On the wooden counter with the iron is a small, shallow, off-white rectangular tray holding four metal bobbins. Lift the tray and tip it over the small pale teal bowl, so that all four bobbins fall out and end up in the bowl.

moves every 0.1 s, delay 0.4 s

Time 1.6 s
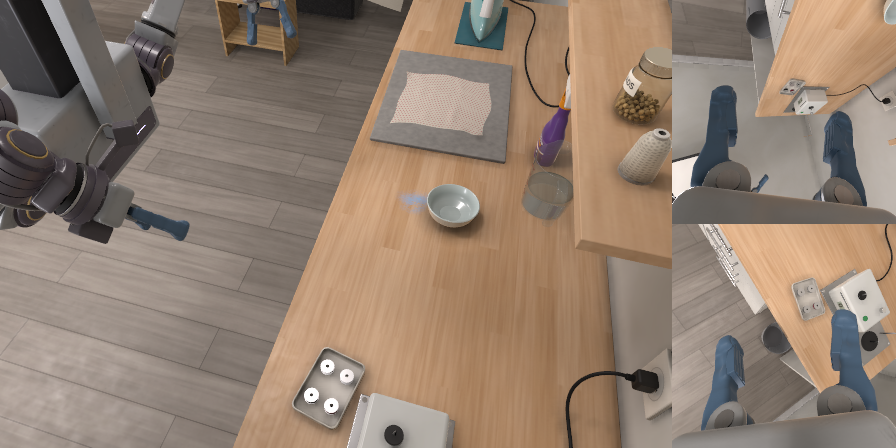C551 R446620348558579522575460448072e363602346 L469626472515585450593471479072e421603533

hold
B502499495
B506497483
B511493467
B516490452
B521487440
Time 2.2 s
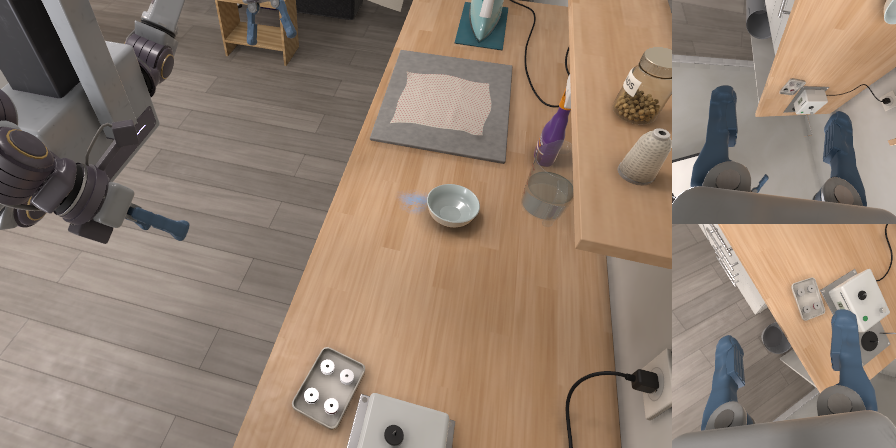C551 R445620348558579522575460447072e363602346 L469626471515585450593471479072e422603532

B523486433
B524485430
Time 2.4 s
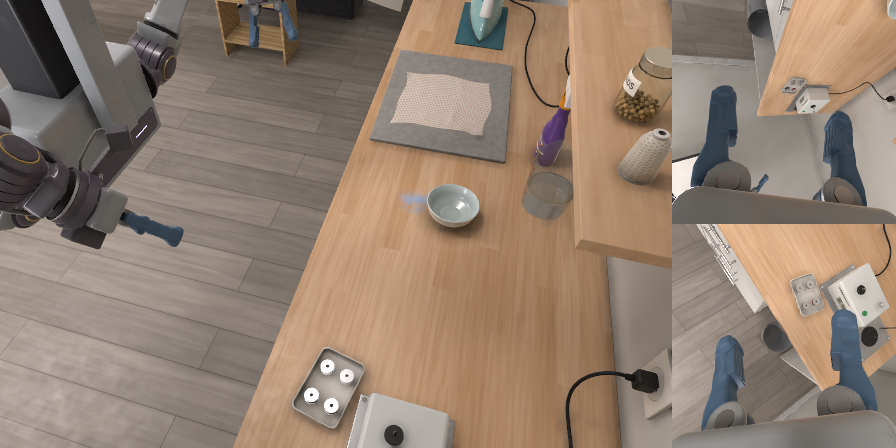C551 R443620343559579520572460444072e360602344 L472626465512585449592471474072e427603528

B523485431
B522487436
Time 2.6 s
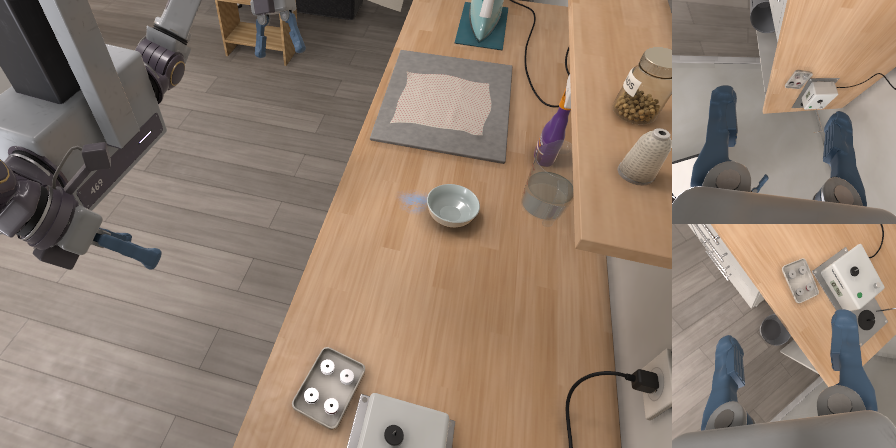C551 R437620333560579514567460438072e355602342 L476626452508585448590471467072e437603519

B518489446
B514492460
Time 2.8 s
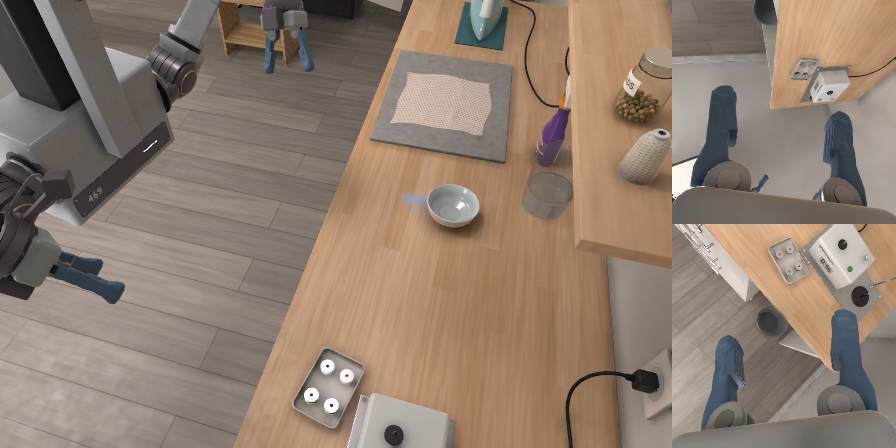C551 R429620322561579508560460431072e348602339 L480626436502585448586471457072e449603507

B508495476
hold
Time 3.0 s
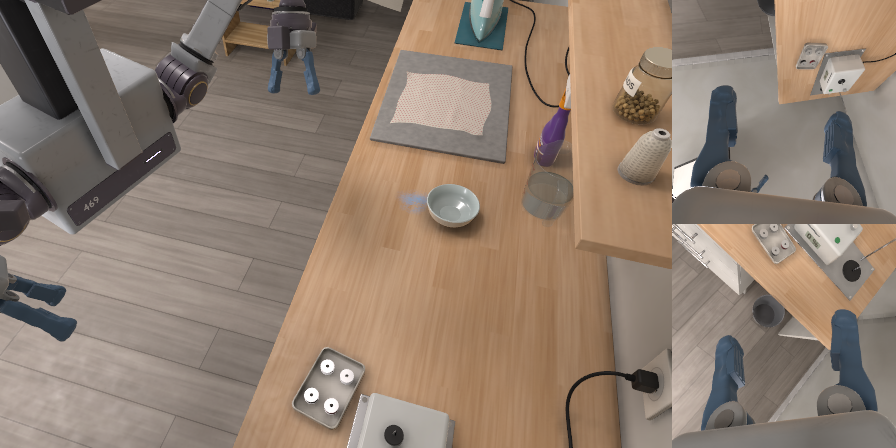C551 R420620312562579502553460426072e341602337 L483626421497585448581472449072e458603494

hold
hold
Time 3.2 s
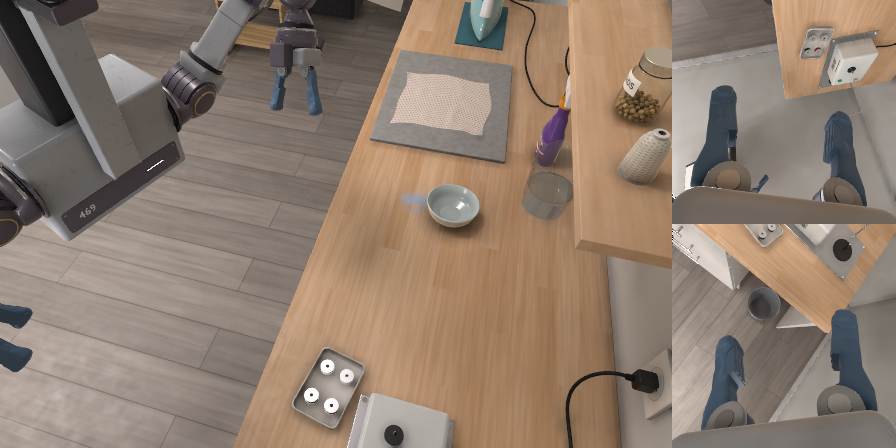C551 R413620306562579498548460422072e337602337 L483626410494585448578472444072e463603485

hold
hold
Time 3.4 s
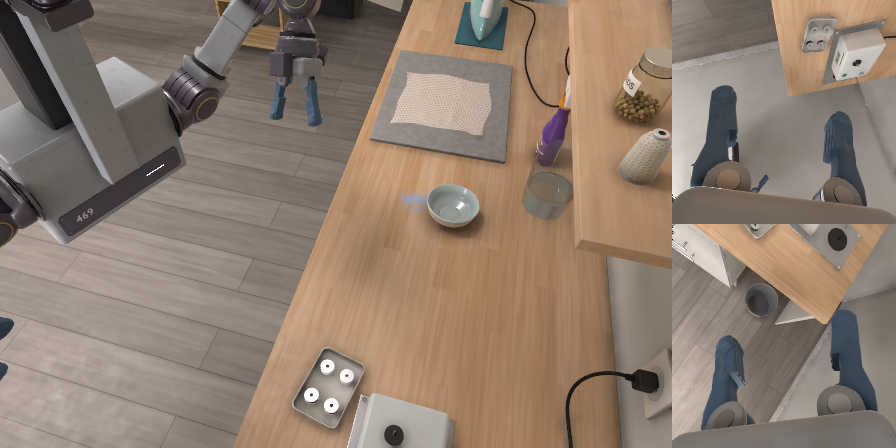C551 R412620304562579497547460421072e335602336 L483626408493585448577471442072e465603483

hold
L500511489502503497460
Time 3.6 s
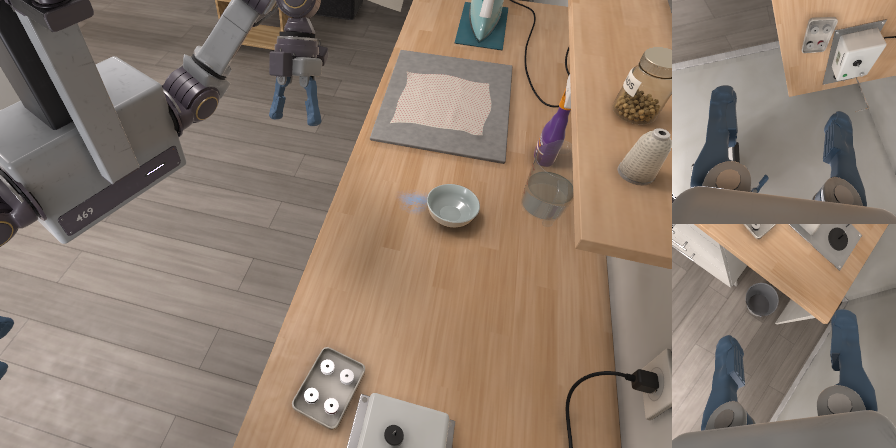C551 R412620305562579497547460422072e336602337 L483626409493585448577471443072e464603484

L500523477503507493460
L501539461506512488460
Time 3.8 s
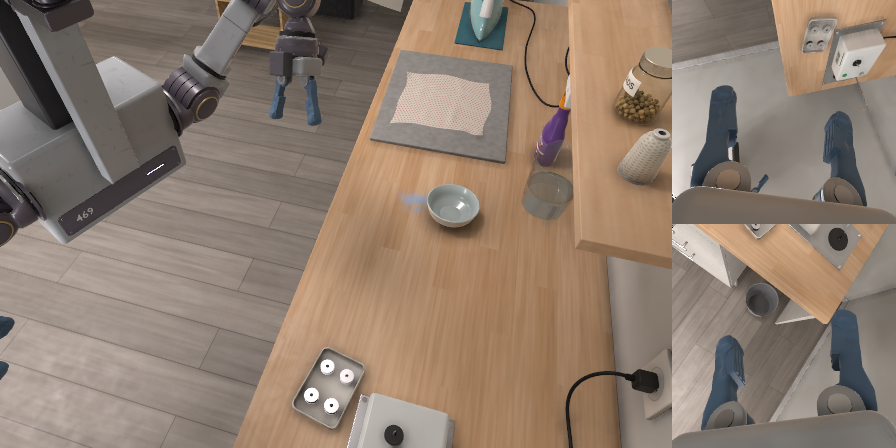C551 R412620305562579497547460422072e336602337 L483626408493585448577471443072e464603484

L501550451508517484460
L502557445509520481460
L502560443509521480461
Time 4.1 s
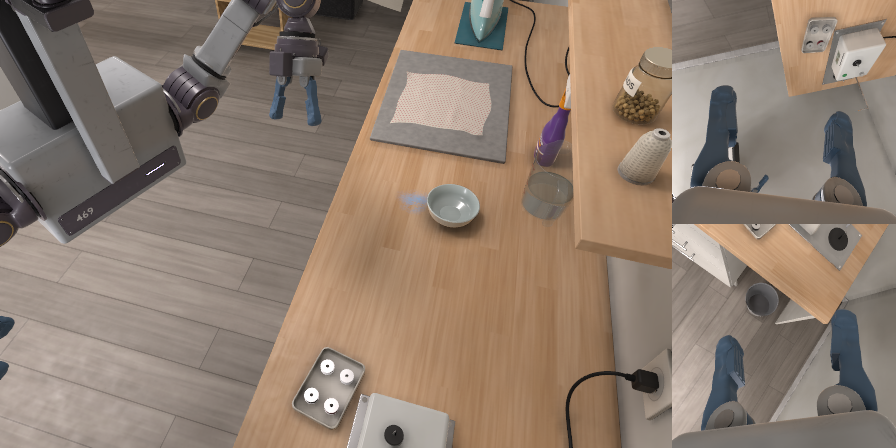C551 R412620305562579497547460422072e336602337 L483627407494586449576471441072e465603482

L502559445509522479500
L502558448509522479500
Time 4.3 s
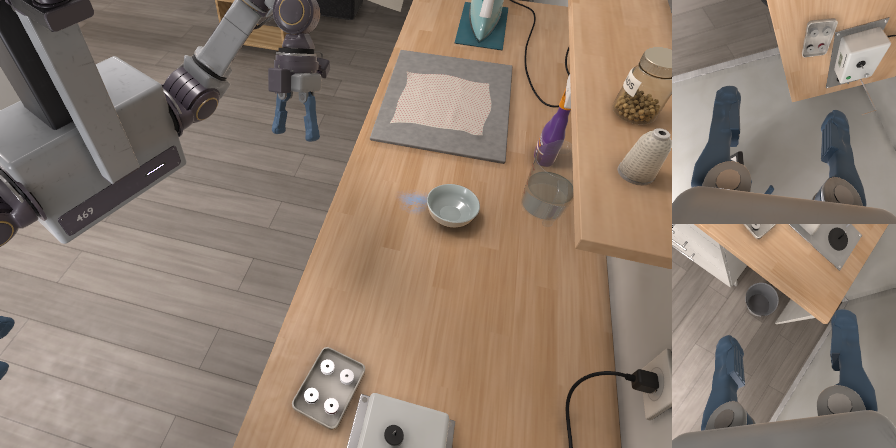C551 R412620305562579497547460422072e336602337 L484634401496588453569468435059e467603477

L503555452509522478500
L504552455509522478500
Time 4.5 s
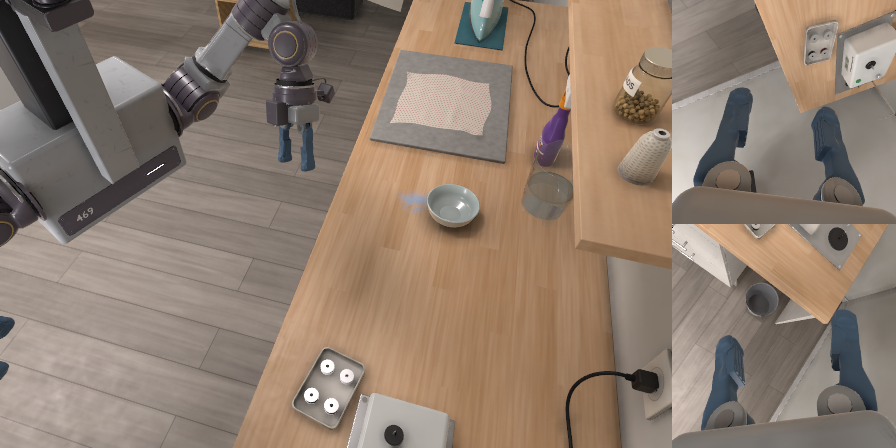C551 R412620305562579497547460422072e336602337 L484643392500591458558466426041e469602468

L505549459510522478500
L506546462510522478500
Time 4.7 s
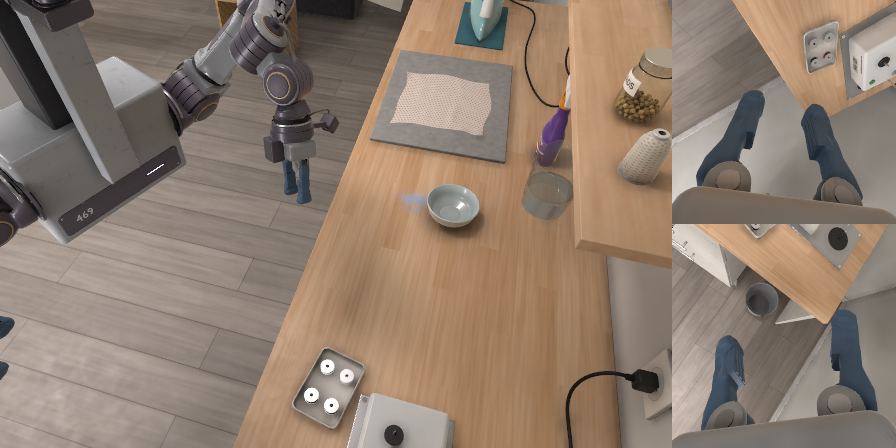C551 R412620305562579497547460422072e336602337 L484653383506593463544464418023e469602458

L506543466510522478500
L507540470509522478500
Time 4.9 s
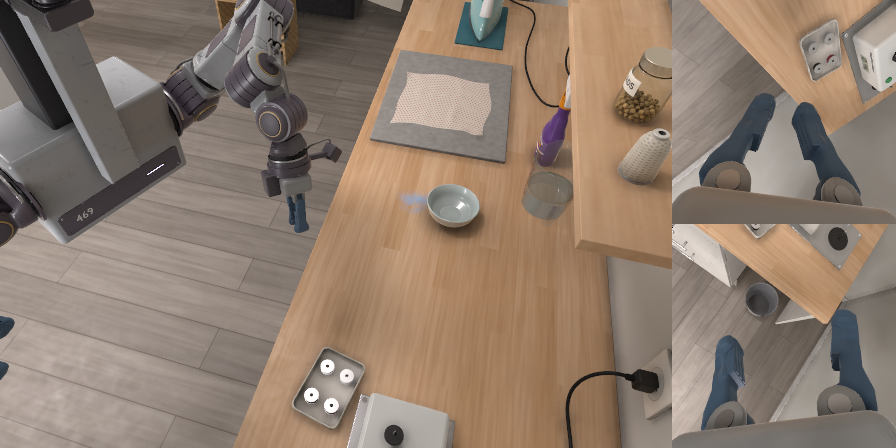C551 R412620305562579497547460422072e336602337 L485662375513594467530465411015e468603448

L508537474510522478500
L508534477510522478500
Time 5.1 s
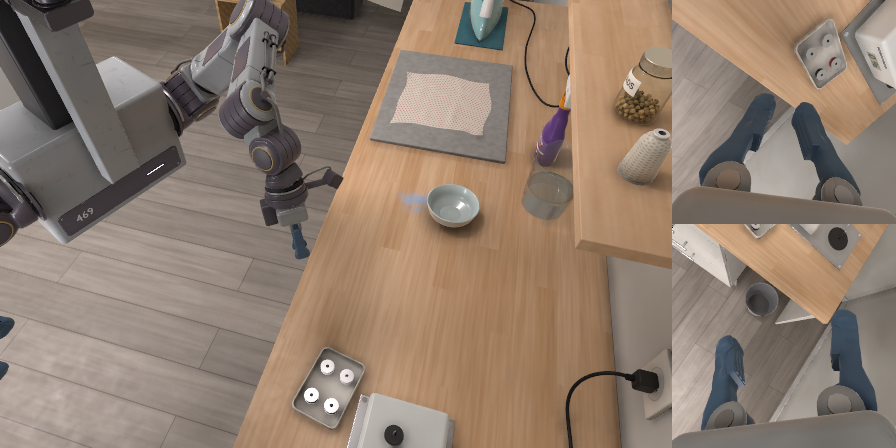C551 R412620305562579497547460422072e336602337 L486670368520593470514467407015e466605439

L509531481510522479500
L509528484509521479500
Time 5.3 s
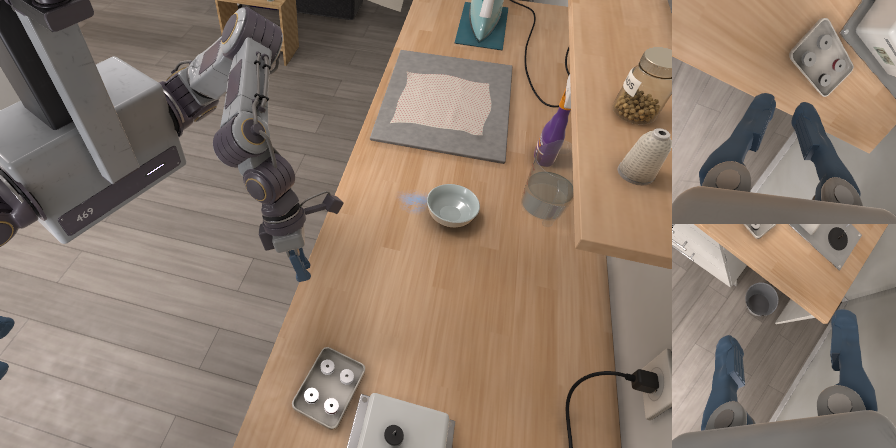C551 R412620305562579497547460422072e336602337 L487677363528592473499472404015e463608431

L508523489508519481500
L507517492507515485500
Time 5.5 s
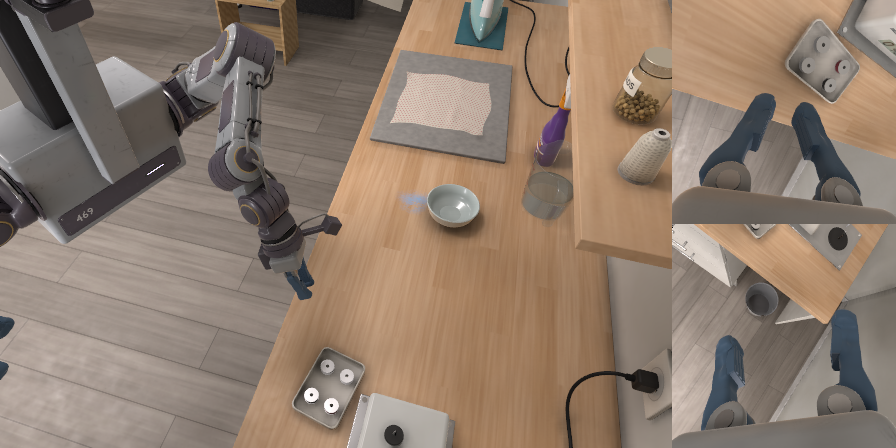C551 R412620305562579497547460422072e336602337 L488683359535590474484479404015e460610425

L504510496504510490500
hold
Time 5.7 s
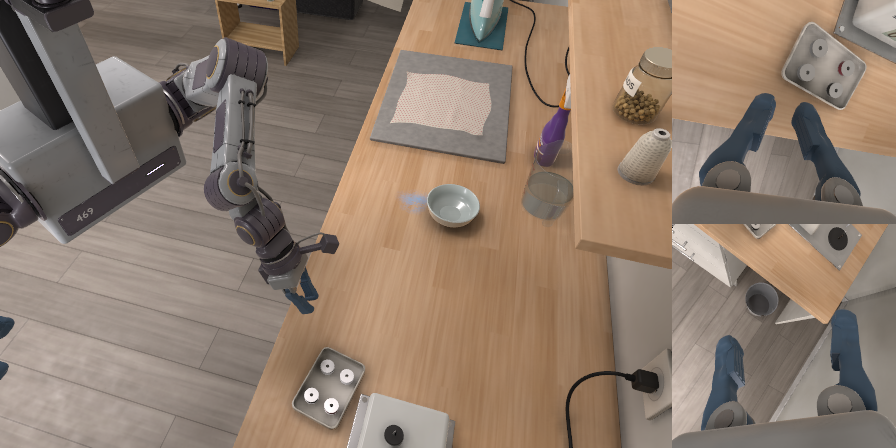C551 R412620305562579497547460422072e336602337 L490688356542587475470487405015e458613420

hold
hold
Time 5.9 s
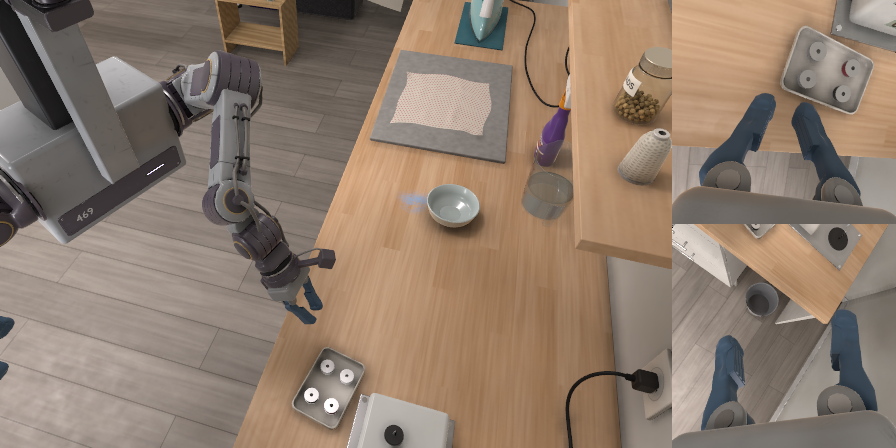C551 R412620305562579497547460422072e336602337 L491692354548583474460495409015e456615417

hold
L505507497500500499500
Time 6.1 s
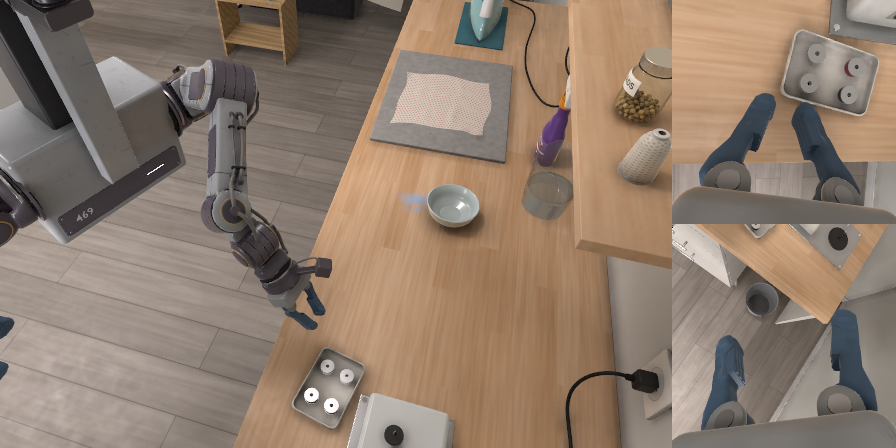C551 R412620305562579497547460422072e336602337 L492693353551582473454499411015e456616416

L511515493499500498500
L519525488498500496500
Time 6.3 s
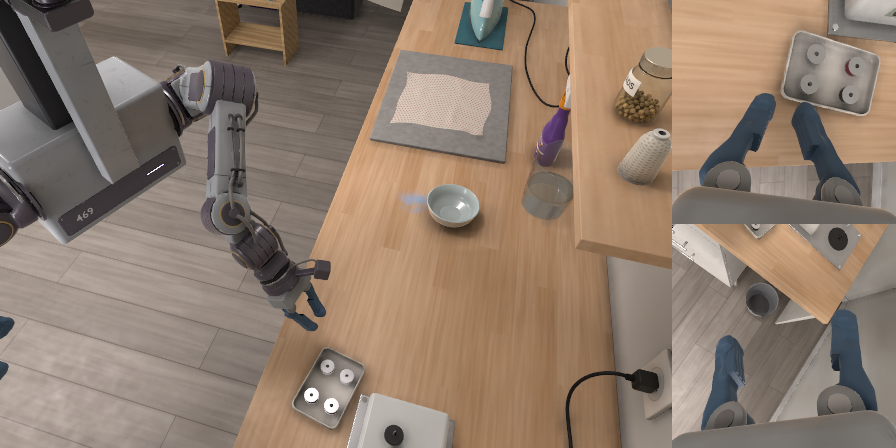C551 R412620305562579497547460422072e336602337 L492694353552581473454500411015e456616416

L525532485497501494500
L527536484497501493500
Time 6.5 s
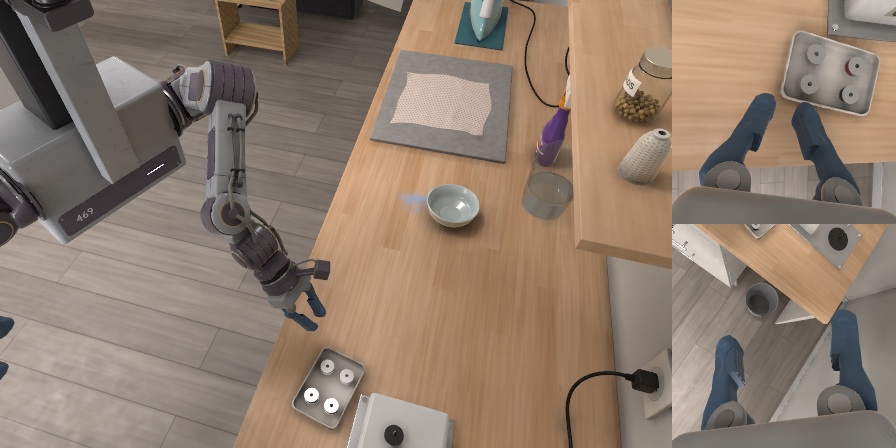C551 R412620305562579497547460422072e336602337 L492694353552581472454500411015e456616416

L526536486497501493500
L521531488
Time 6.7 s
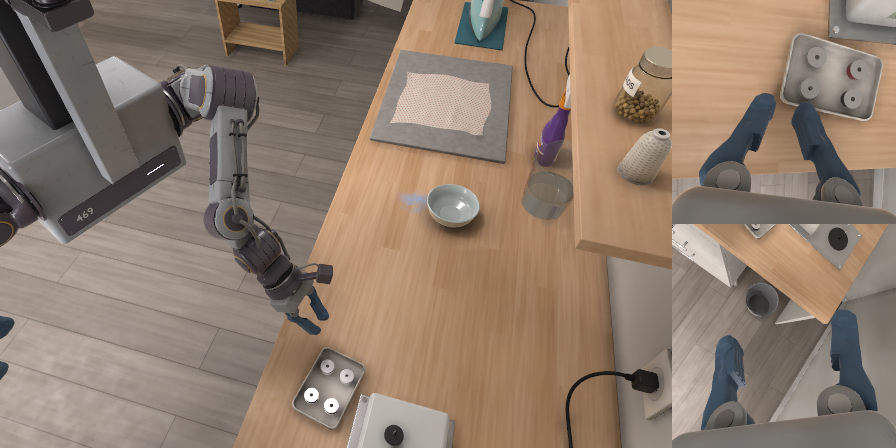C551 R412620305562579497547460422072e336602337 L495697351553580472454500411015e456620414

L515526492
L510519494
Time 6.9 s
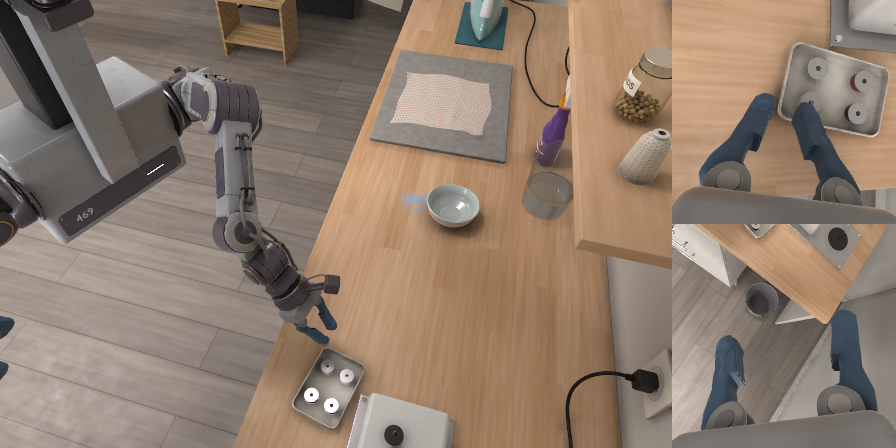C551 R412620305562579497547460422072e336602337 L499703349556578471453500412015e457626411

L506513497499500499500
L503508498
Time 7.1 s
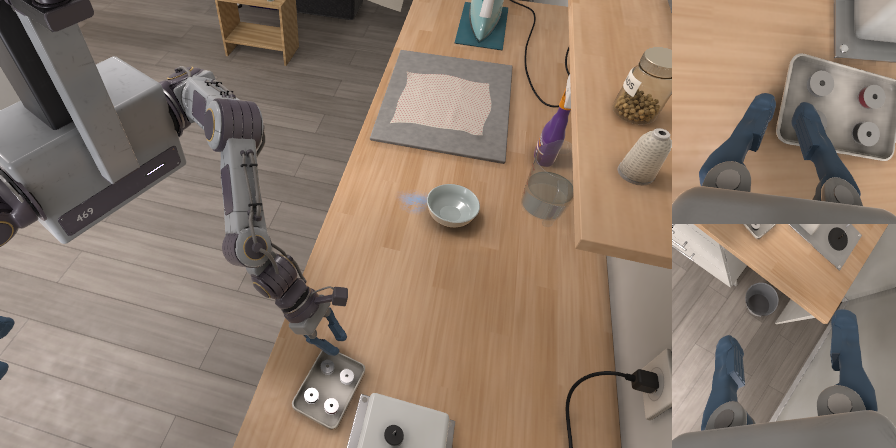C551 R412620305562579497547460422072e336602337 L503709347558575470453501412015e458632409

hold
L500505500500500500485
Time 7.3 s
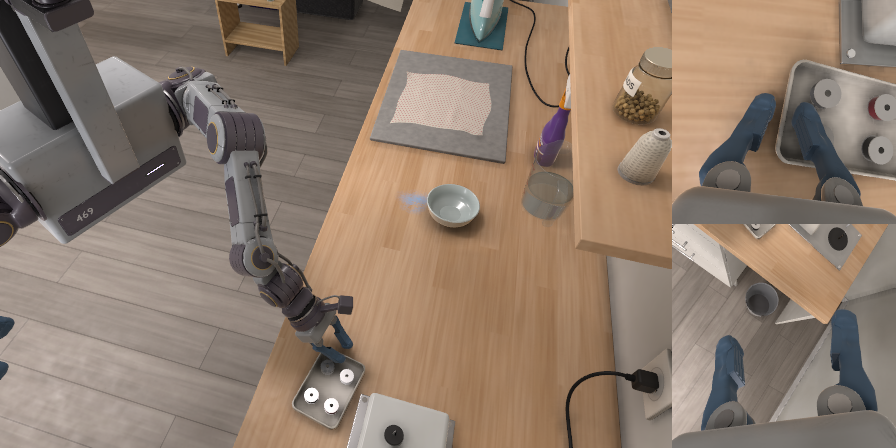C551 R412620305562579497547460422072e336602337 L505712345559575469453501412015e458636408

L500505501
hold
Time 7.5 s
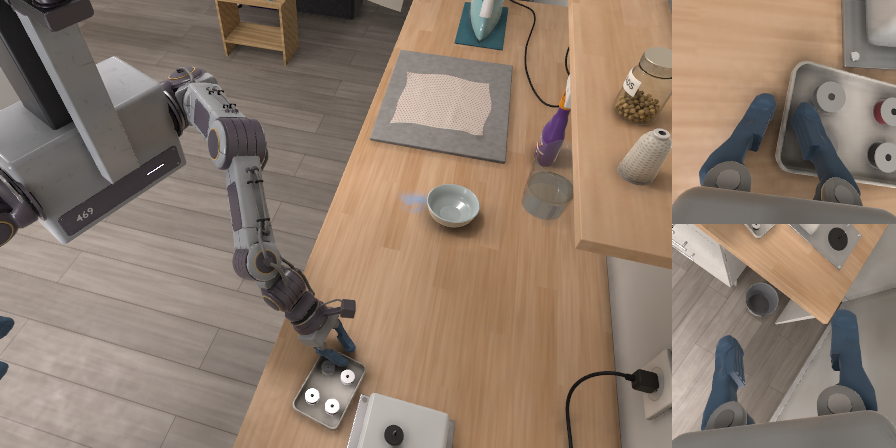C551 R412620305562579497547460422072e336602337 L506713345559574468453500412015e458637408

hold
hold
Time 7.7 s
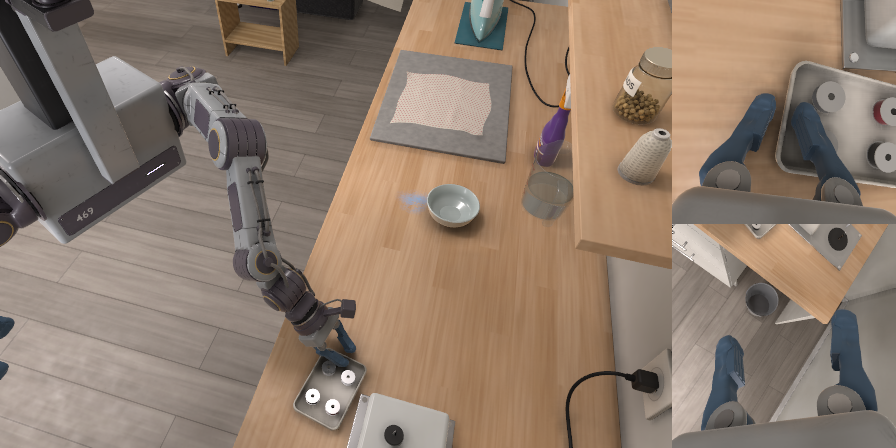C551 R412620305562579497547460422072e336602337 L506713345559574468453500412014e458637408

hold
L499505501501500501500
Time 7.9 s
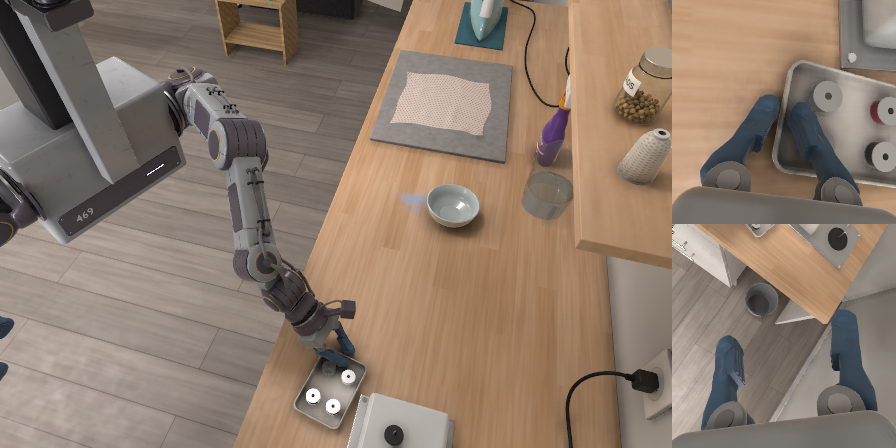C551 R412620305562579497547460422072e336602337 L506713344559574468453499412006e458637408

hold
hold
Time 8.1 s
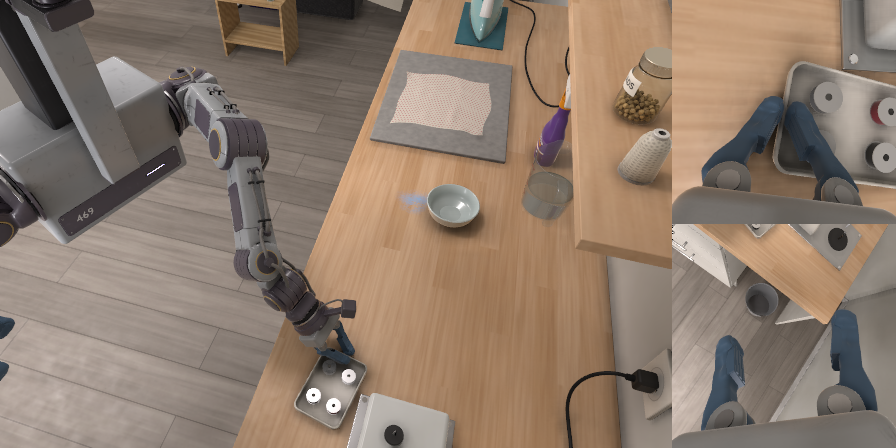C551 R412620305562579497547460422072e336602337 L506713345560574468453499412002e458637408

hold
L499496502500500501500
L499486504498500502500
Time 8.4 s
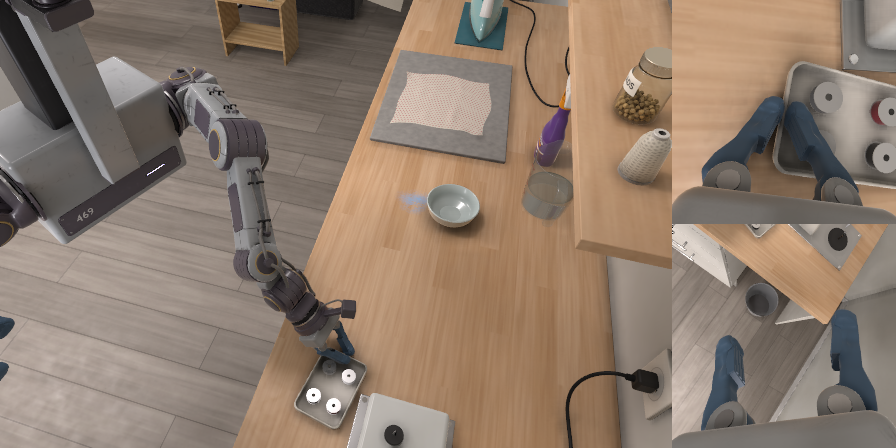C551 R412620305562579497547460422072e336602337 L506713345559574468453500412002e458637408

L501474512495499503500
L503465520493497504500
L504465534494496504500e520457535
L504470547496495503500
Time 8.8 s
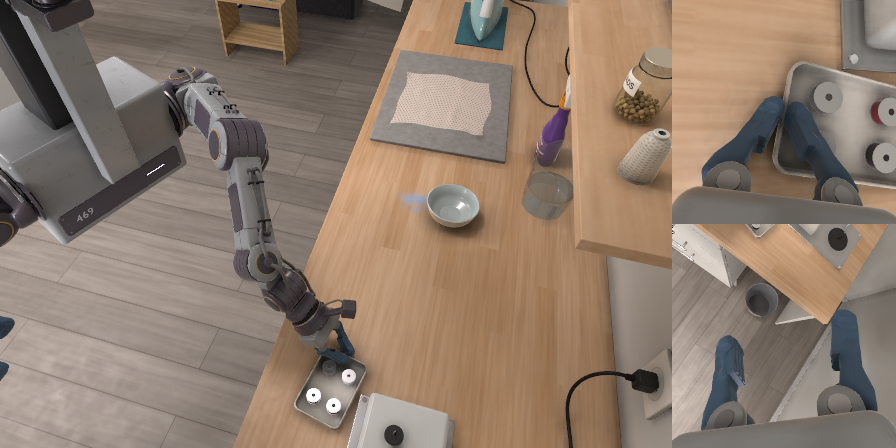C551 R412620305562579497547460422072e336602337 L506713345559574468453499412002e458636408

L505476559498494501500
L507482566499494501500
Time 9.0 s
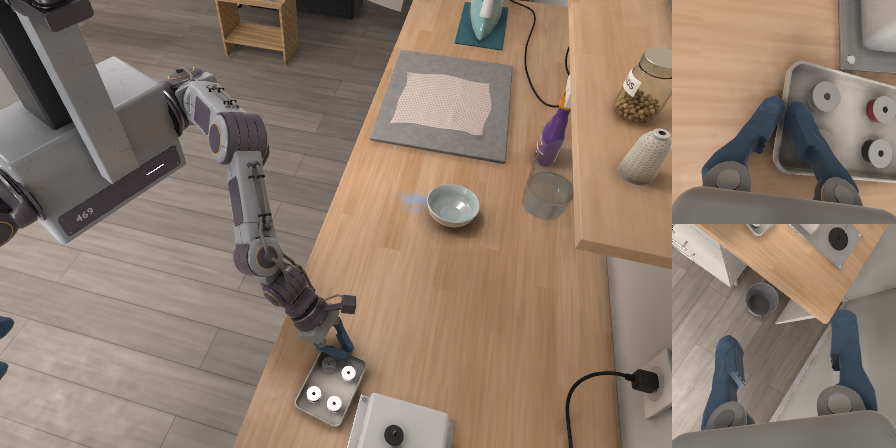C551 R412620305562579497547460422072e336602337 L506708347558574466453496412002e460630412

L509487570500494500500
L511491572500493500500
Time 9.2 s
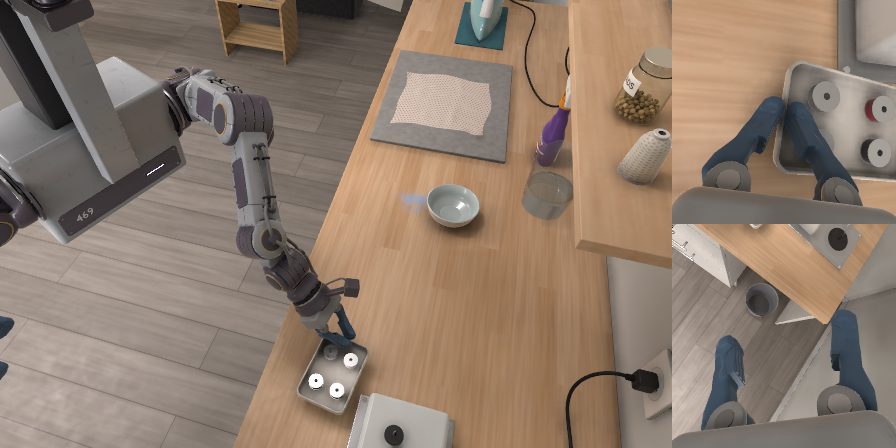C551 R412620305562579497547460422072e336602337 L507703352557574465456492411002e464623418

L513494573501493500500
L514496573501493501500
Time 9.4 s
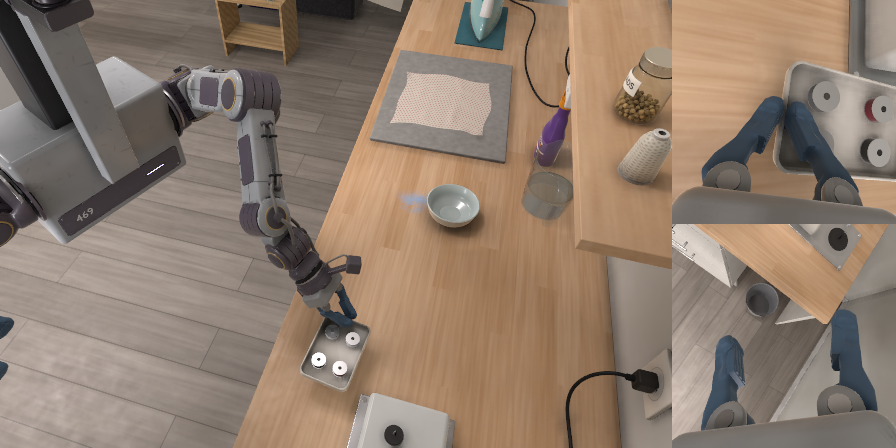C551 R412620305562579497547460422072e336602337 L508699362558574466458491409002e467617425

L517497573500493501500
L519498572500493500500
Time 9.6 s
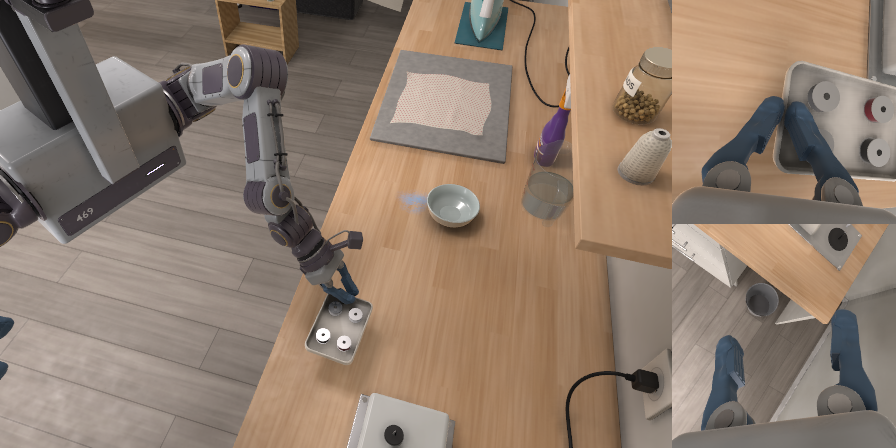C551 R412620305562579497547460422072e336602337 L509697373559574467461491408002e469612433

L522499572500493500500
L524500571500493500500
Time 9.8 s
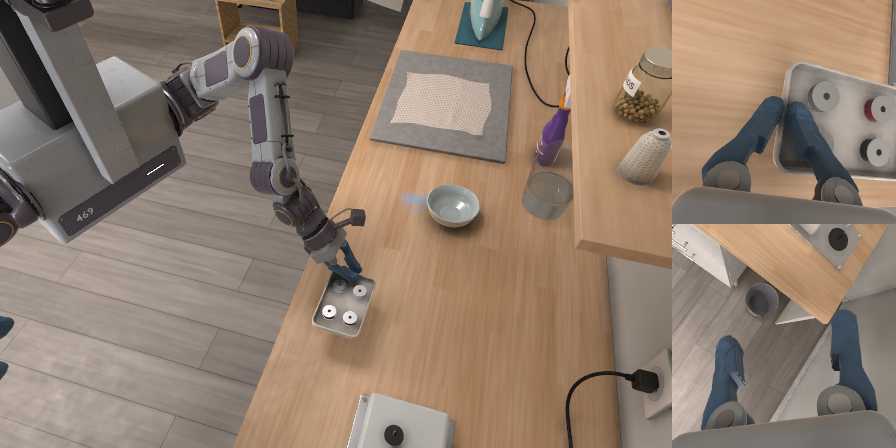C551 R412620305562579497547460422072e336602337 L512696385561574470465491407002e471609441

L527501570500493500500
L529501569500493500500
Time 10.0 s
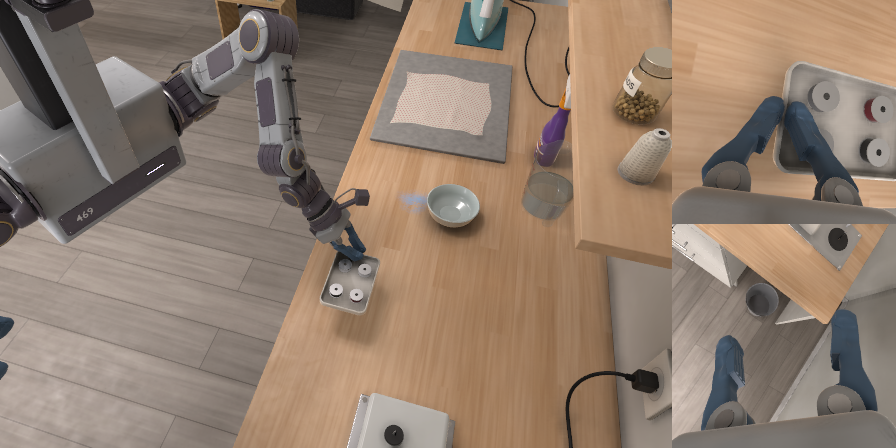C551 R412620305562579497547460422072e336602337 L514695397561574472469491406002e473607451

L531502567500493500500
L533502566501493500500e495514554
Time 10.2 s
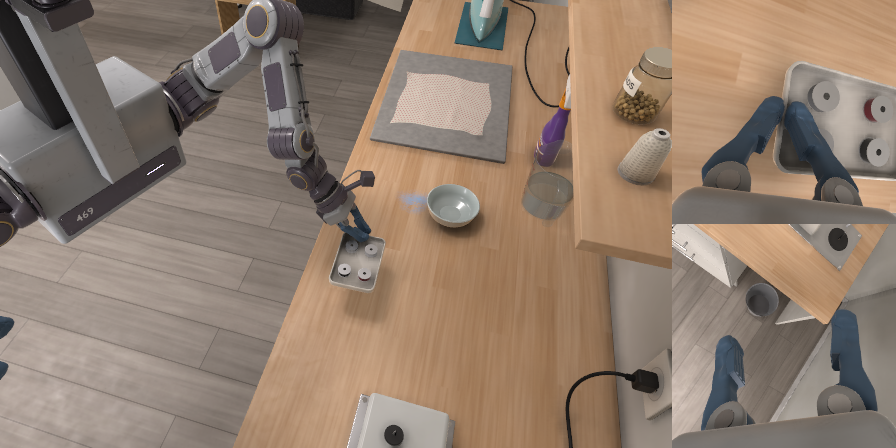C551 R412620305562579497547460422072e336602337 L518695408563574474472491404002e474607461

L535502565501493500500
L537503563500493500500
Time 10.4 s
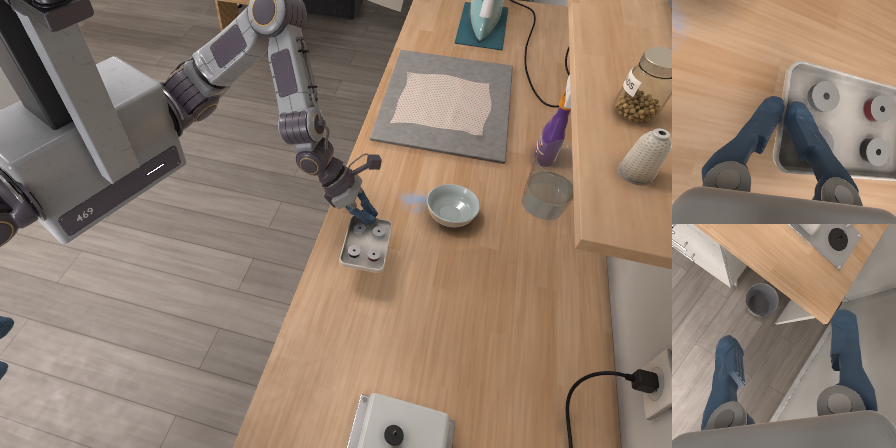C551 R412620305562579497547460422072e336602337 L523695420563574477476490403002e474608471

L539503562500493500500e494507522
L540503562500493500500e497500505
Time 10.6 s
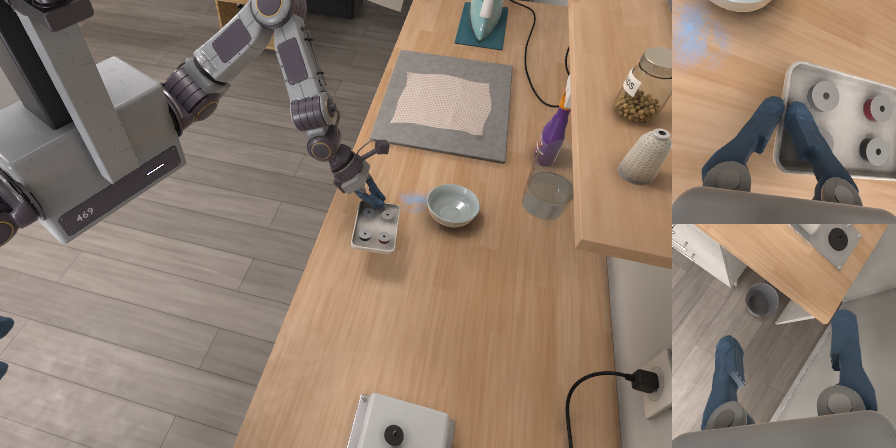C551 R412620305562579497547460422072e336602337 L528695431564574479479490403002e473610480

L541502561500493500500e502496491
L541501560500494499500e507499486
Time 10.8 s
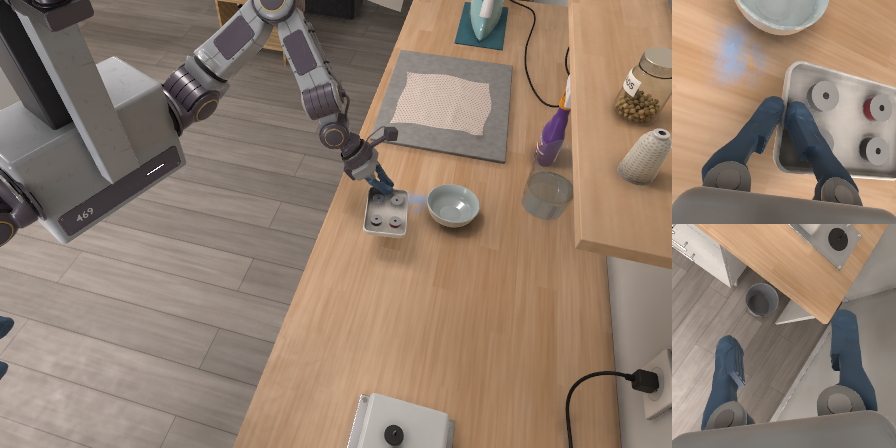C551 R412620305562579497547460422072e336602337 L534695441565574482483491402002e472613487

L538500553500494499500e509505490
L532500544
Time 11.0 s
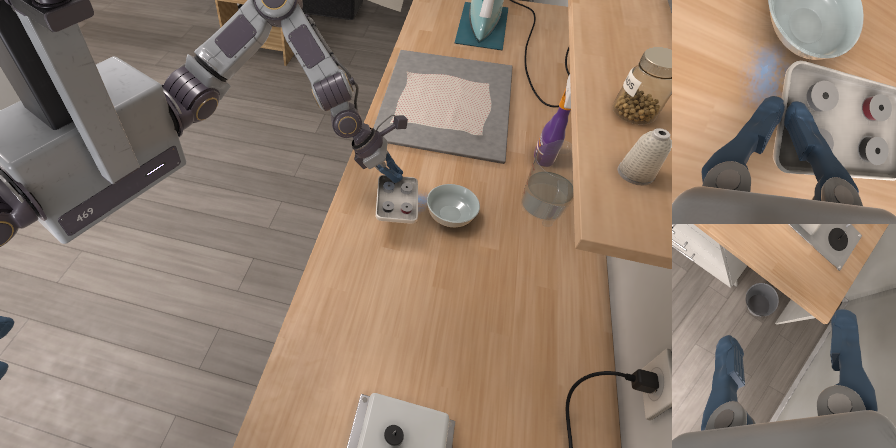C551 R412620305562579497547460422072e336602337 L540696451565574484487491401002e471613489

L521499529500497499500
L511499515
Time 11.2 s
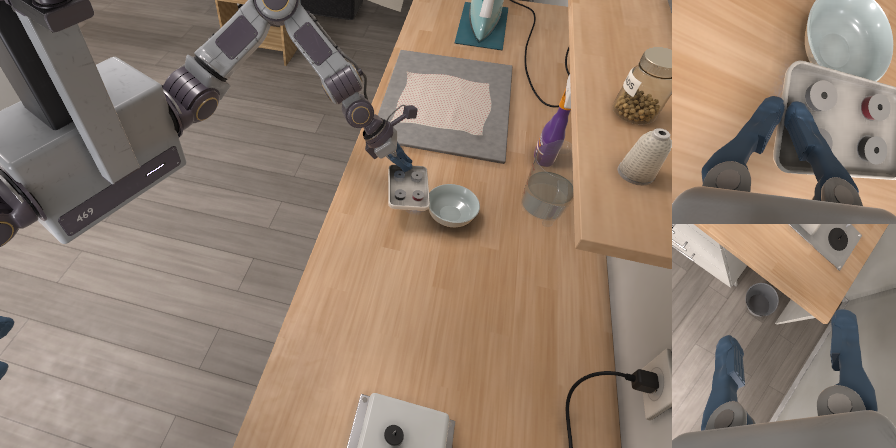C551 R412620305562579497547460422072e336602337 L547697461565575487491490401002e472613487

hold
hold
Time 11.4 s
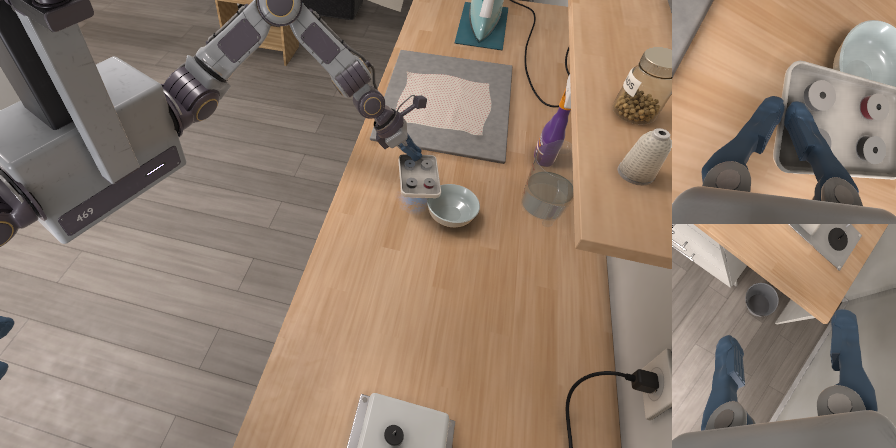C551 R412620305562579497547460422072e336602337 L553697470566574488493490401002e474614486

hold
L503496500504502502500
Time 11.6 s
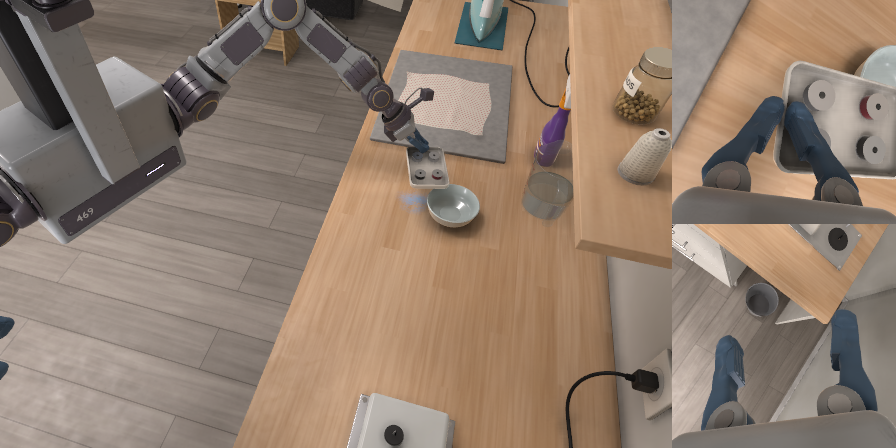C551 R412620305562579497547460422072e336602337 L556696475566574489495491401002e474616487

L506491500508504503500
L511485499514507505500
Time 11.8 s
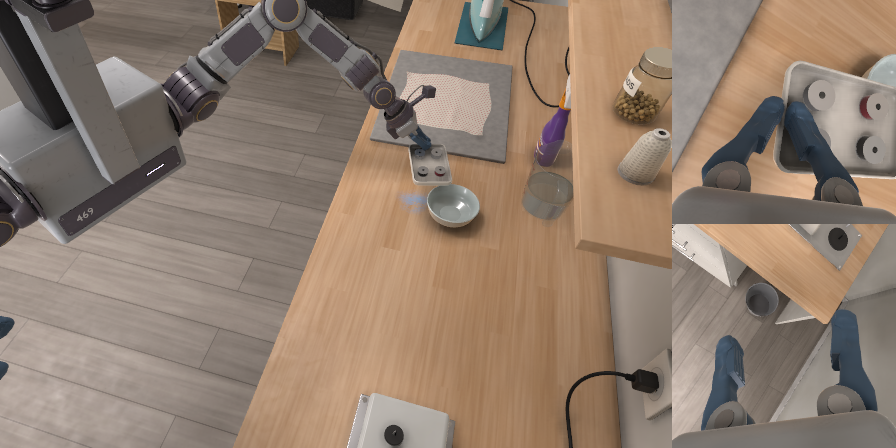C551 R412620305562579497547460422072e336602337 L557696475567574490495491401002e474616487

L514481499517509506500
L516479497520511506500
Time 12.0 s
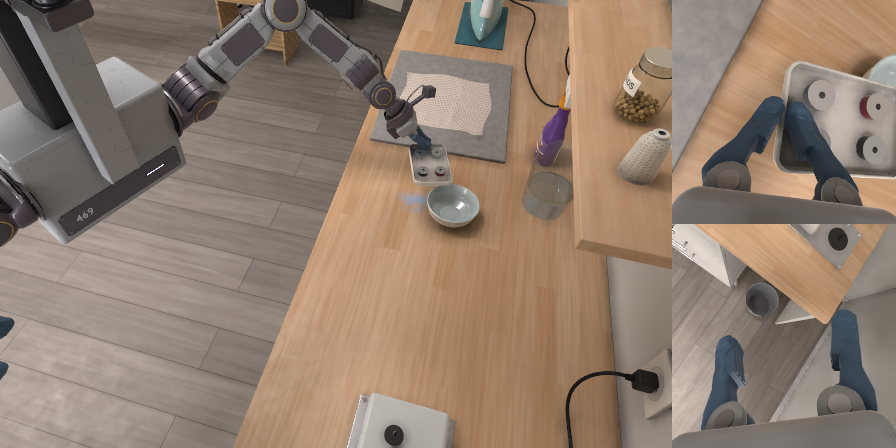C551 R412620305562579497547460422072e336602337 L557696475566574490495491401002e475615487

L517479496521512506500
L518479493522512505500
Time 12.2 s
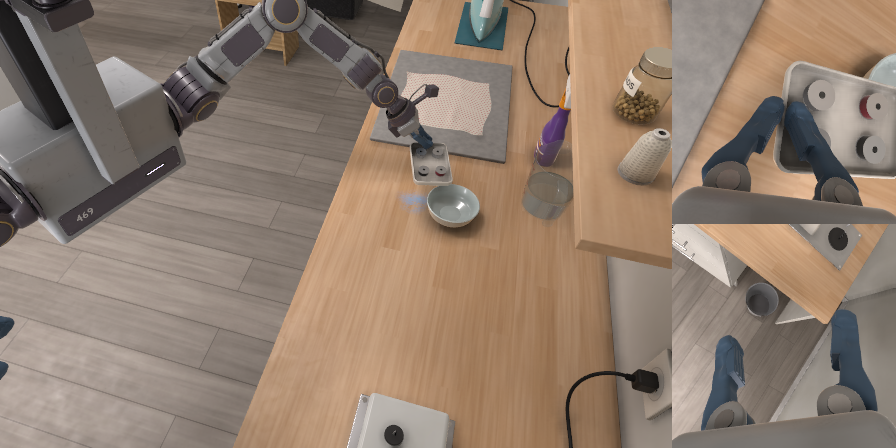C551 R412620305562579497547460422072e336602337 L558694475564576493491498400002e475614484

L518480491522512504500
L517481488522512503500
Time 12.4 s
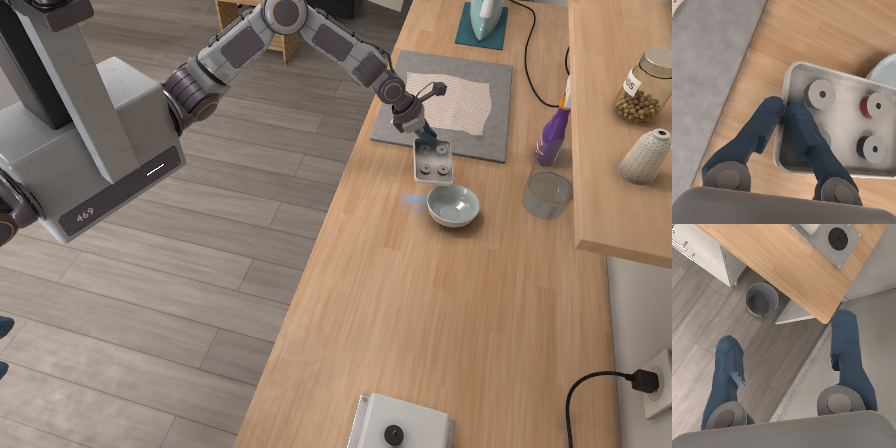C551 R412620305562579497547460422072e336602337 L561691475561579497485508401002e476613479

L516481487522512502500
L516482485522513501500
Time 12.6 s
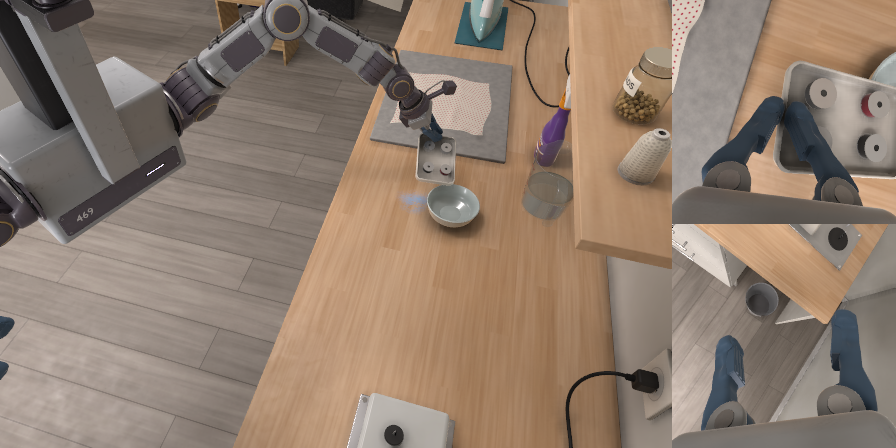C551 R412620305562579497547460422072e336602337 L564687474559581503478519404002e477613473

L515482484522513500500
L515483482522513499500
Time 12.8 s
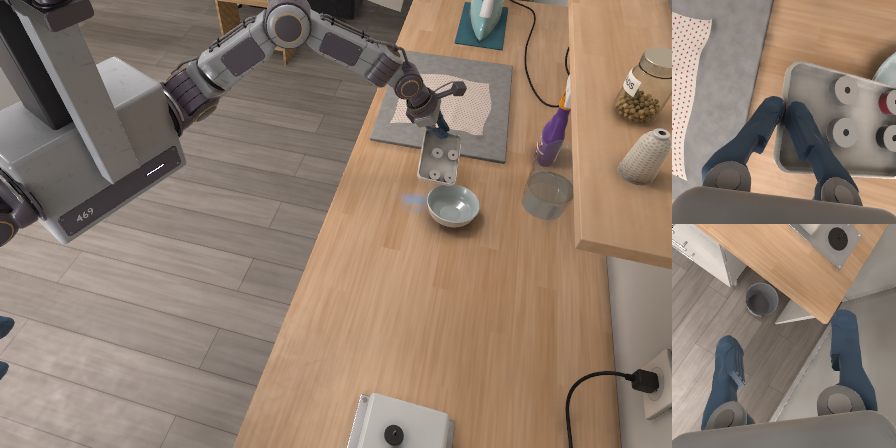C551 R412620305562579497547460422072e336602337 L567684473557581509471531409002e479614467

L513484480522513499500
L513485479522513498500
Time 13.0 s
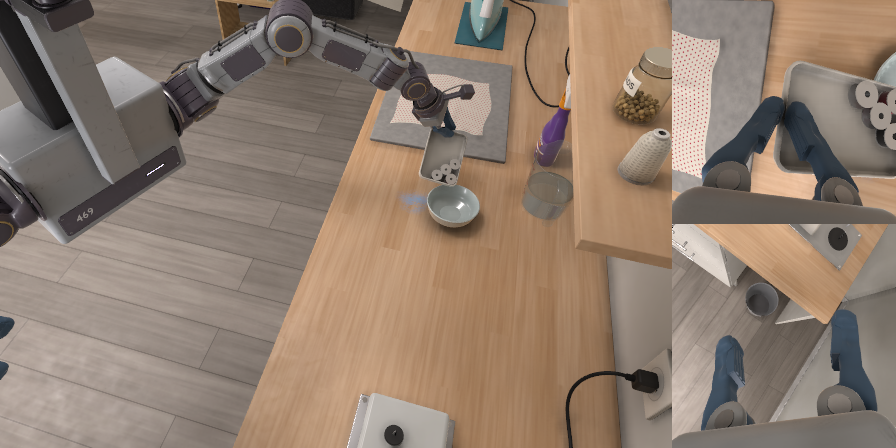C551 R412620305562579497547460422072e336602337 L569681470557580515464541416002e479615461

L512486477521513497500
L511487476521513496500
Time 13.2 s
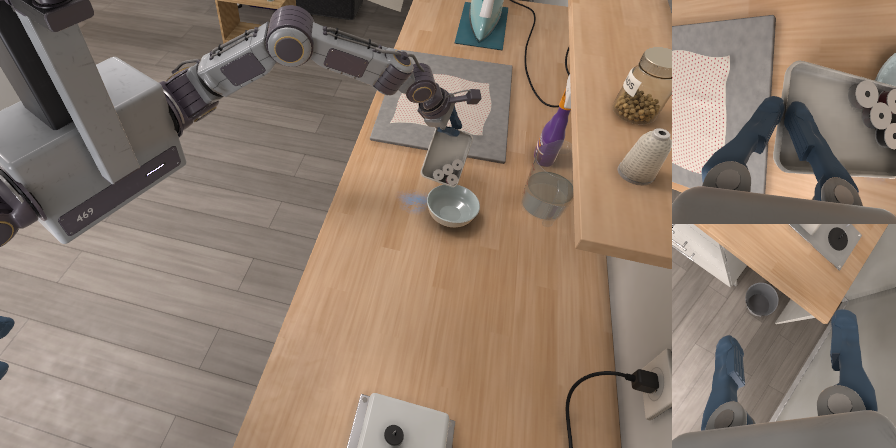C551 R412620305562579497547460422072e336602337 L572678468559578521458551425002e480616456

L511488475521514496500
L510490475521514495500
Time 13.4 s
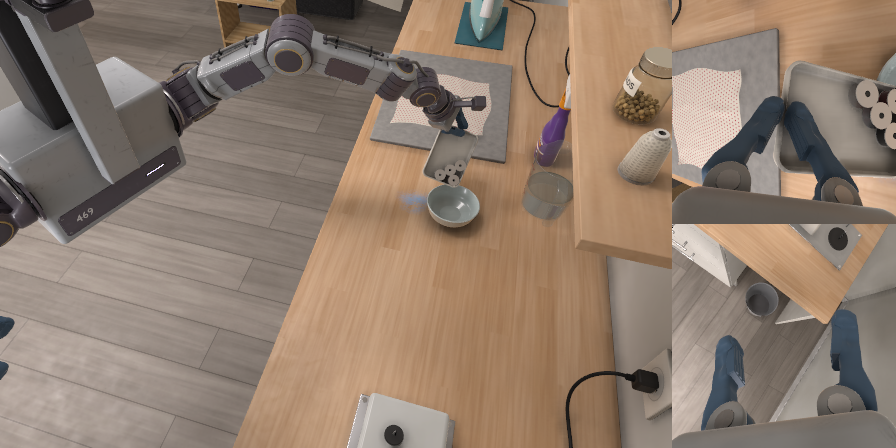C551 R412620305562579497547460422072e336602337 L574676464561575526454560435002e480618451

L509491474521514494500
L507493473520514493500
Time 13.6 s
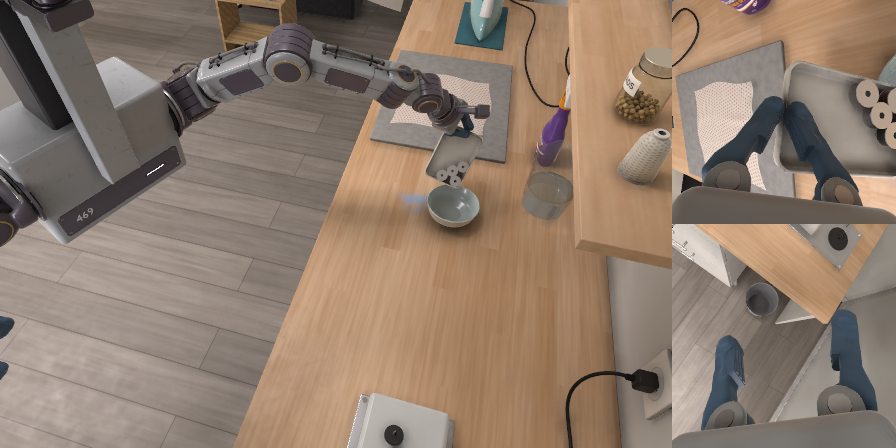C551 R412620305562579497547460422072e336602337 L576674460565570530450568446002e480619446

L506494473520514493500
L504496473519514492500
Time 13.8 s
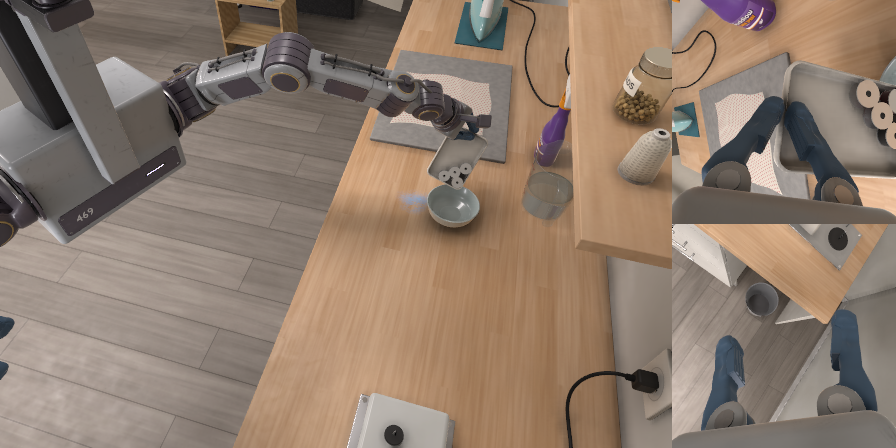C551 R412620305562579497547460422072e336602337 L577672456569565532448575459002e479621441

L503496473519514491500
L500499473519515491500
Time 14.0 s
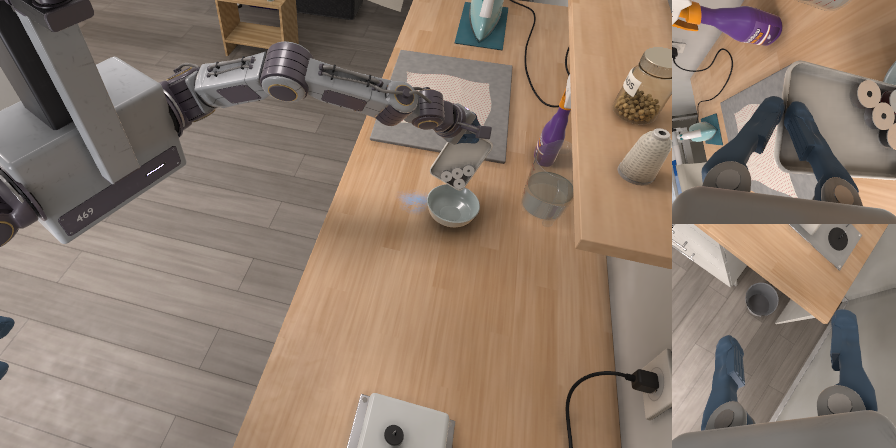C551 R412620305562579497547460422072e336602337 L579670452574558534449581472002e478623437

L498501473519515490500
L495503474518515490500
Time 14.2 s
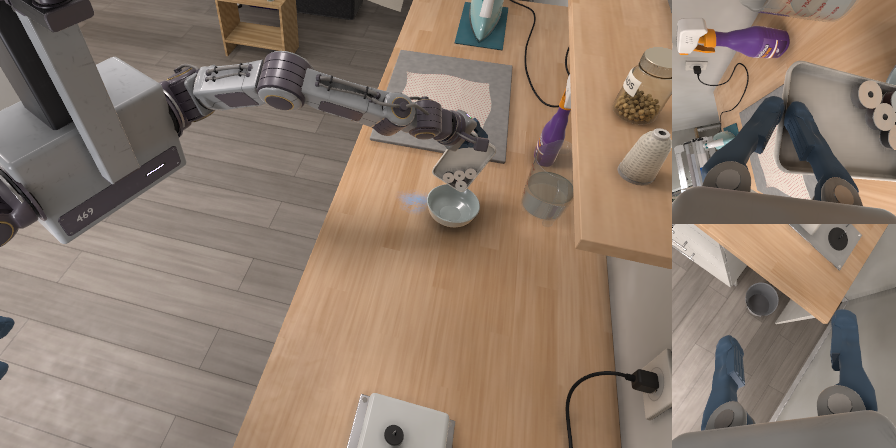C551 R412620305562579497547460422072e336602337 L579670448579552534450585485002e477625433

L493505475518515489500
L491507476517515488500
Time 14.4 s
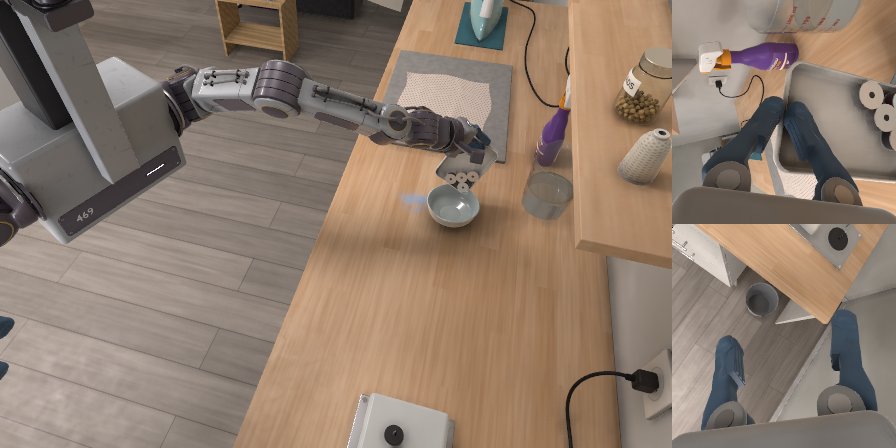C551 R412620305562579497547460422072e336602337 L580669443584544532454589499002e475626429

L489510477517515488500
L487509479516514487500
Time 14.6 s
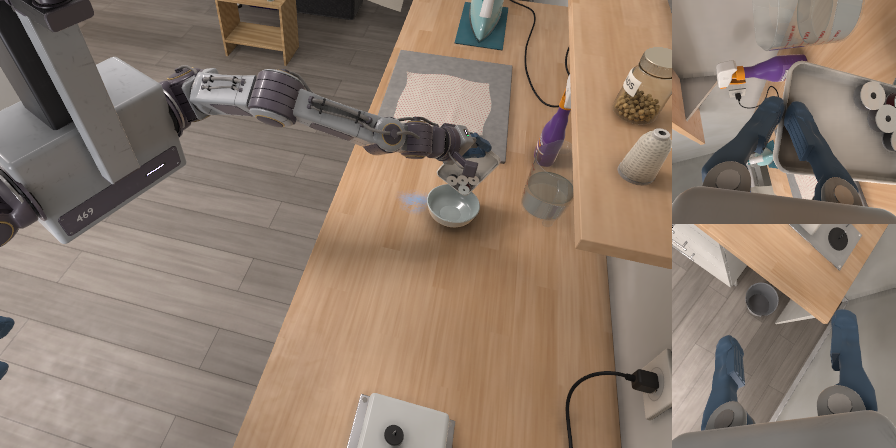C551 R412620305562579497547460422072e336602337 L579670439589536529460591512002e473628425

L486509481515514487500
L484507482514514487500
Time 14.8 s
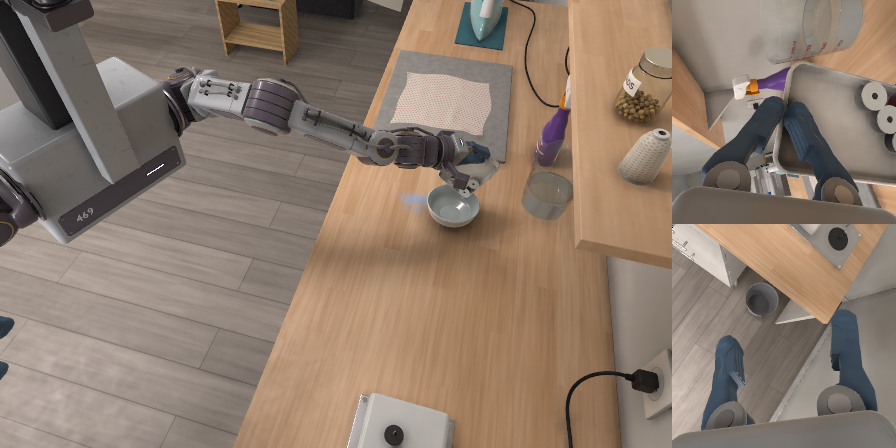C551 R412620305562579497547460422072e336602337 L578670435593527524467591524002e471631421

L483507484513514487500
L482506485512515486500
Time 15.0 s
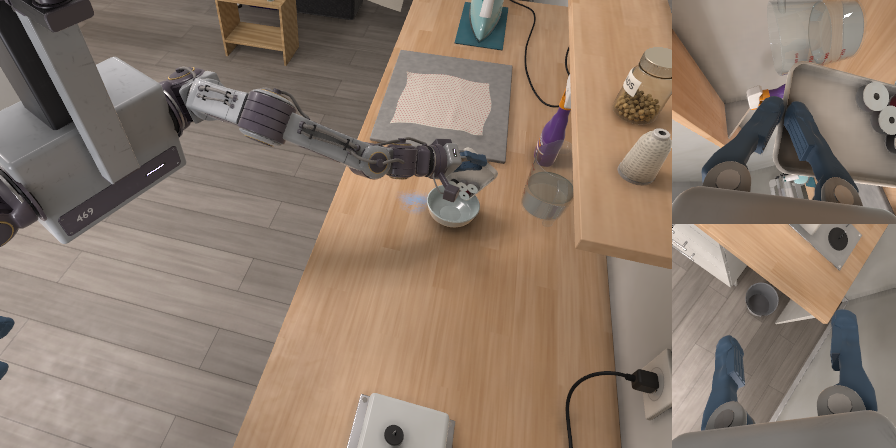C551 R412620305562579497547460422072e336602337 L576672431596519519476591535002e469634418

L482507486512515486500e498519494
L481507488512515485500e504519501
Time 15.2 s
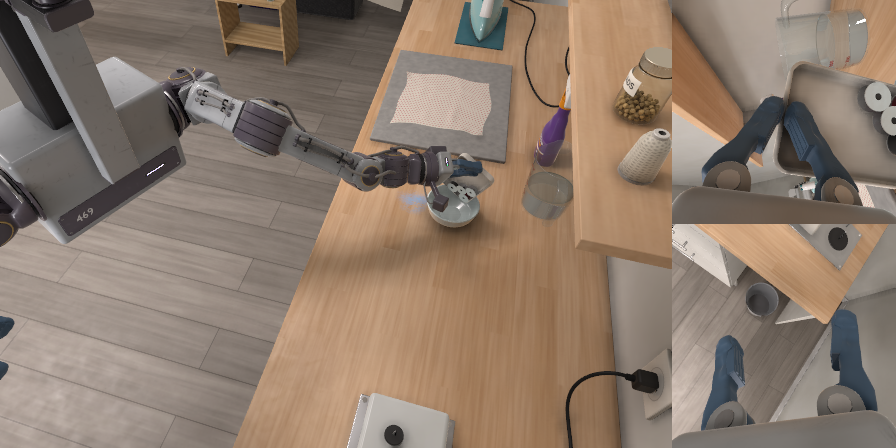C551 R412620305562579497547460422072e336602337 L573673428599510512485589543002e468637415

L481508489511514485500e506521502
L482508492509513486500
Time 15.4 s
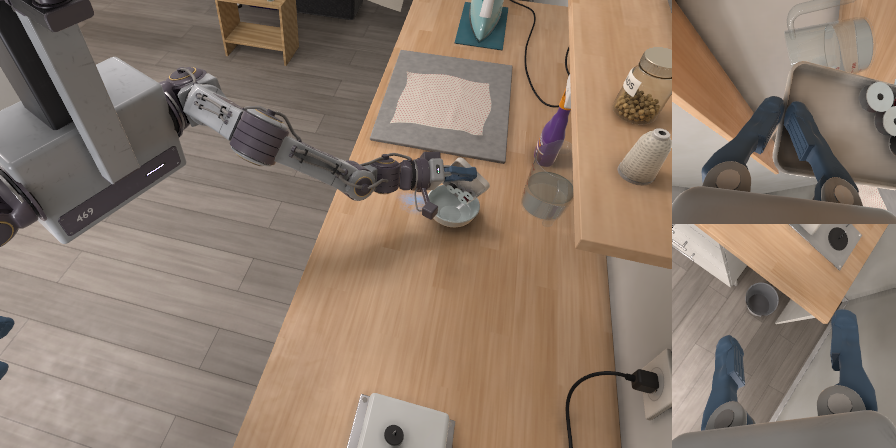C551 R412620305562579497547460422072e336602337 L571674426600502505496586550002e466640413

L485507494507511488500
L490505497505508492500
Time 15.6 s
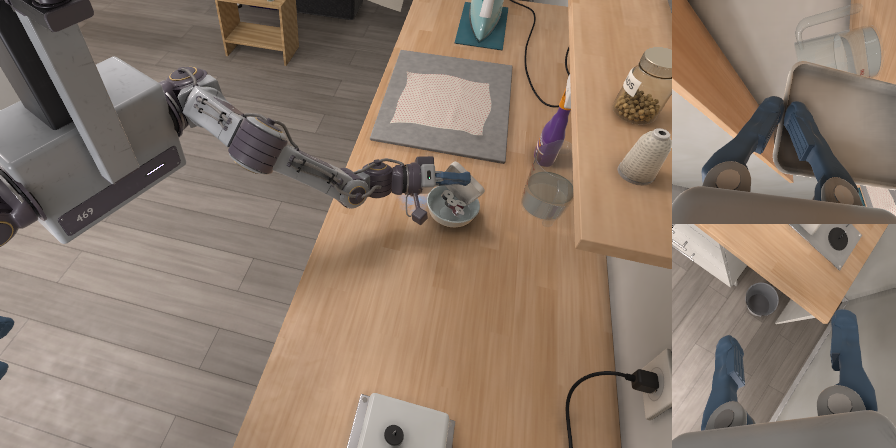C551 R412620305562579497547460422072e336602337 L567675424600494496507583556002e466643412

hold
hold
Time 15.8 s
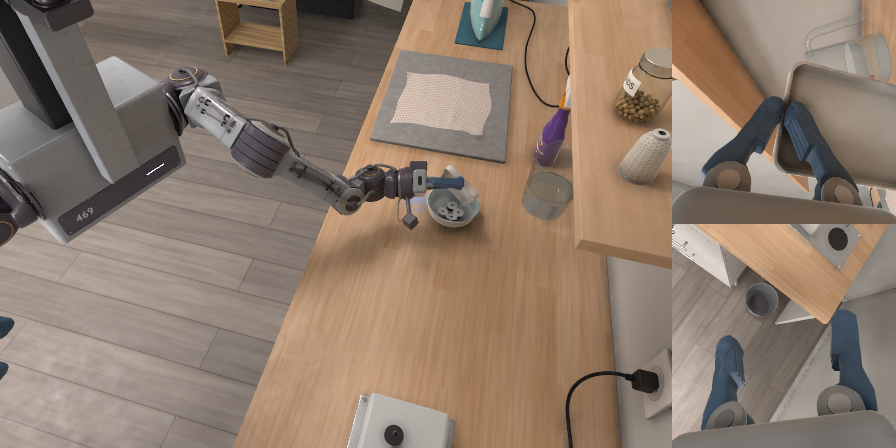C551 R412620305562579497547460422072e336602337 L564676422598487488518578559002e467647413

hold
L500500500
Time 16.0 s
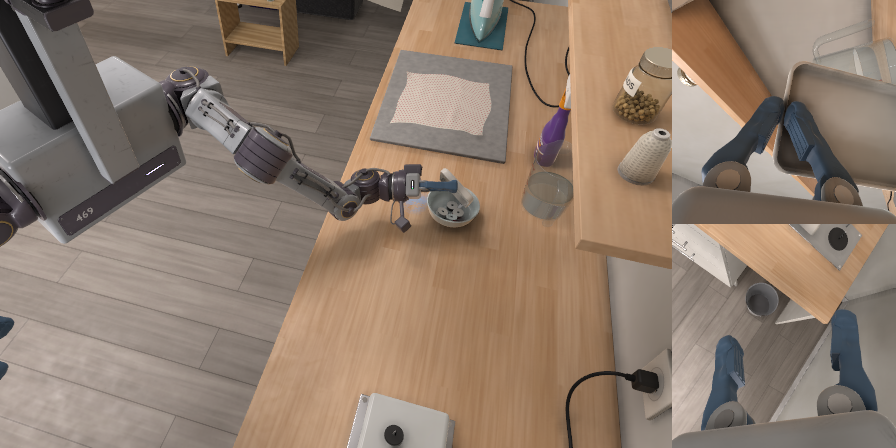C551 R412620305562579497547460422072e336602337 L562678421597482482525575561002e468650413

hold
hold
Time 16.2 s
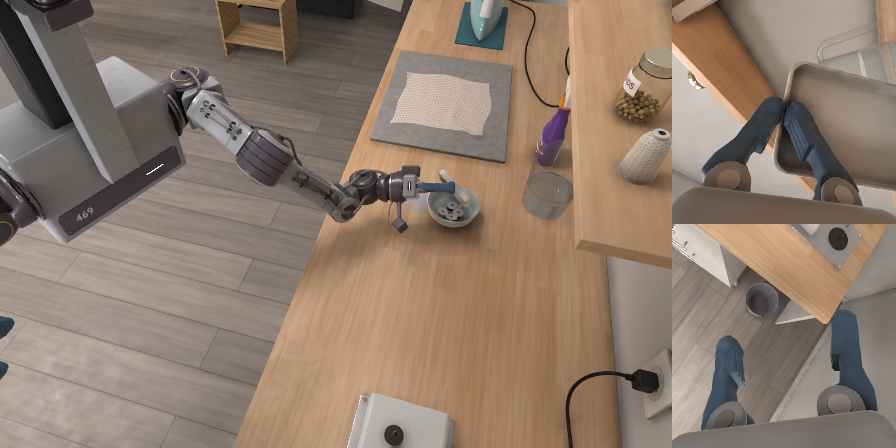C551 R412620305562579497547460422072e336602337 L562678421596481480527574561002e468651414

hold
L500499501
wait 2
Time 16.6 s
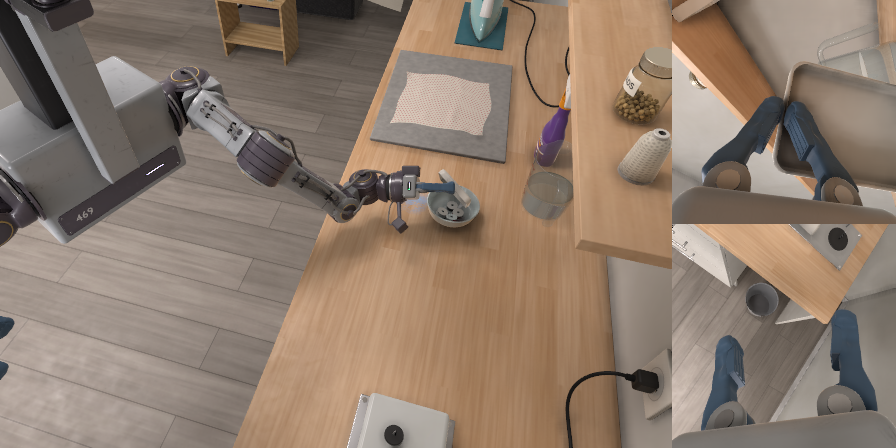C551 R412620305562579497547460422072e336602337 L562678421596481481527574561002e468651414

hold
L505497502498497503500
L511493505495494508500
L517487508491490513500
L521481511488487518500
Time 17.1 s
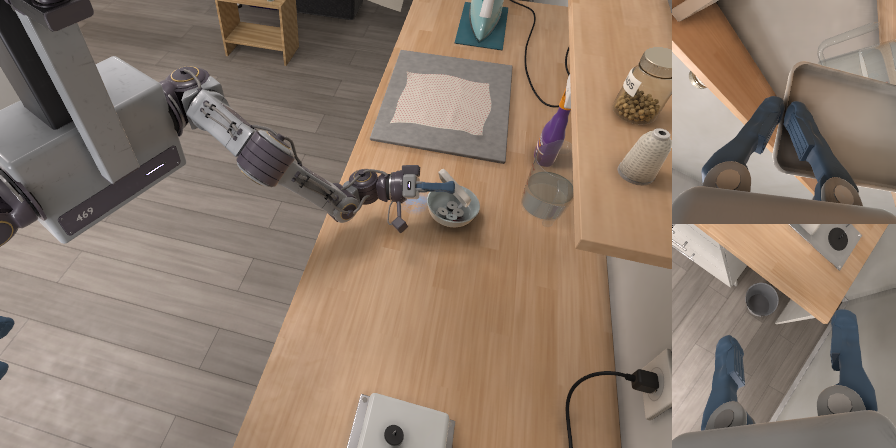C551 R412620305562579497547460422072e336602337 L562678421596481481527574561002e468651414

L523477514486485521500
L524475517484485522500
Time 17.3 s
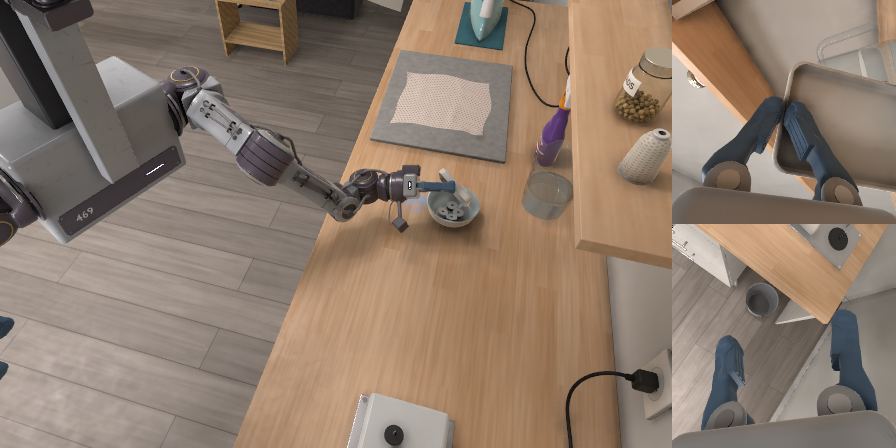C551 R412620305562579497547460422072e336602337 L563677422597483483524576560002e468649413

L523475519483485522500
L521476520482485521500
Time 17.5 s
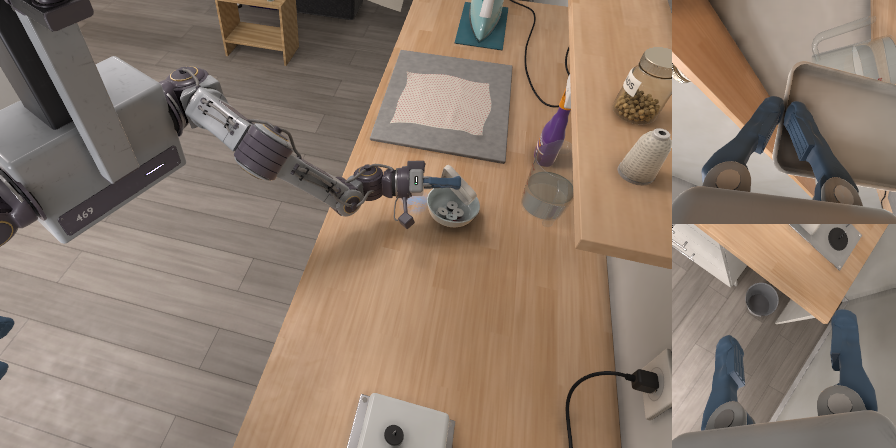C551 R412620305562579497547460422072e336602337 L567674424599490491514581556002e467643413

L516481518481486521500
L510487514481486520500
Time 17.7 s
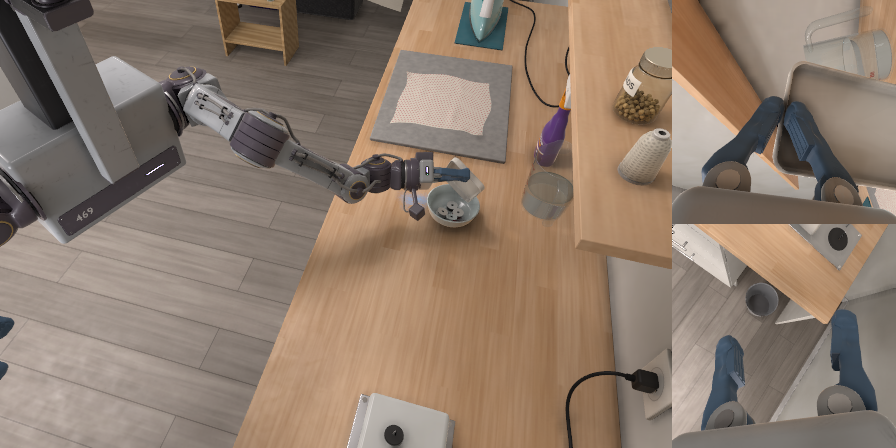C551 R412620305562579497547460422072e336602337 L571670426600501500499587550002e467636415

L502494507480486519500
L494500500479486518500
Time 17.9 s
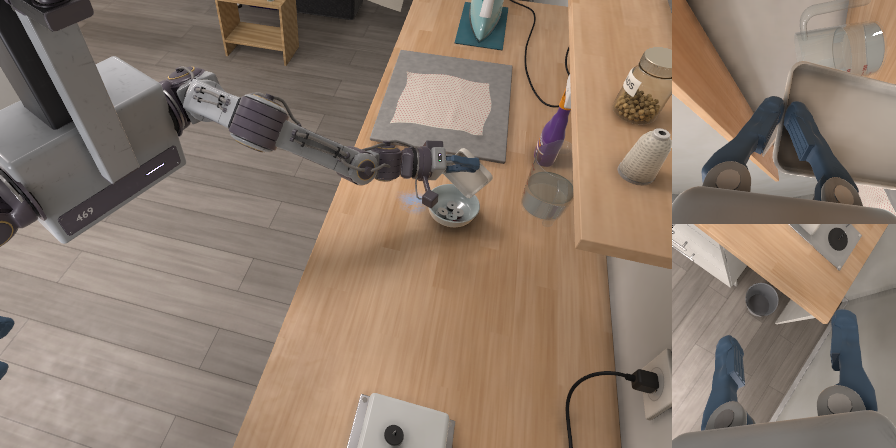C551 R412620305562579497547460422072e336602337 L574666430599513508485590540002e467629418

L482504491478486517500
L470507483477486516500
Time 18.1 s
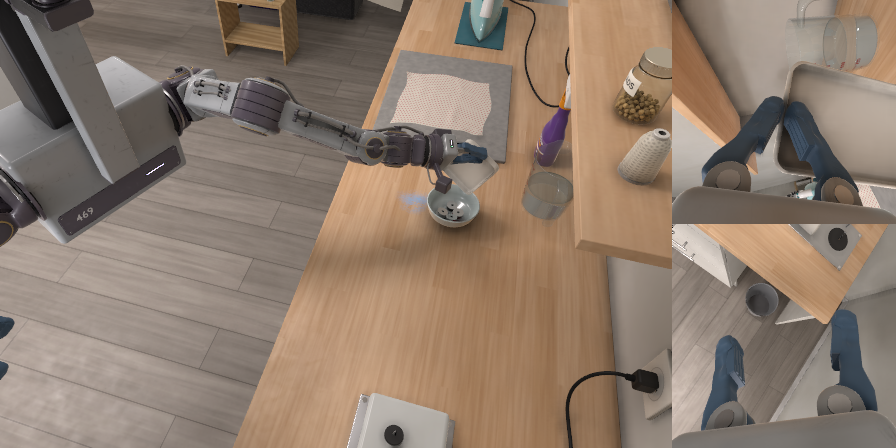C551 R412620305562579497547460422072e336602337 L576664433596526513472592528002e469624422

L457510475477487515500
L447512468477487515500
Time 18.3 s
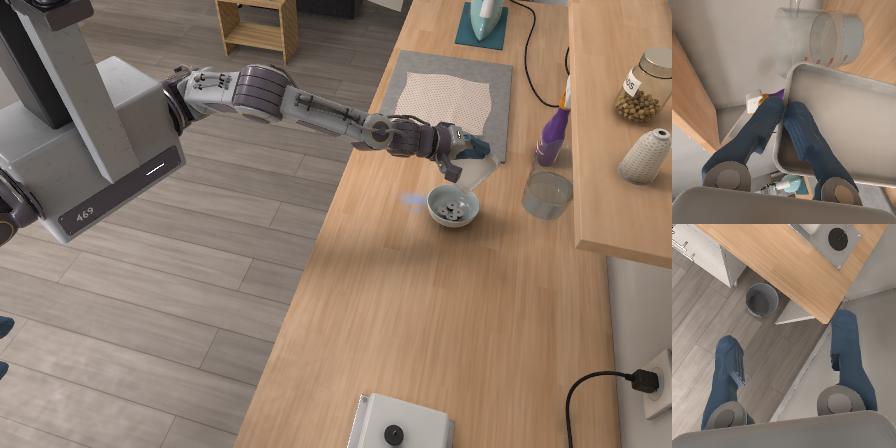C551 R412620305562579497547460422072e336602336 L576664433591537517460591515002e469621424

L439515461476487514500
L435516455476487513500
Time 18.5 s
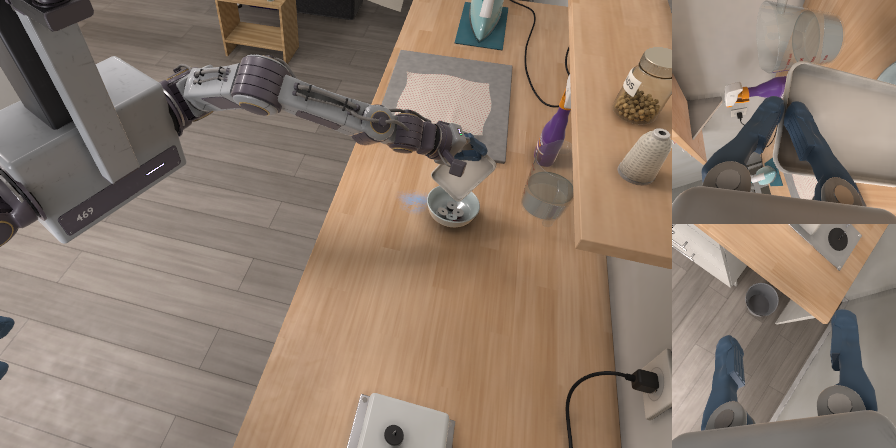C551 R412620305562579497547460422072e336602337 L572665431586547519452588500002e467618425

L434518449476488512500
L435519445477489511500e473483500
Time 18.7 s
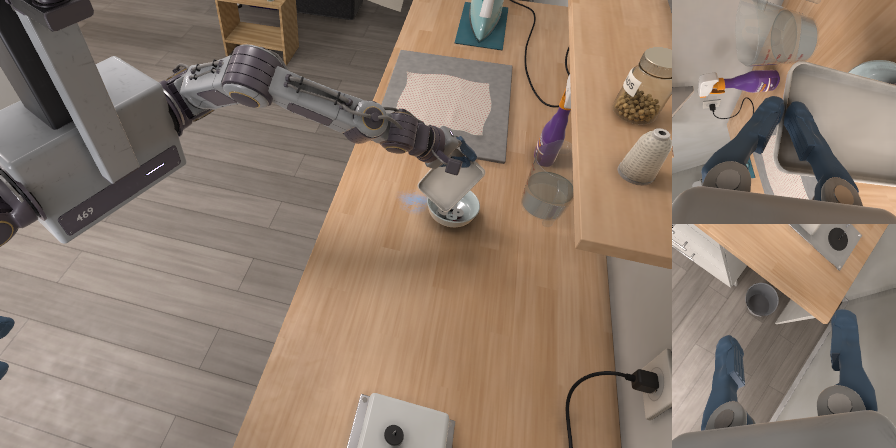C551 R412620305562579497547460422072e336602337 L564666426581556518446583485002e463613425

L438520442477490510500e480487501
L441521439477490509500e487492501
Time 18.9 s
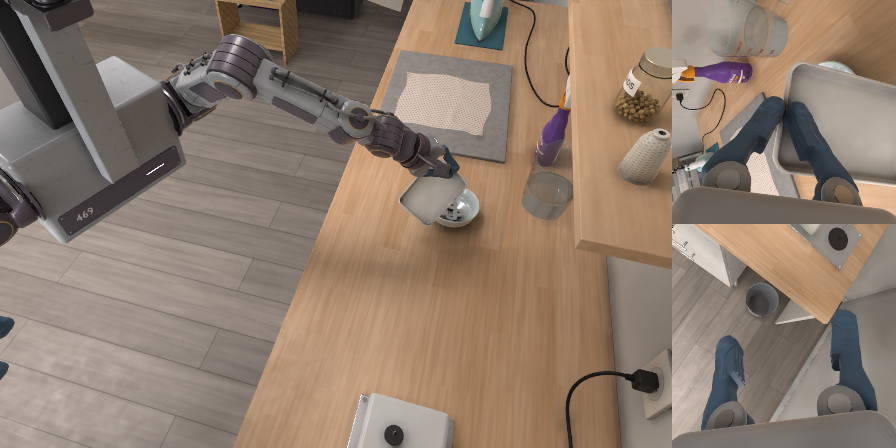C551 R412620305562579497547460422072e336602337 L554669420575564515442575470002e458609424

L446523435477490508500e495497499
L450524432476490508500e499504495
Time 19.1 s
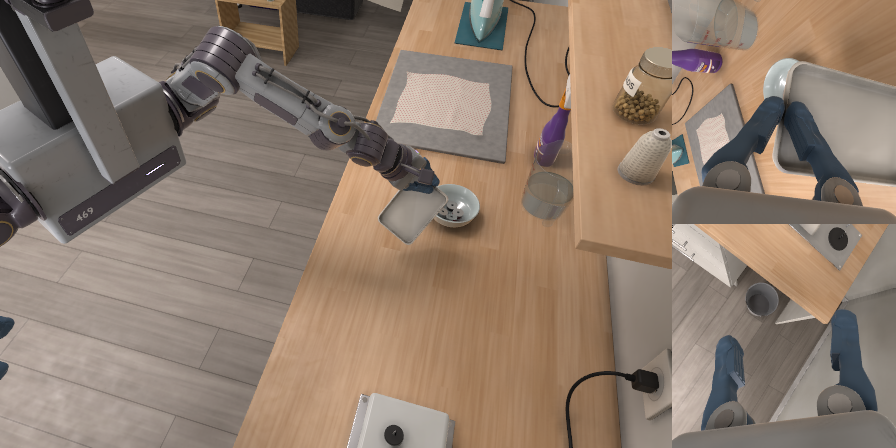C551 R412620305562579497547460422072e336602337 L543672411570570511440567457002e453606424

L455526430476491507500e502511489
L460528428475491506500e508518486
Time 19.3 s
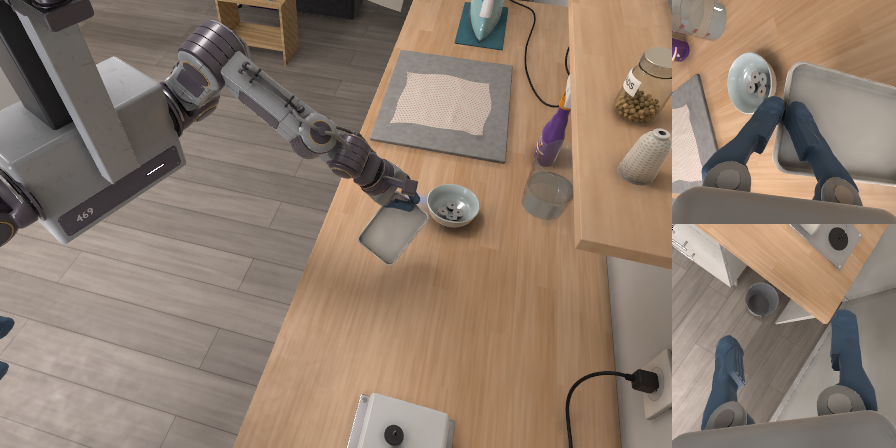C551 R412620305562579497547460422072e336602337 L534675402566575505439558445002e450604424

L465533428475491505500e511526481
L469538429474491504500e515534479
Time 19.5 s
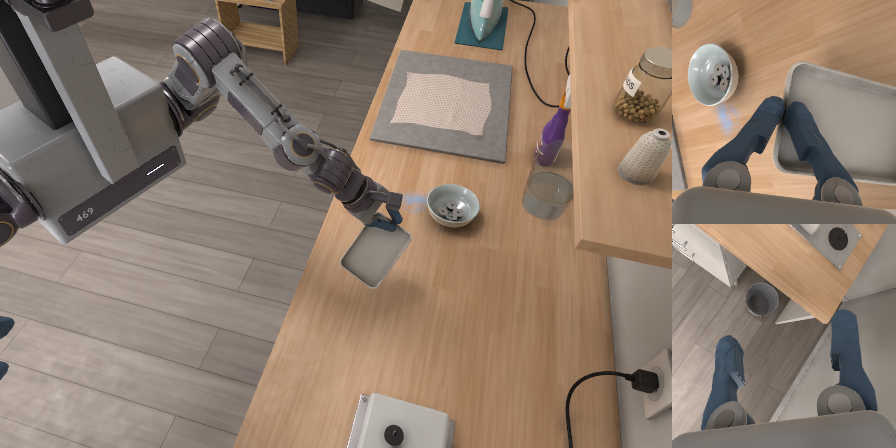C551 R412620305562579497547460422072e336602337 L525679391563578499441547435002e449604424

L473541431474491503500e516541477
L476543435474492502500
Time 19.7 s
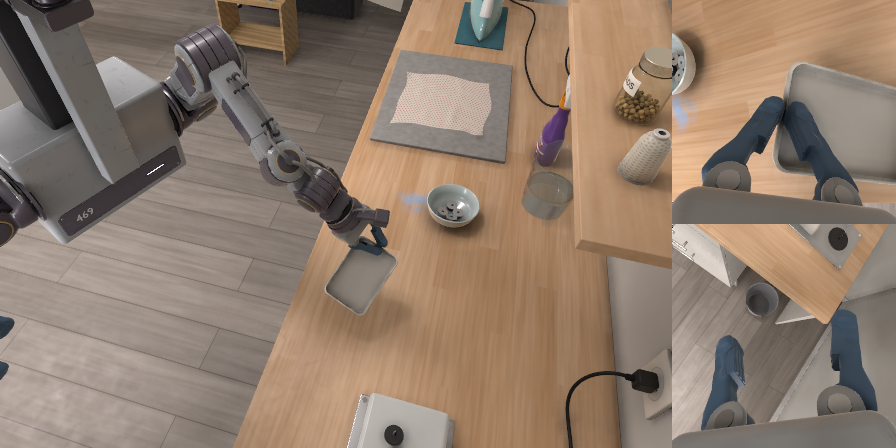C551 R412620305562579497547460422072e336602337 L519683379560579492443536426002e450606421

L482542447479494501500e511547478
L488541460486496500500e507546481
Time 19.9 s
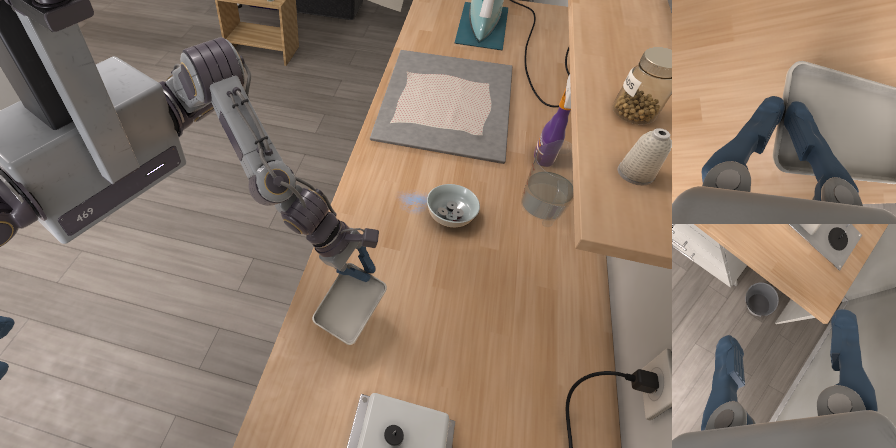C551 R412620305562579497547460422072e336602337 L513689368559579484446524419002e452611418

L493536475
L497531486
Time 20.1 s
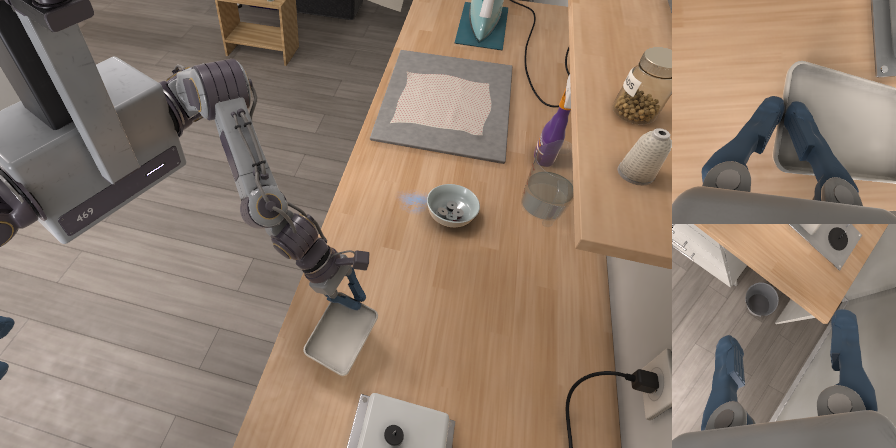C551 R412620305562579497547460422072e336602337 L509696357558578476450511414002e455619414

L499524493e504523496
L500518497e505517499
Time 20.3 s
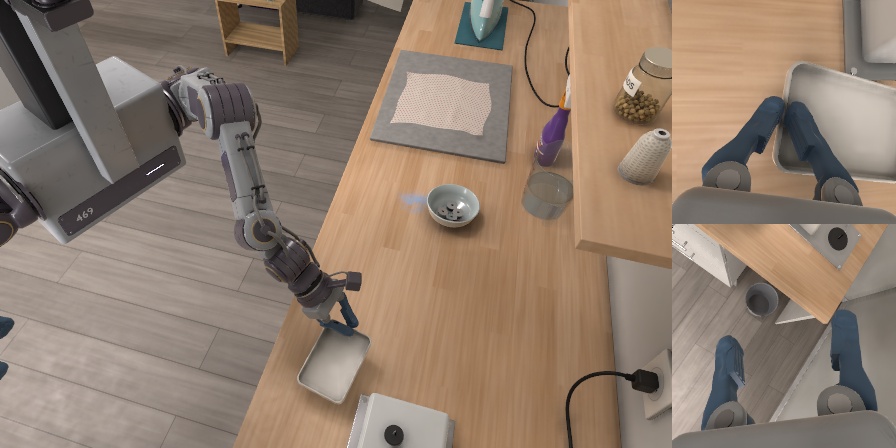C551 R412620305562579497547460422072e336602337 L507702349559575470452503412002e456626410

Le506511501
L500505500
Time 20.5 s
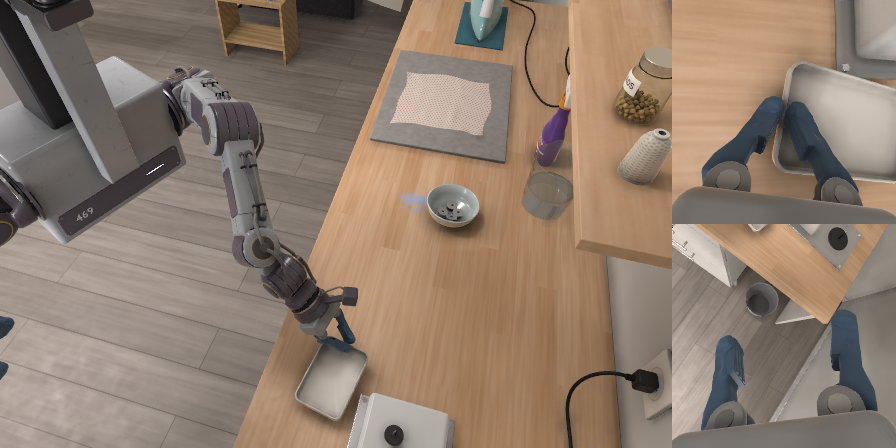C551 R412620305562579497547460422072e336602337 L506708346559575469453501412002e456632408

hold
hold
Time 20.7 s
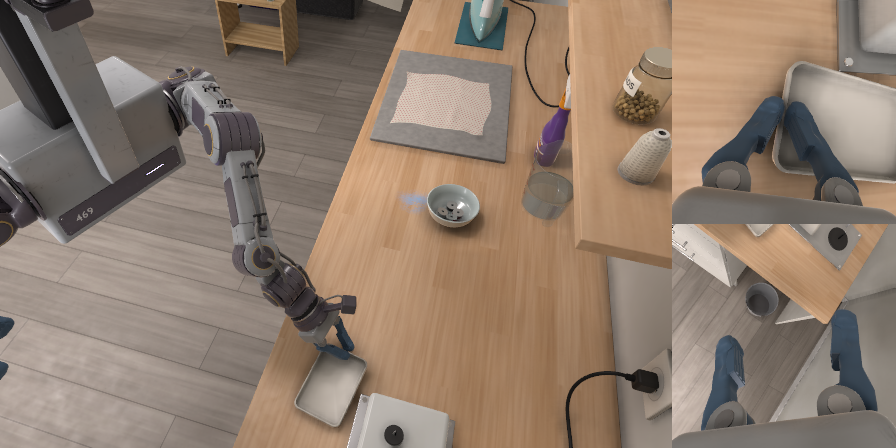C551 R412620305562579497547460422072e336602337 L506711345559574469453500412002e457635408

hold
L500501500500500500510
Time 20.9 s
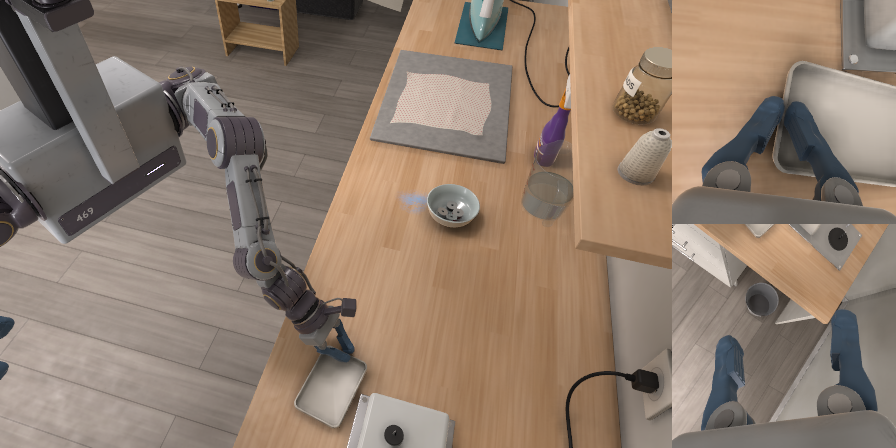C551 R412620305562579497547460422072e336602337 L506712345559574469453500412002e458636408

hold
hold
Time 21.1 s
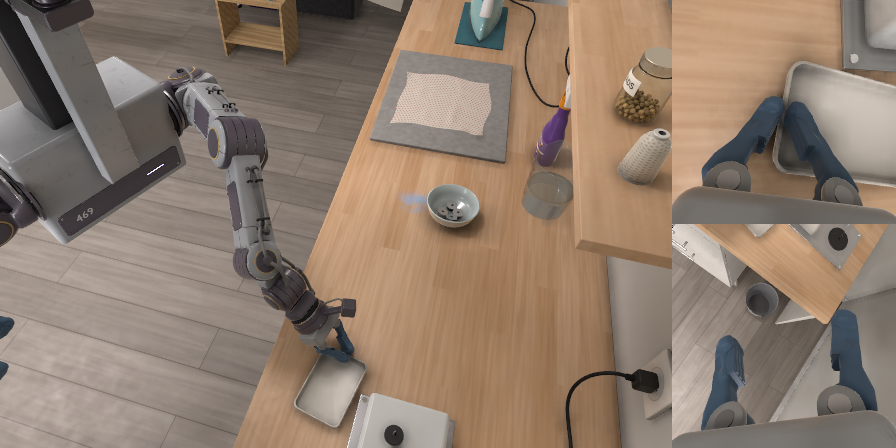C551 R412620305562579497547460422072e336602337 L506712345559574469453500412002e458636408

L500500500
hold
hold
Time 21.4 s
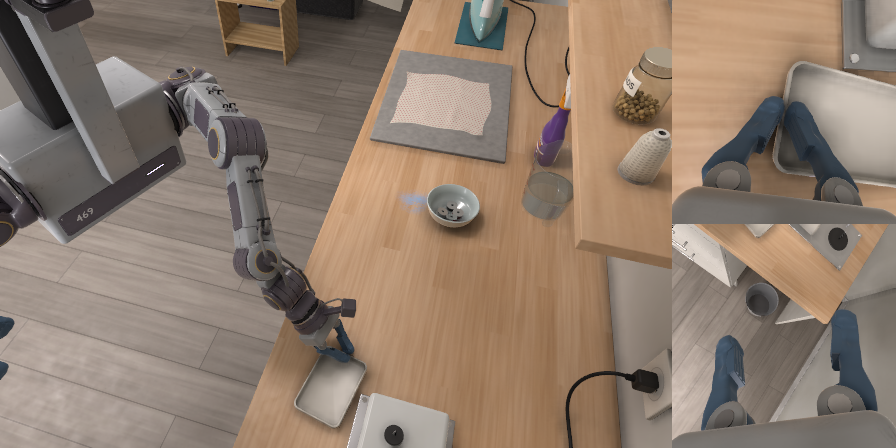C551 R412620305562579497547460422072e336602337 L506712345559574469453500412003e458637408

L498494501500500500506
L494484503
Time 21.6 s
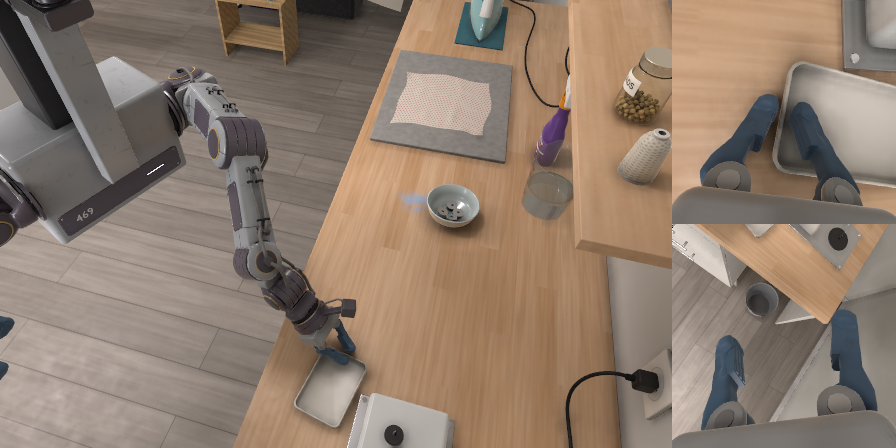C551 R412620305562579497547460422072e336602337 L506712345559574469453500412016e458637408

L487471506500500500540
L480459510500500500540
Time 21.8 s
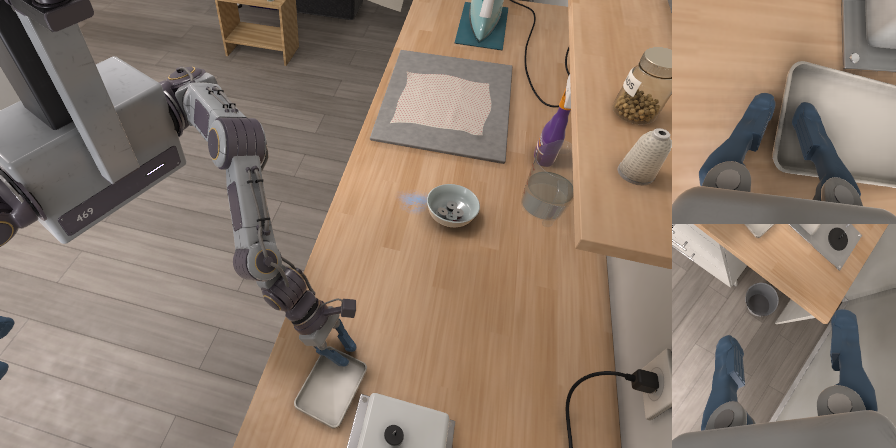C551 R412620305562579497547460422072e336602337 L506712345559574469453500412016e458637408

L472452514500500500540
L467449517500500501538
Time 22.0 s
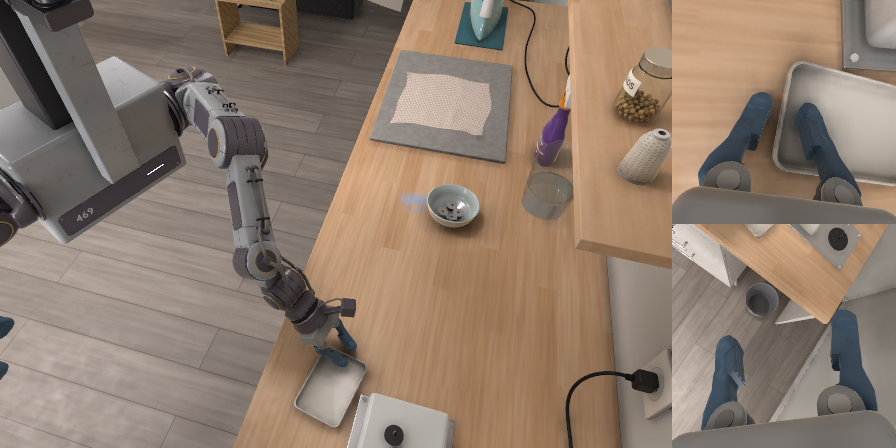C551 R412620305562579497547460422072e336602337 L505711345559574469453500412022e458635408

L467454518
L471462516
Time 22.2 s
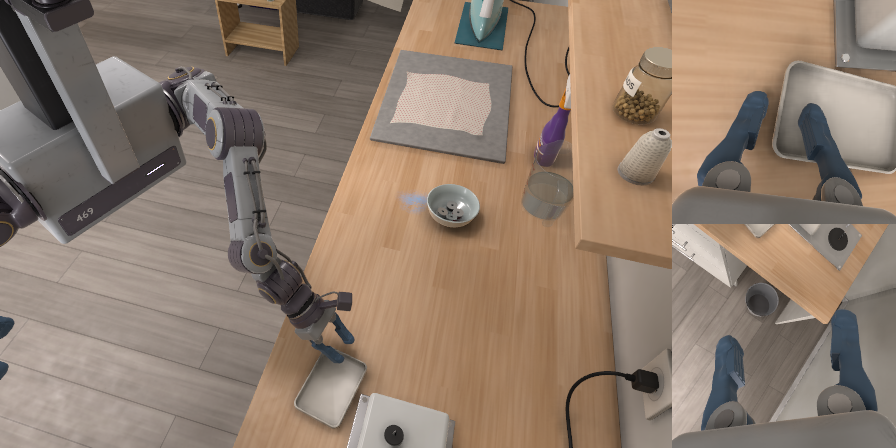C551 R412620305562579497547460422072e336602337 L503705347559574468453500412034e457629410

L479474511501500500500
L488485506
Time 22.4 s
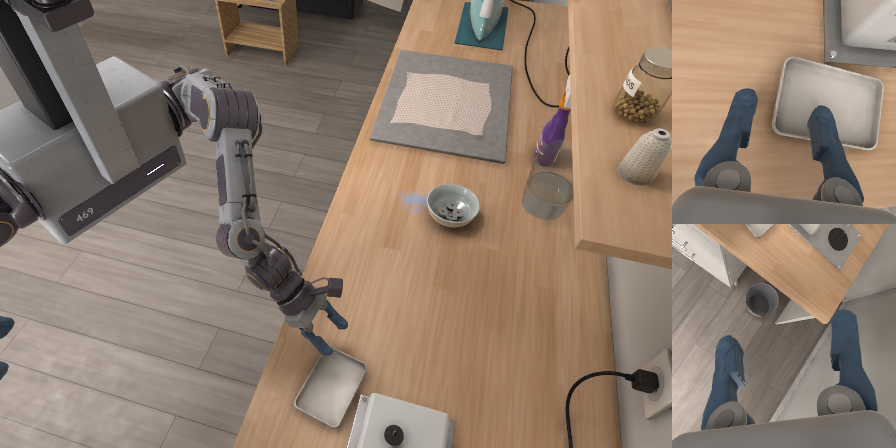C551 R412620305562579497547460422072e336602337 L498697349559574468453500412052e455620413

L494494503
hold
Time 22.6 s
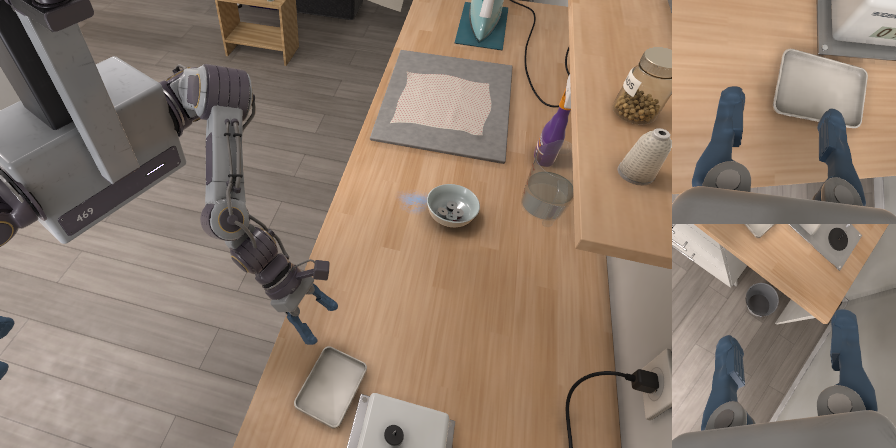C551 R412620305562579497547460422072e336602337 L493690352559574468453500412070e453614416

hold
hold
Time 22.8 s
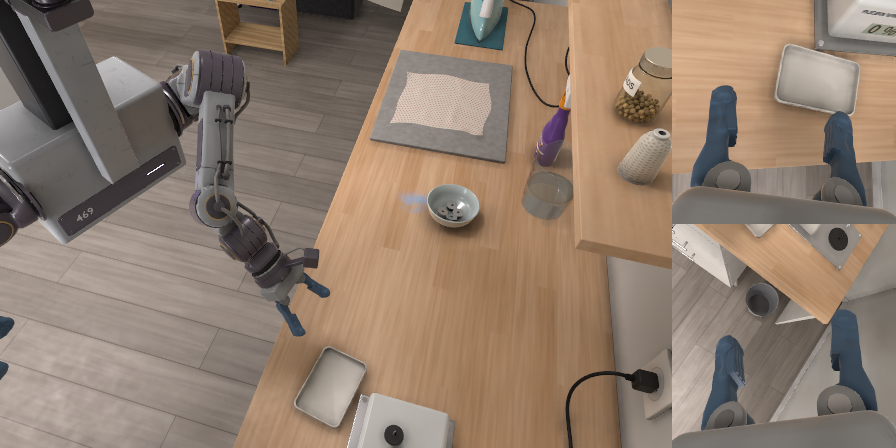C551 R412620305562579497547460422072e336602337 L490687354559574468453500412072e452611418

hold
hold
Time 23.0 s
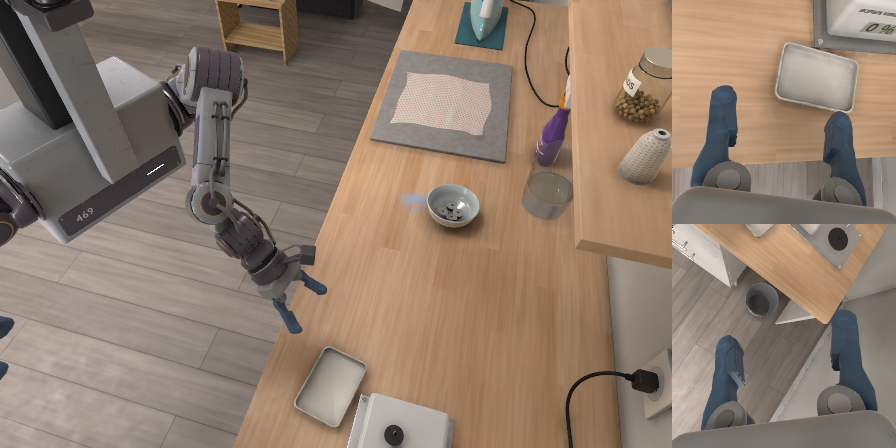C551 R412620305562579497547460422072e336602337 L490686354559574469453500412072e451610418

hold
hold
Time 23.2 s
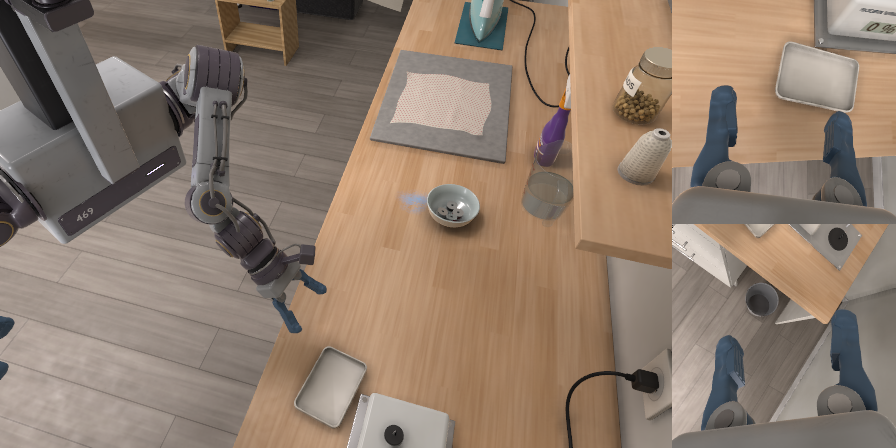C551 R412620305562579497547460422072e336602337 L489686354559574469453500412072e451610418

hold
hold
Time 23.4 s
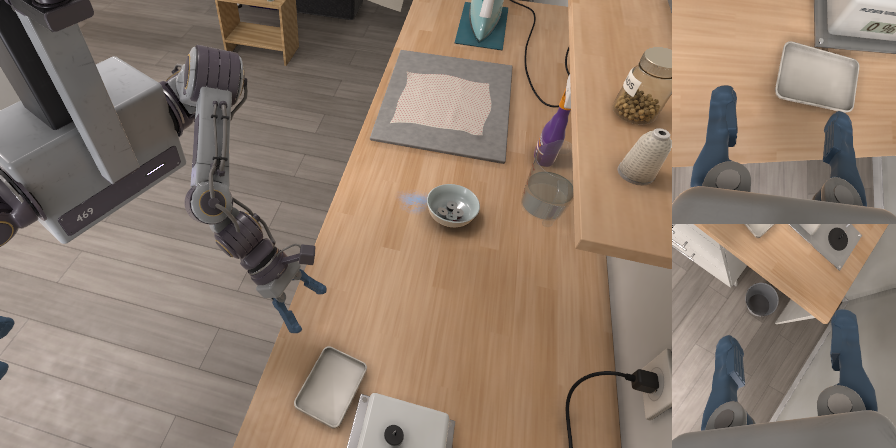C551 R412620305562579497547460422072e336602337 L489686354559574469453500412072e451610418

hold
hold
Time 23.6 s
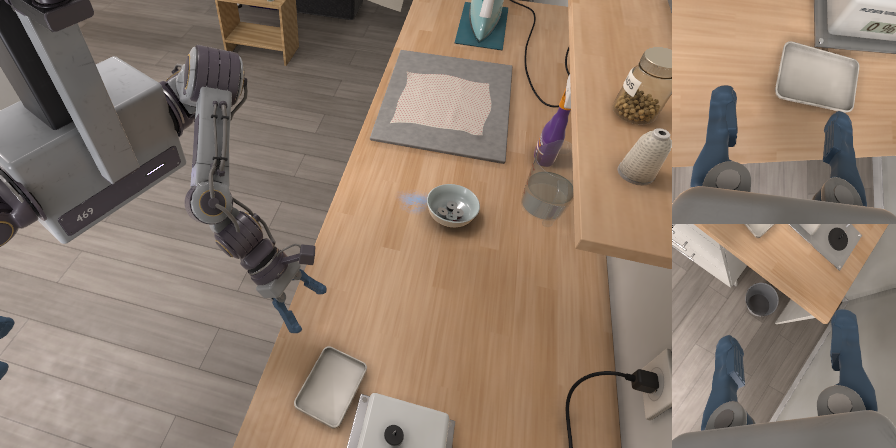C551 R412620305562579497547460422072e336602337 L489686354559574469453500412072e451610418

hold
hold
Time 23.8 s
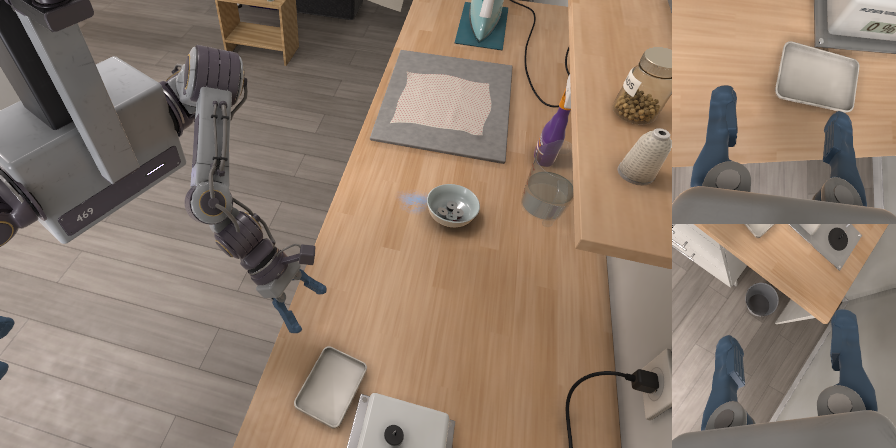C551 R412620305562579497547460422072e336602337 L489686354559574469453500412072e451610418

done
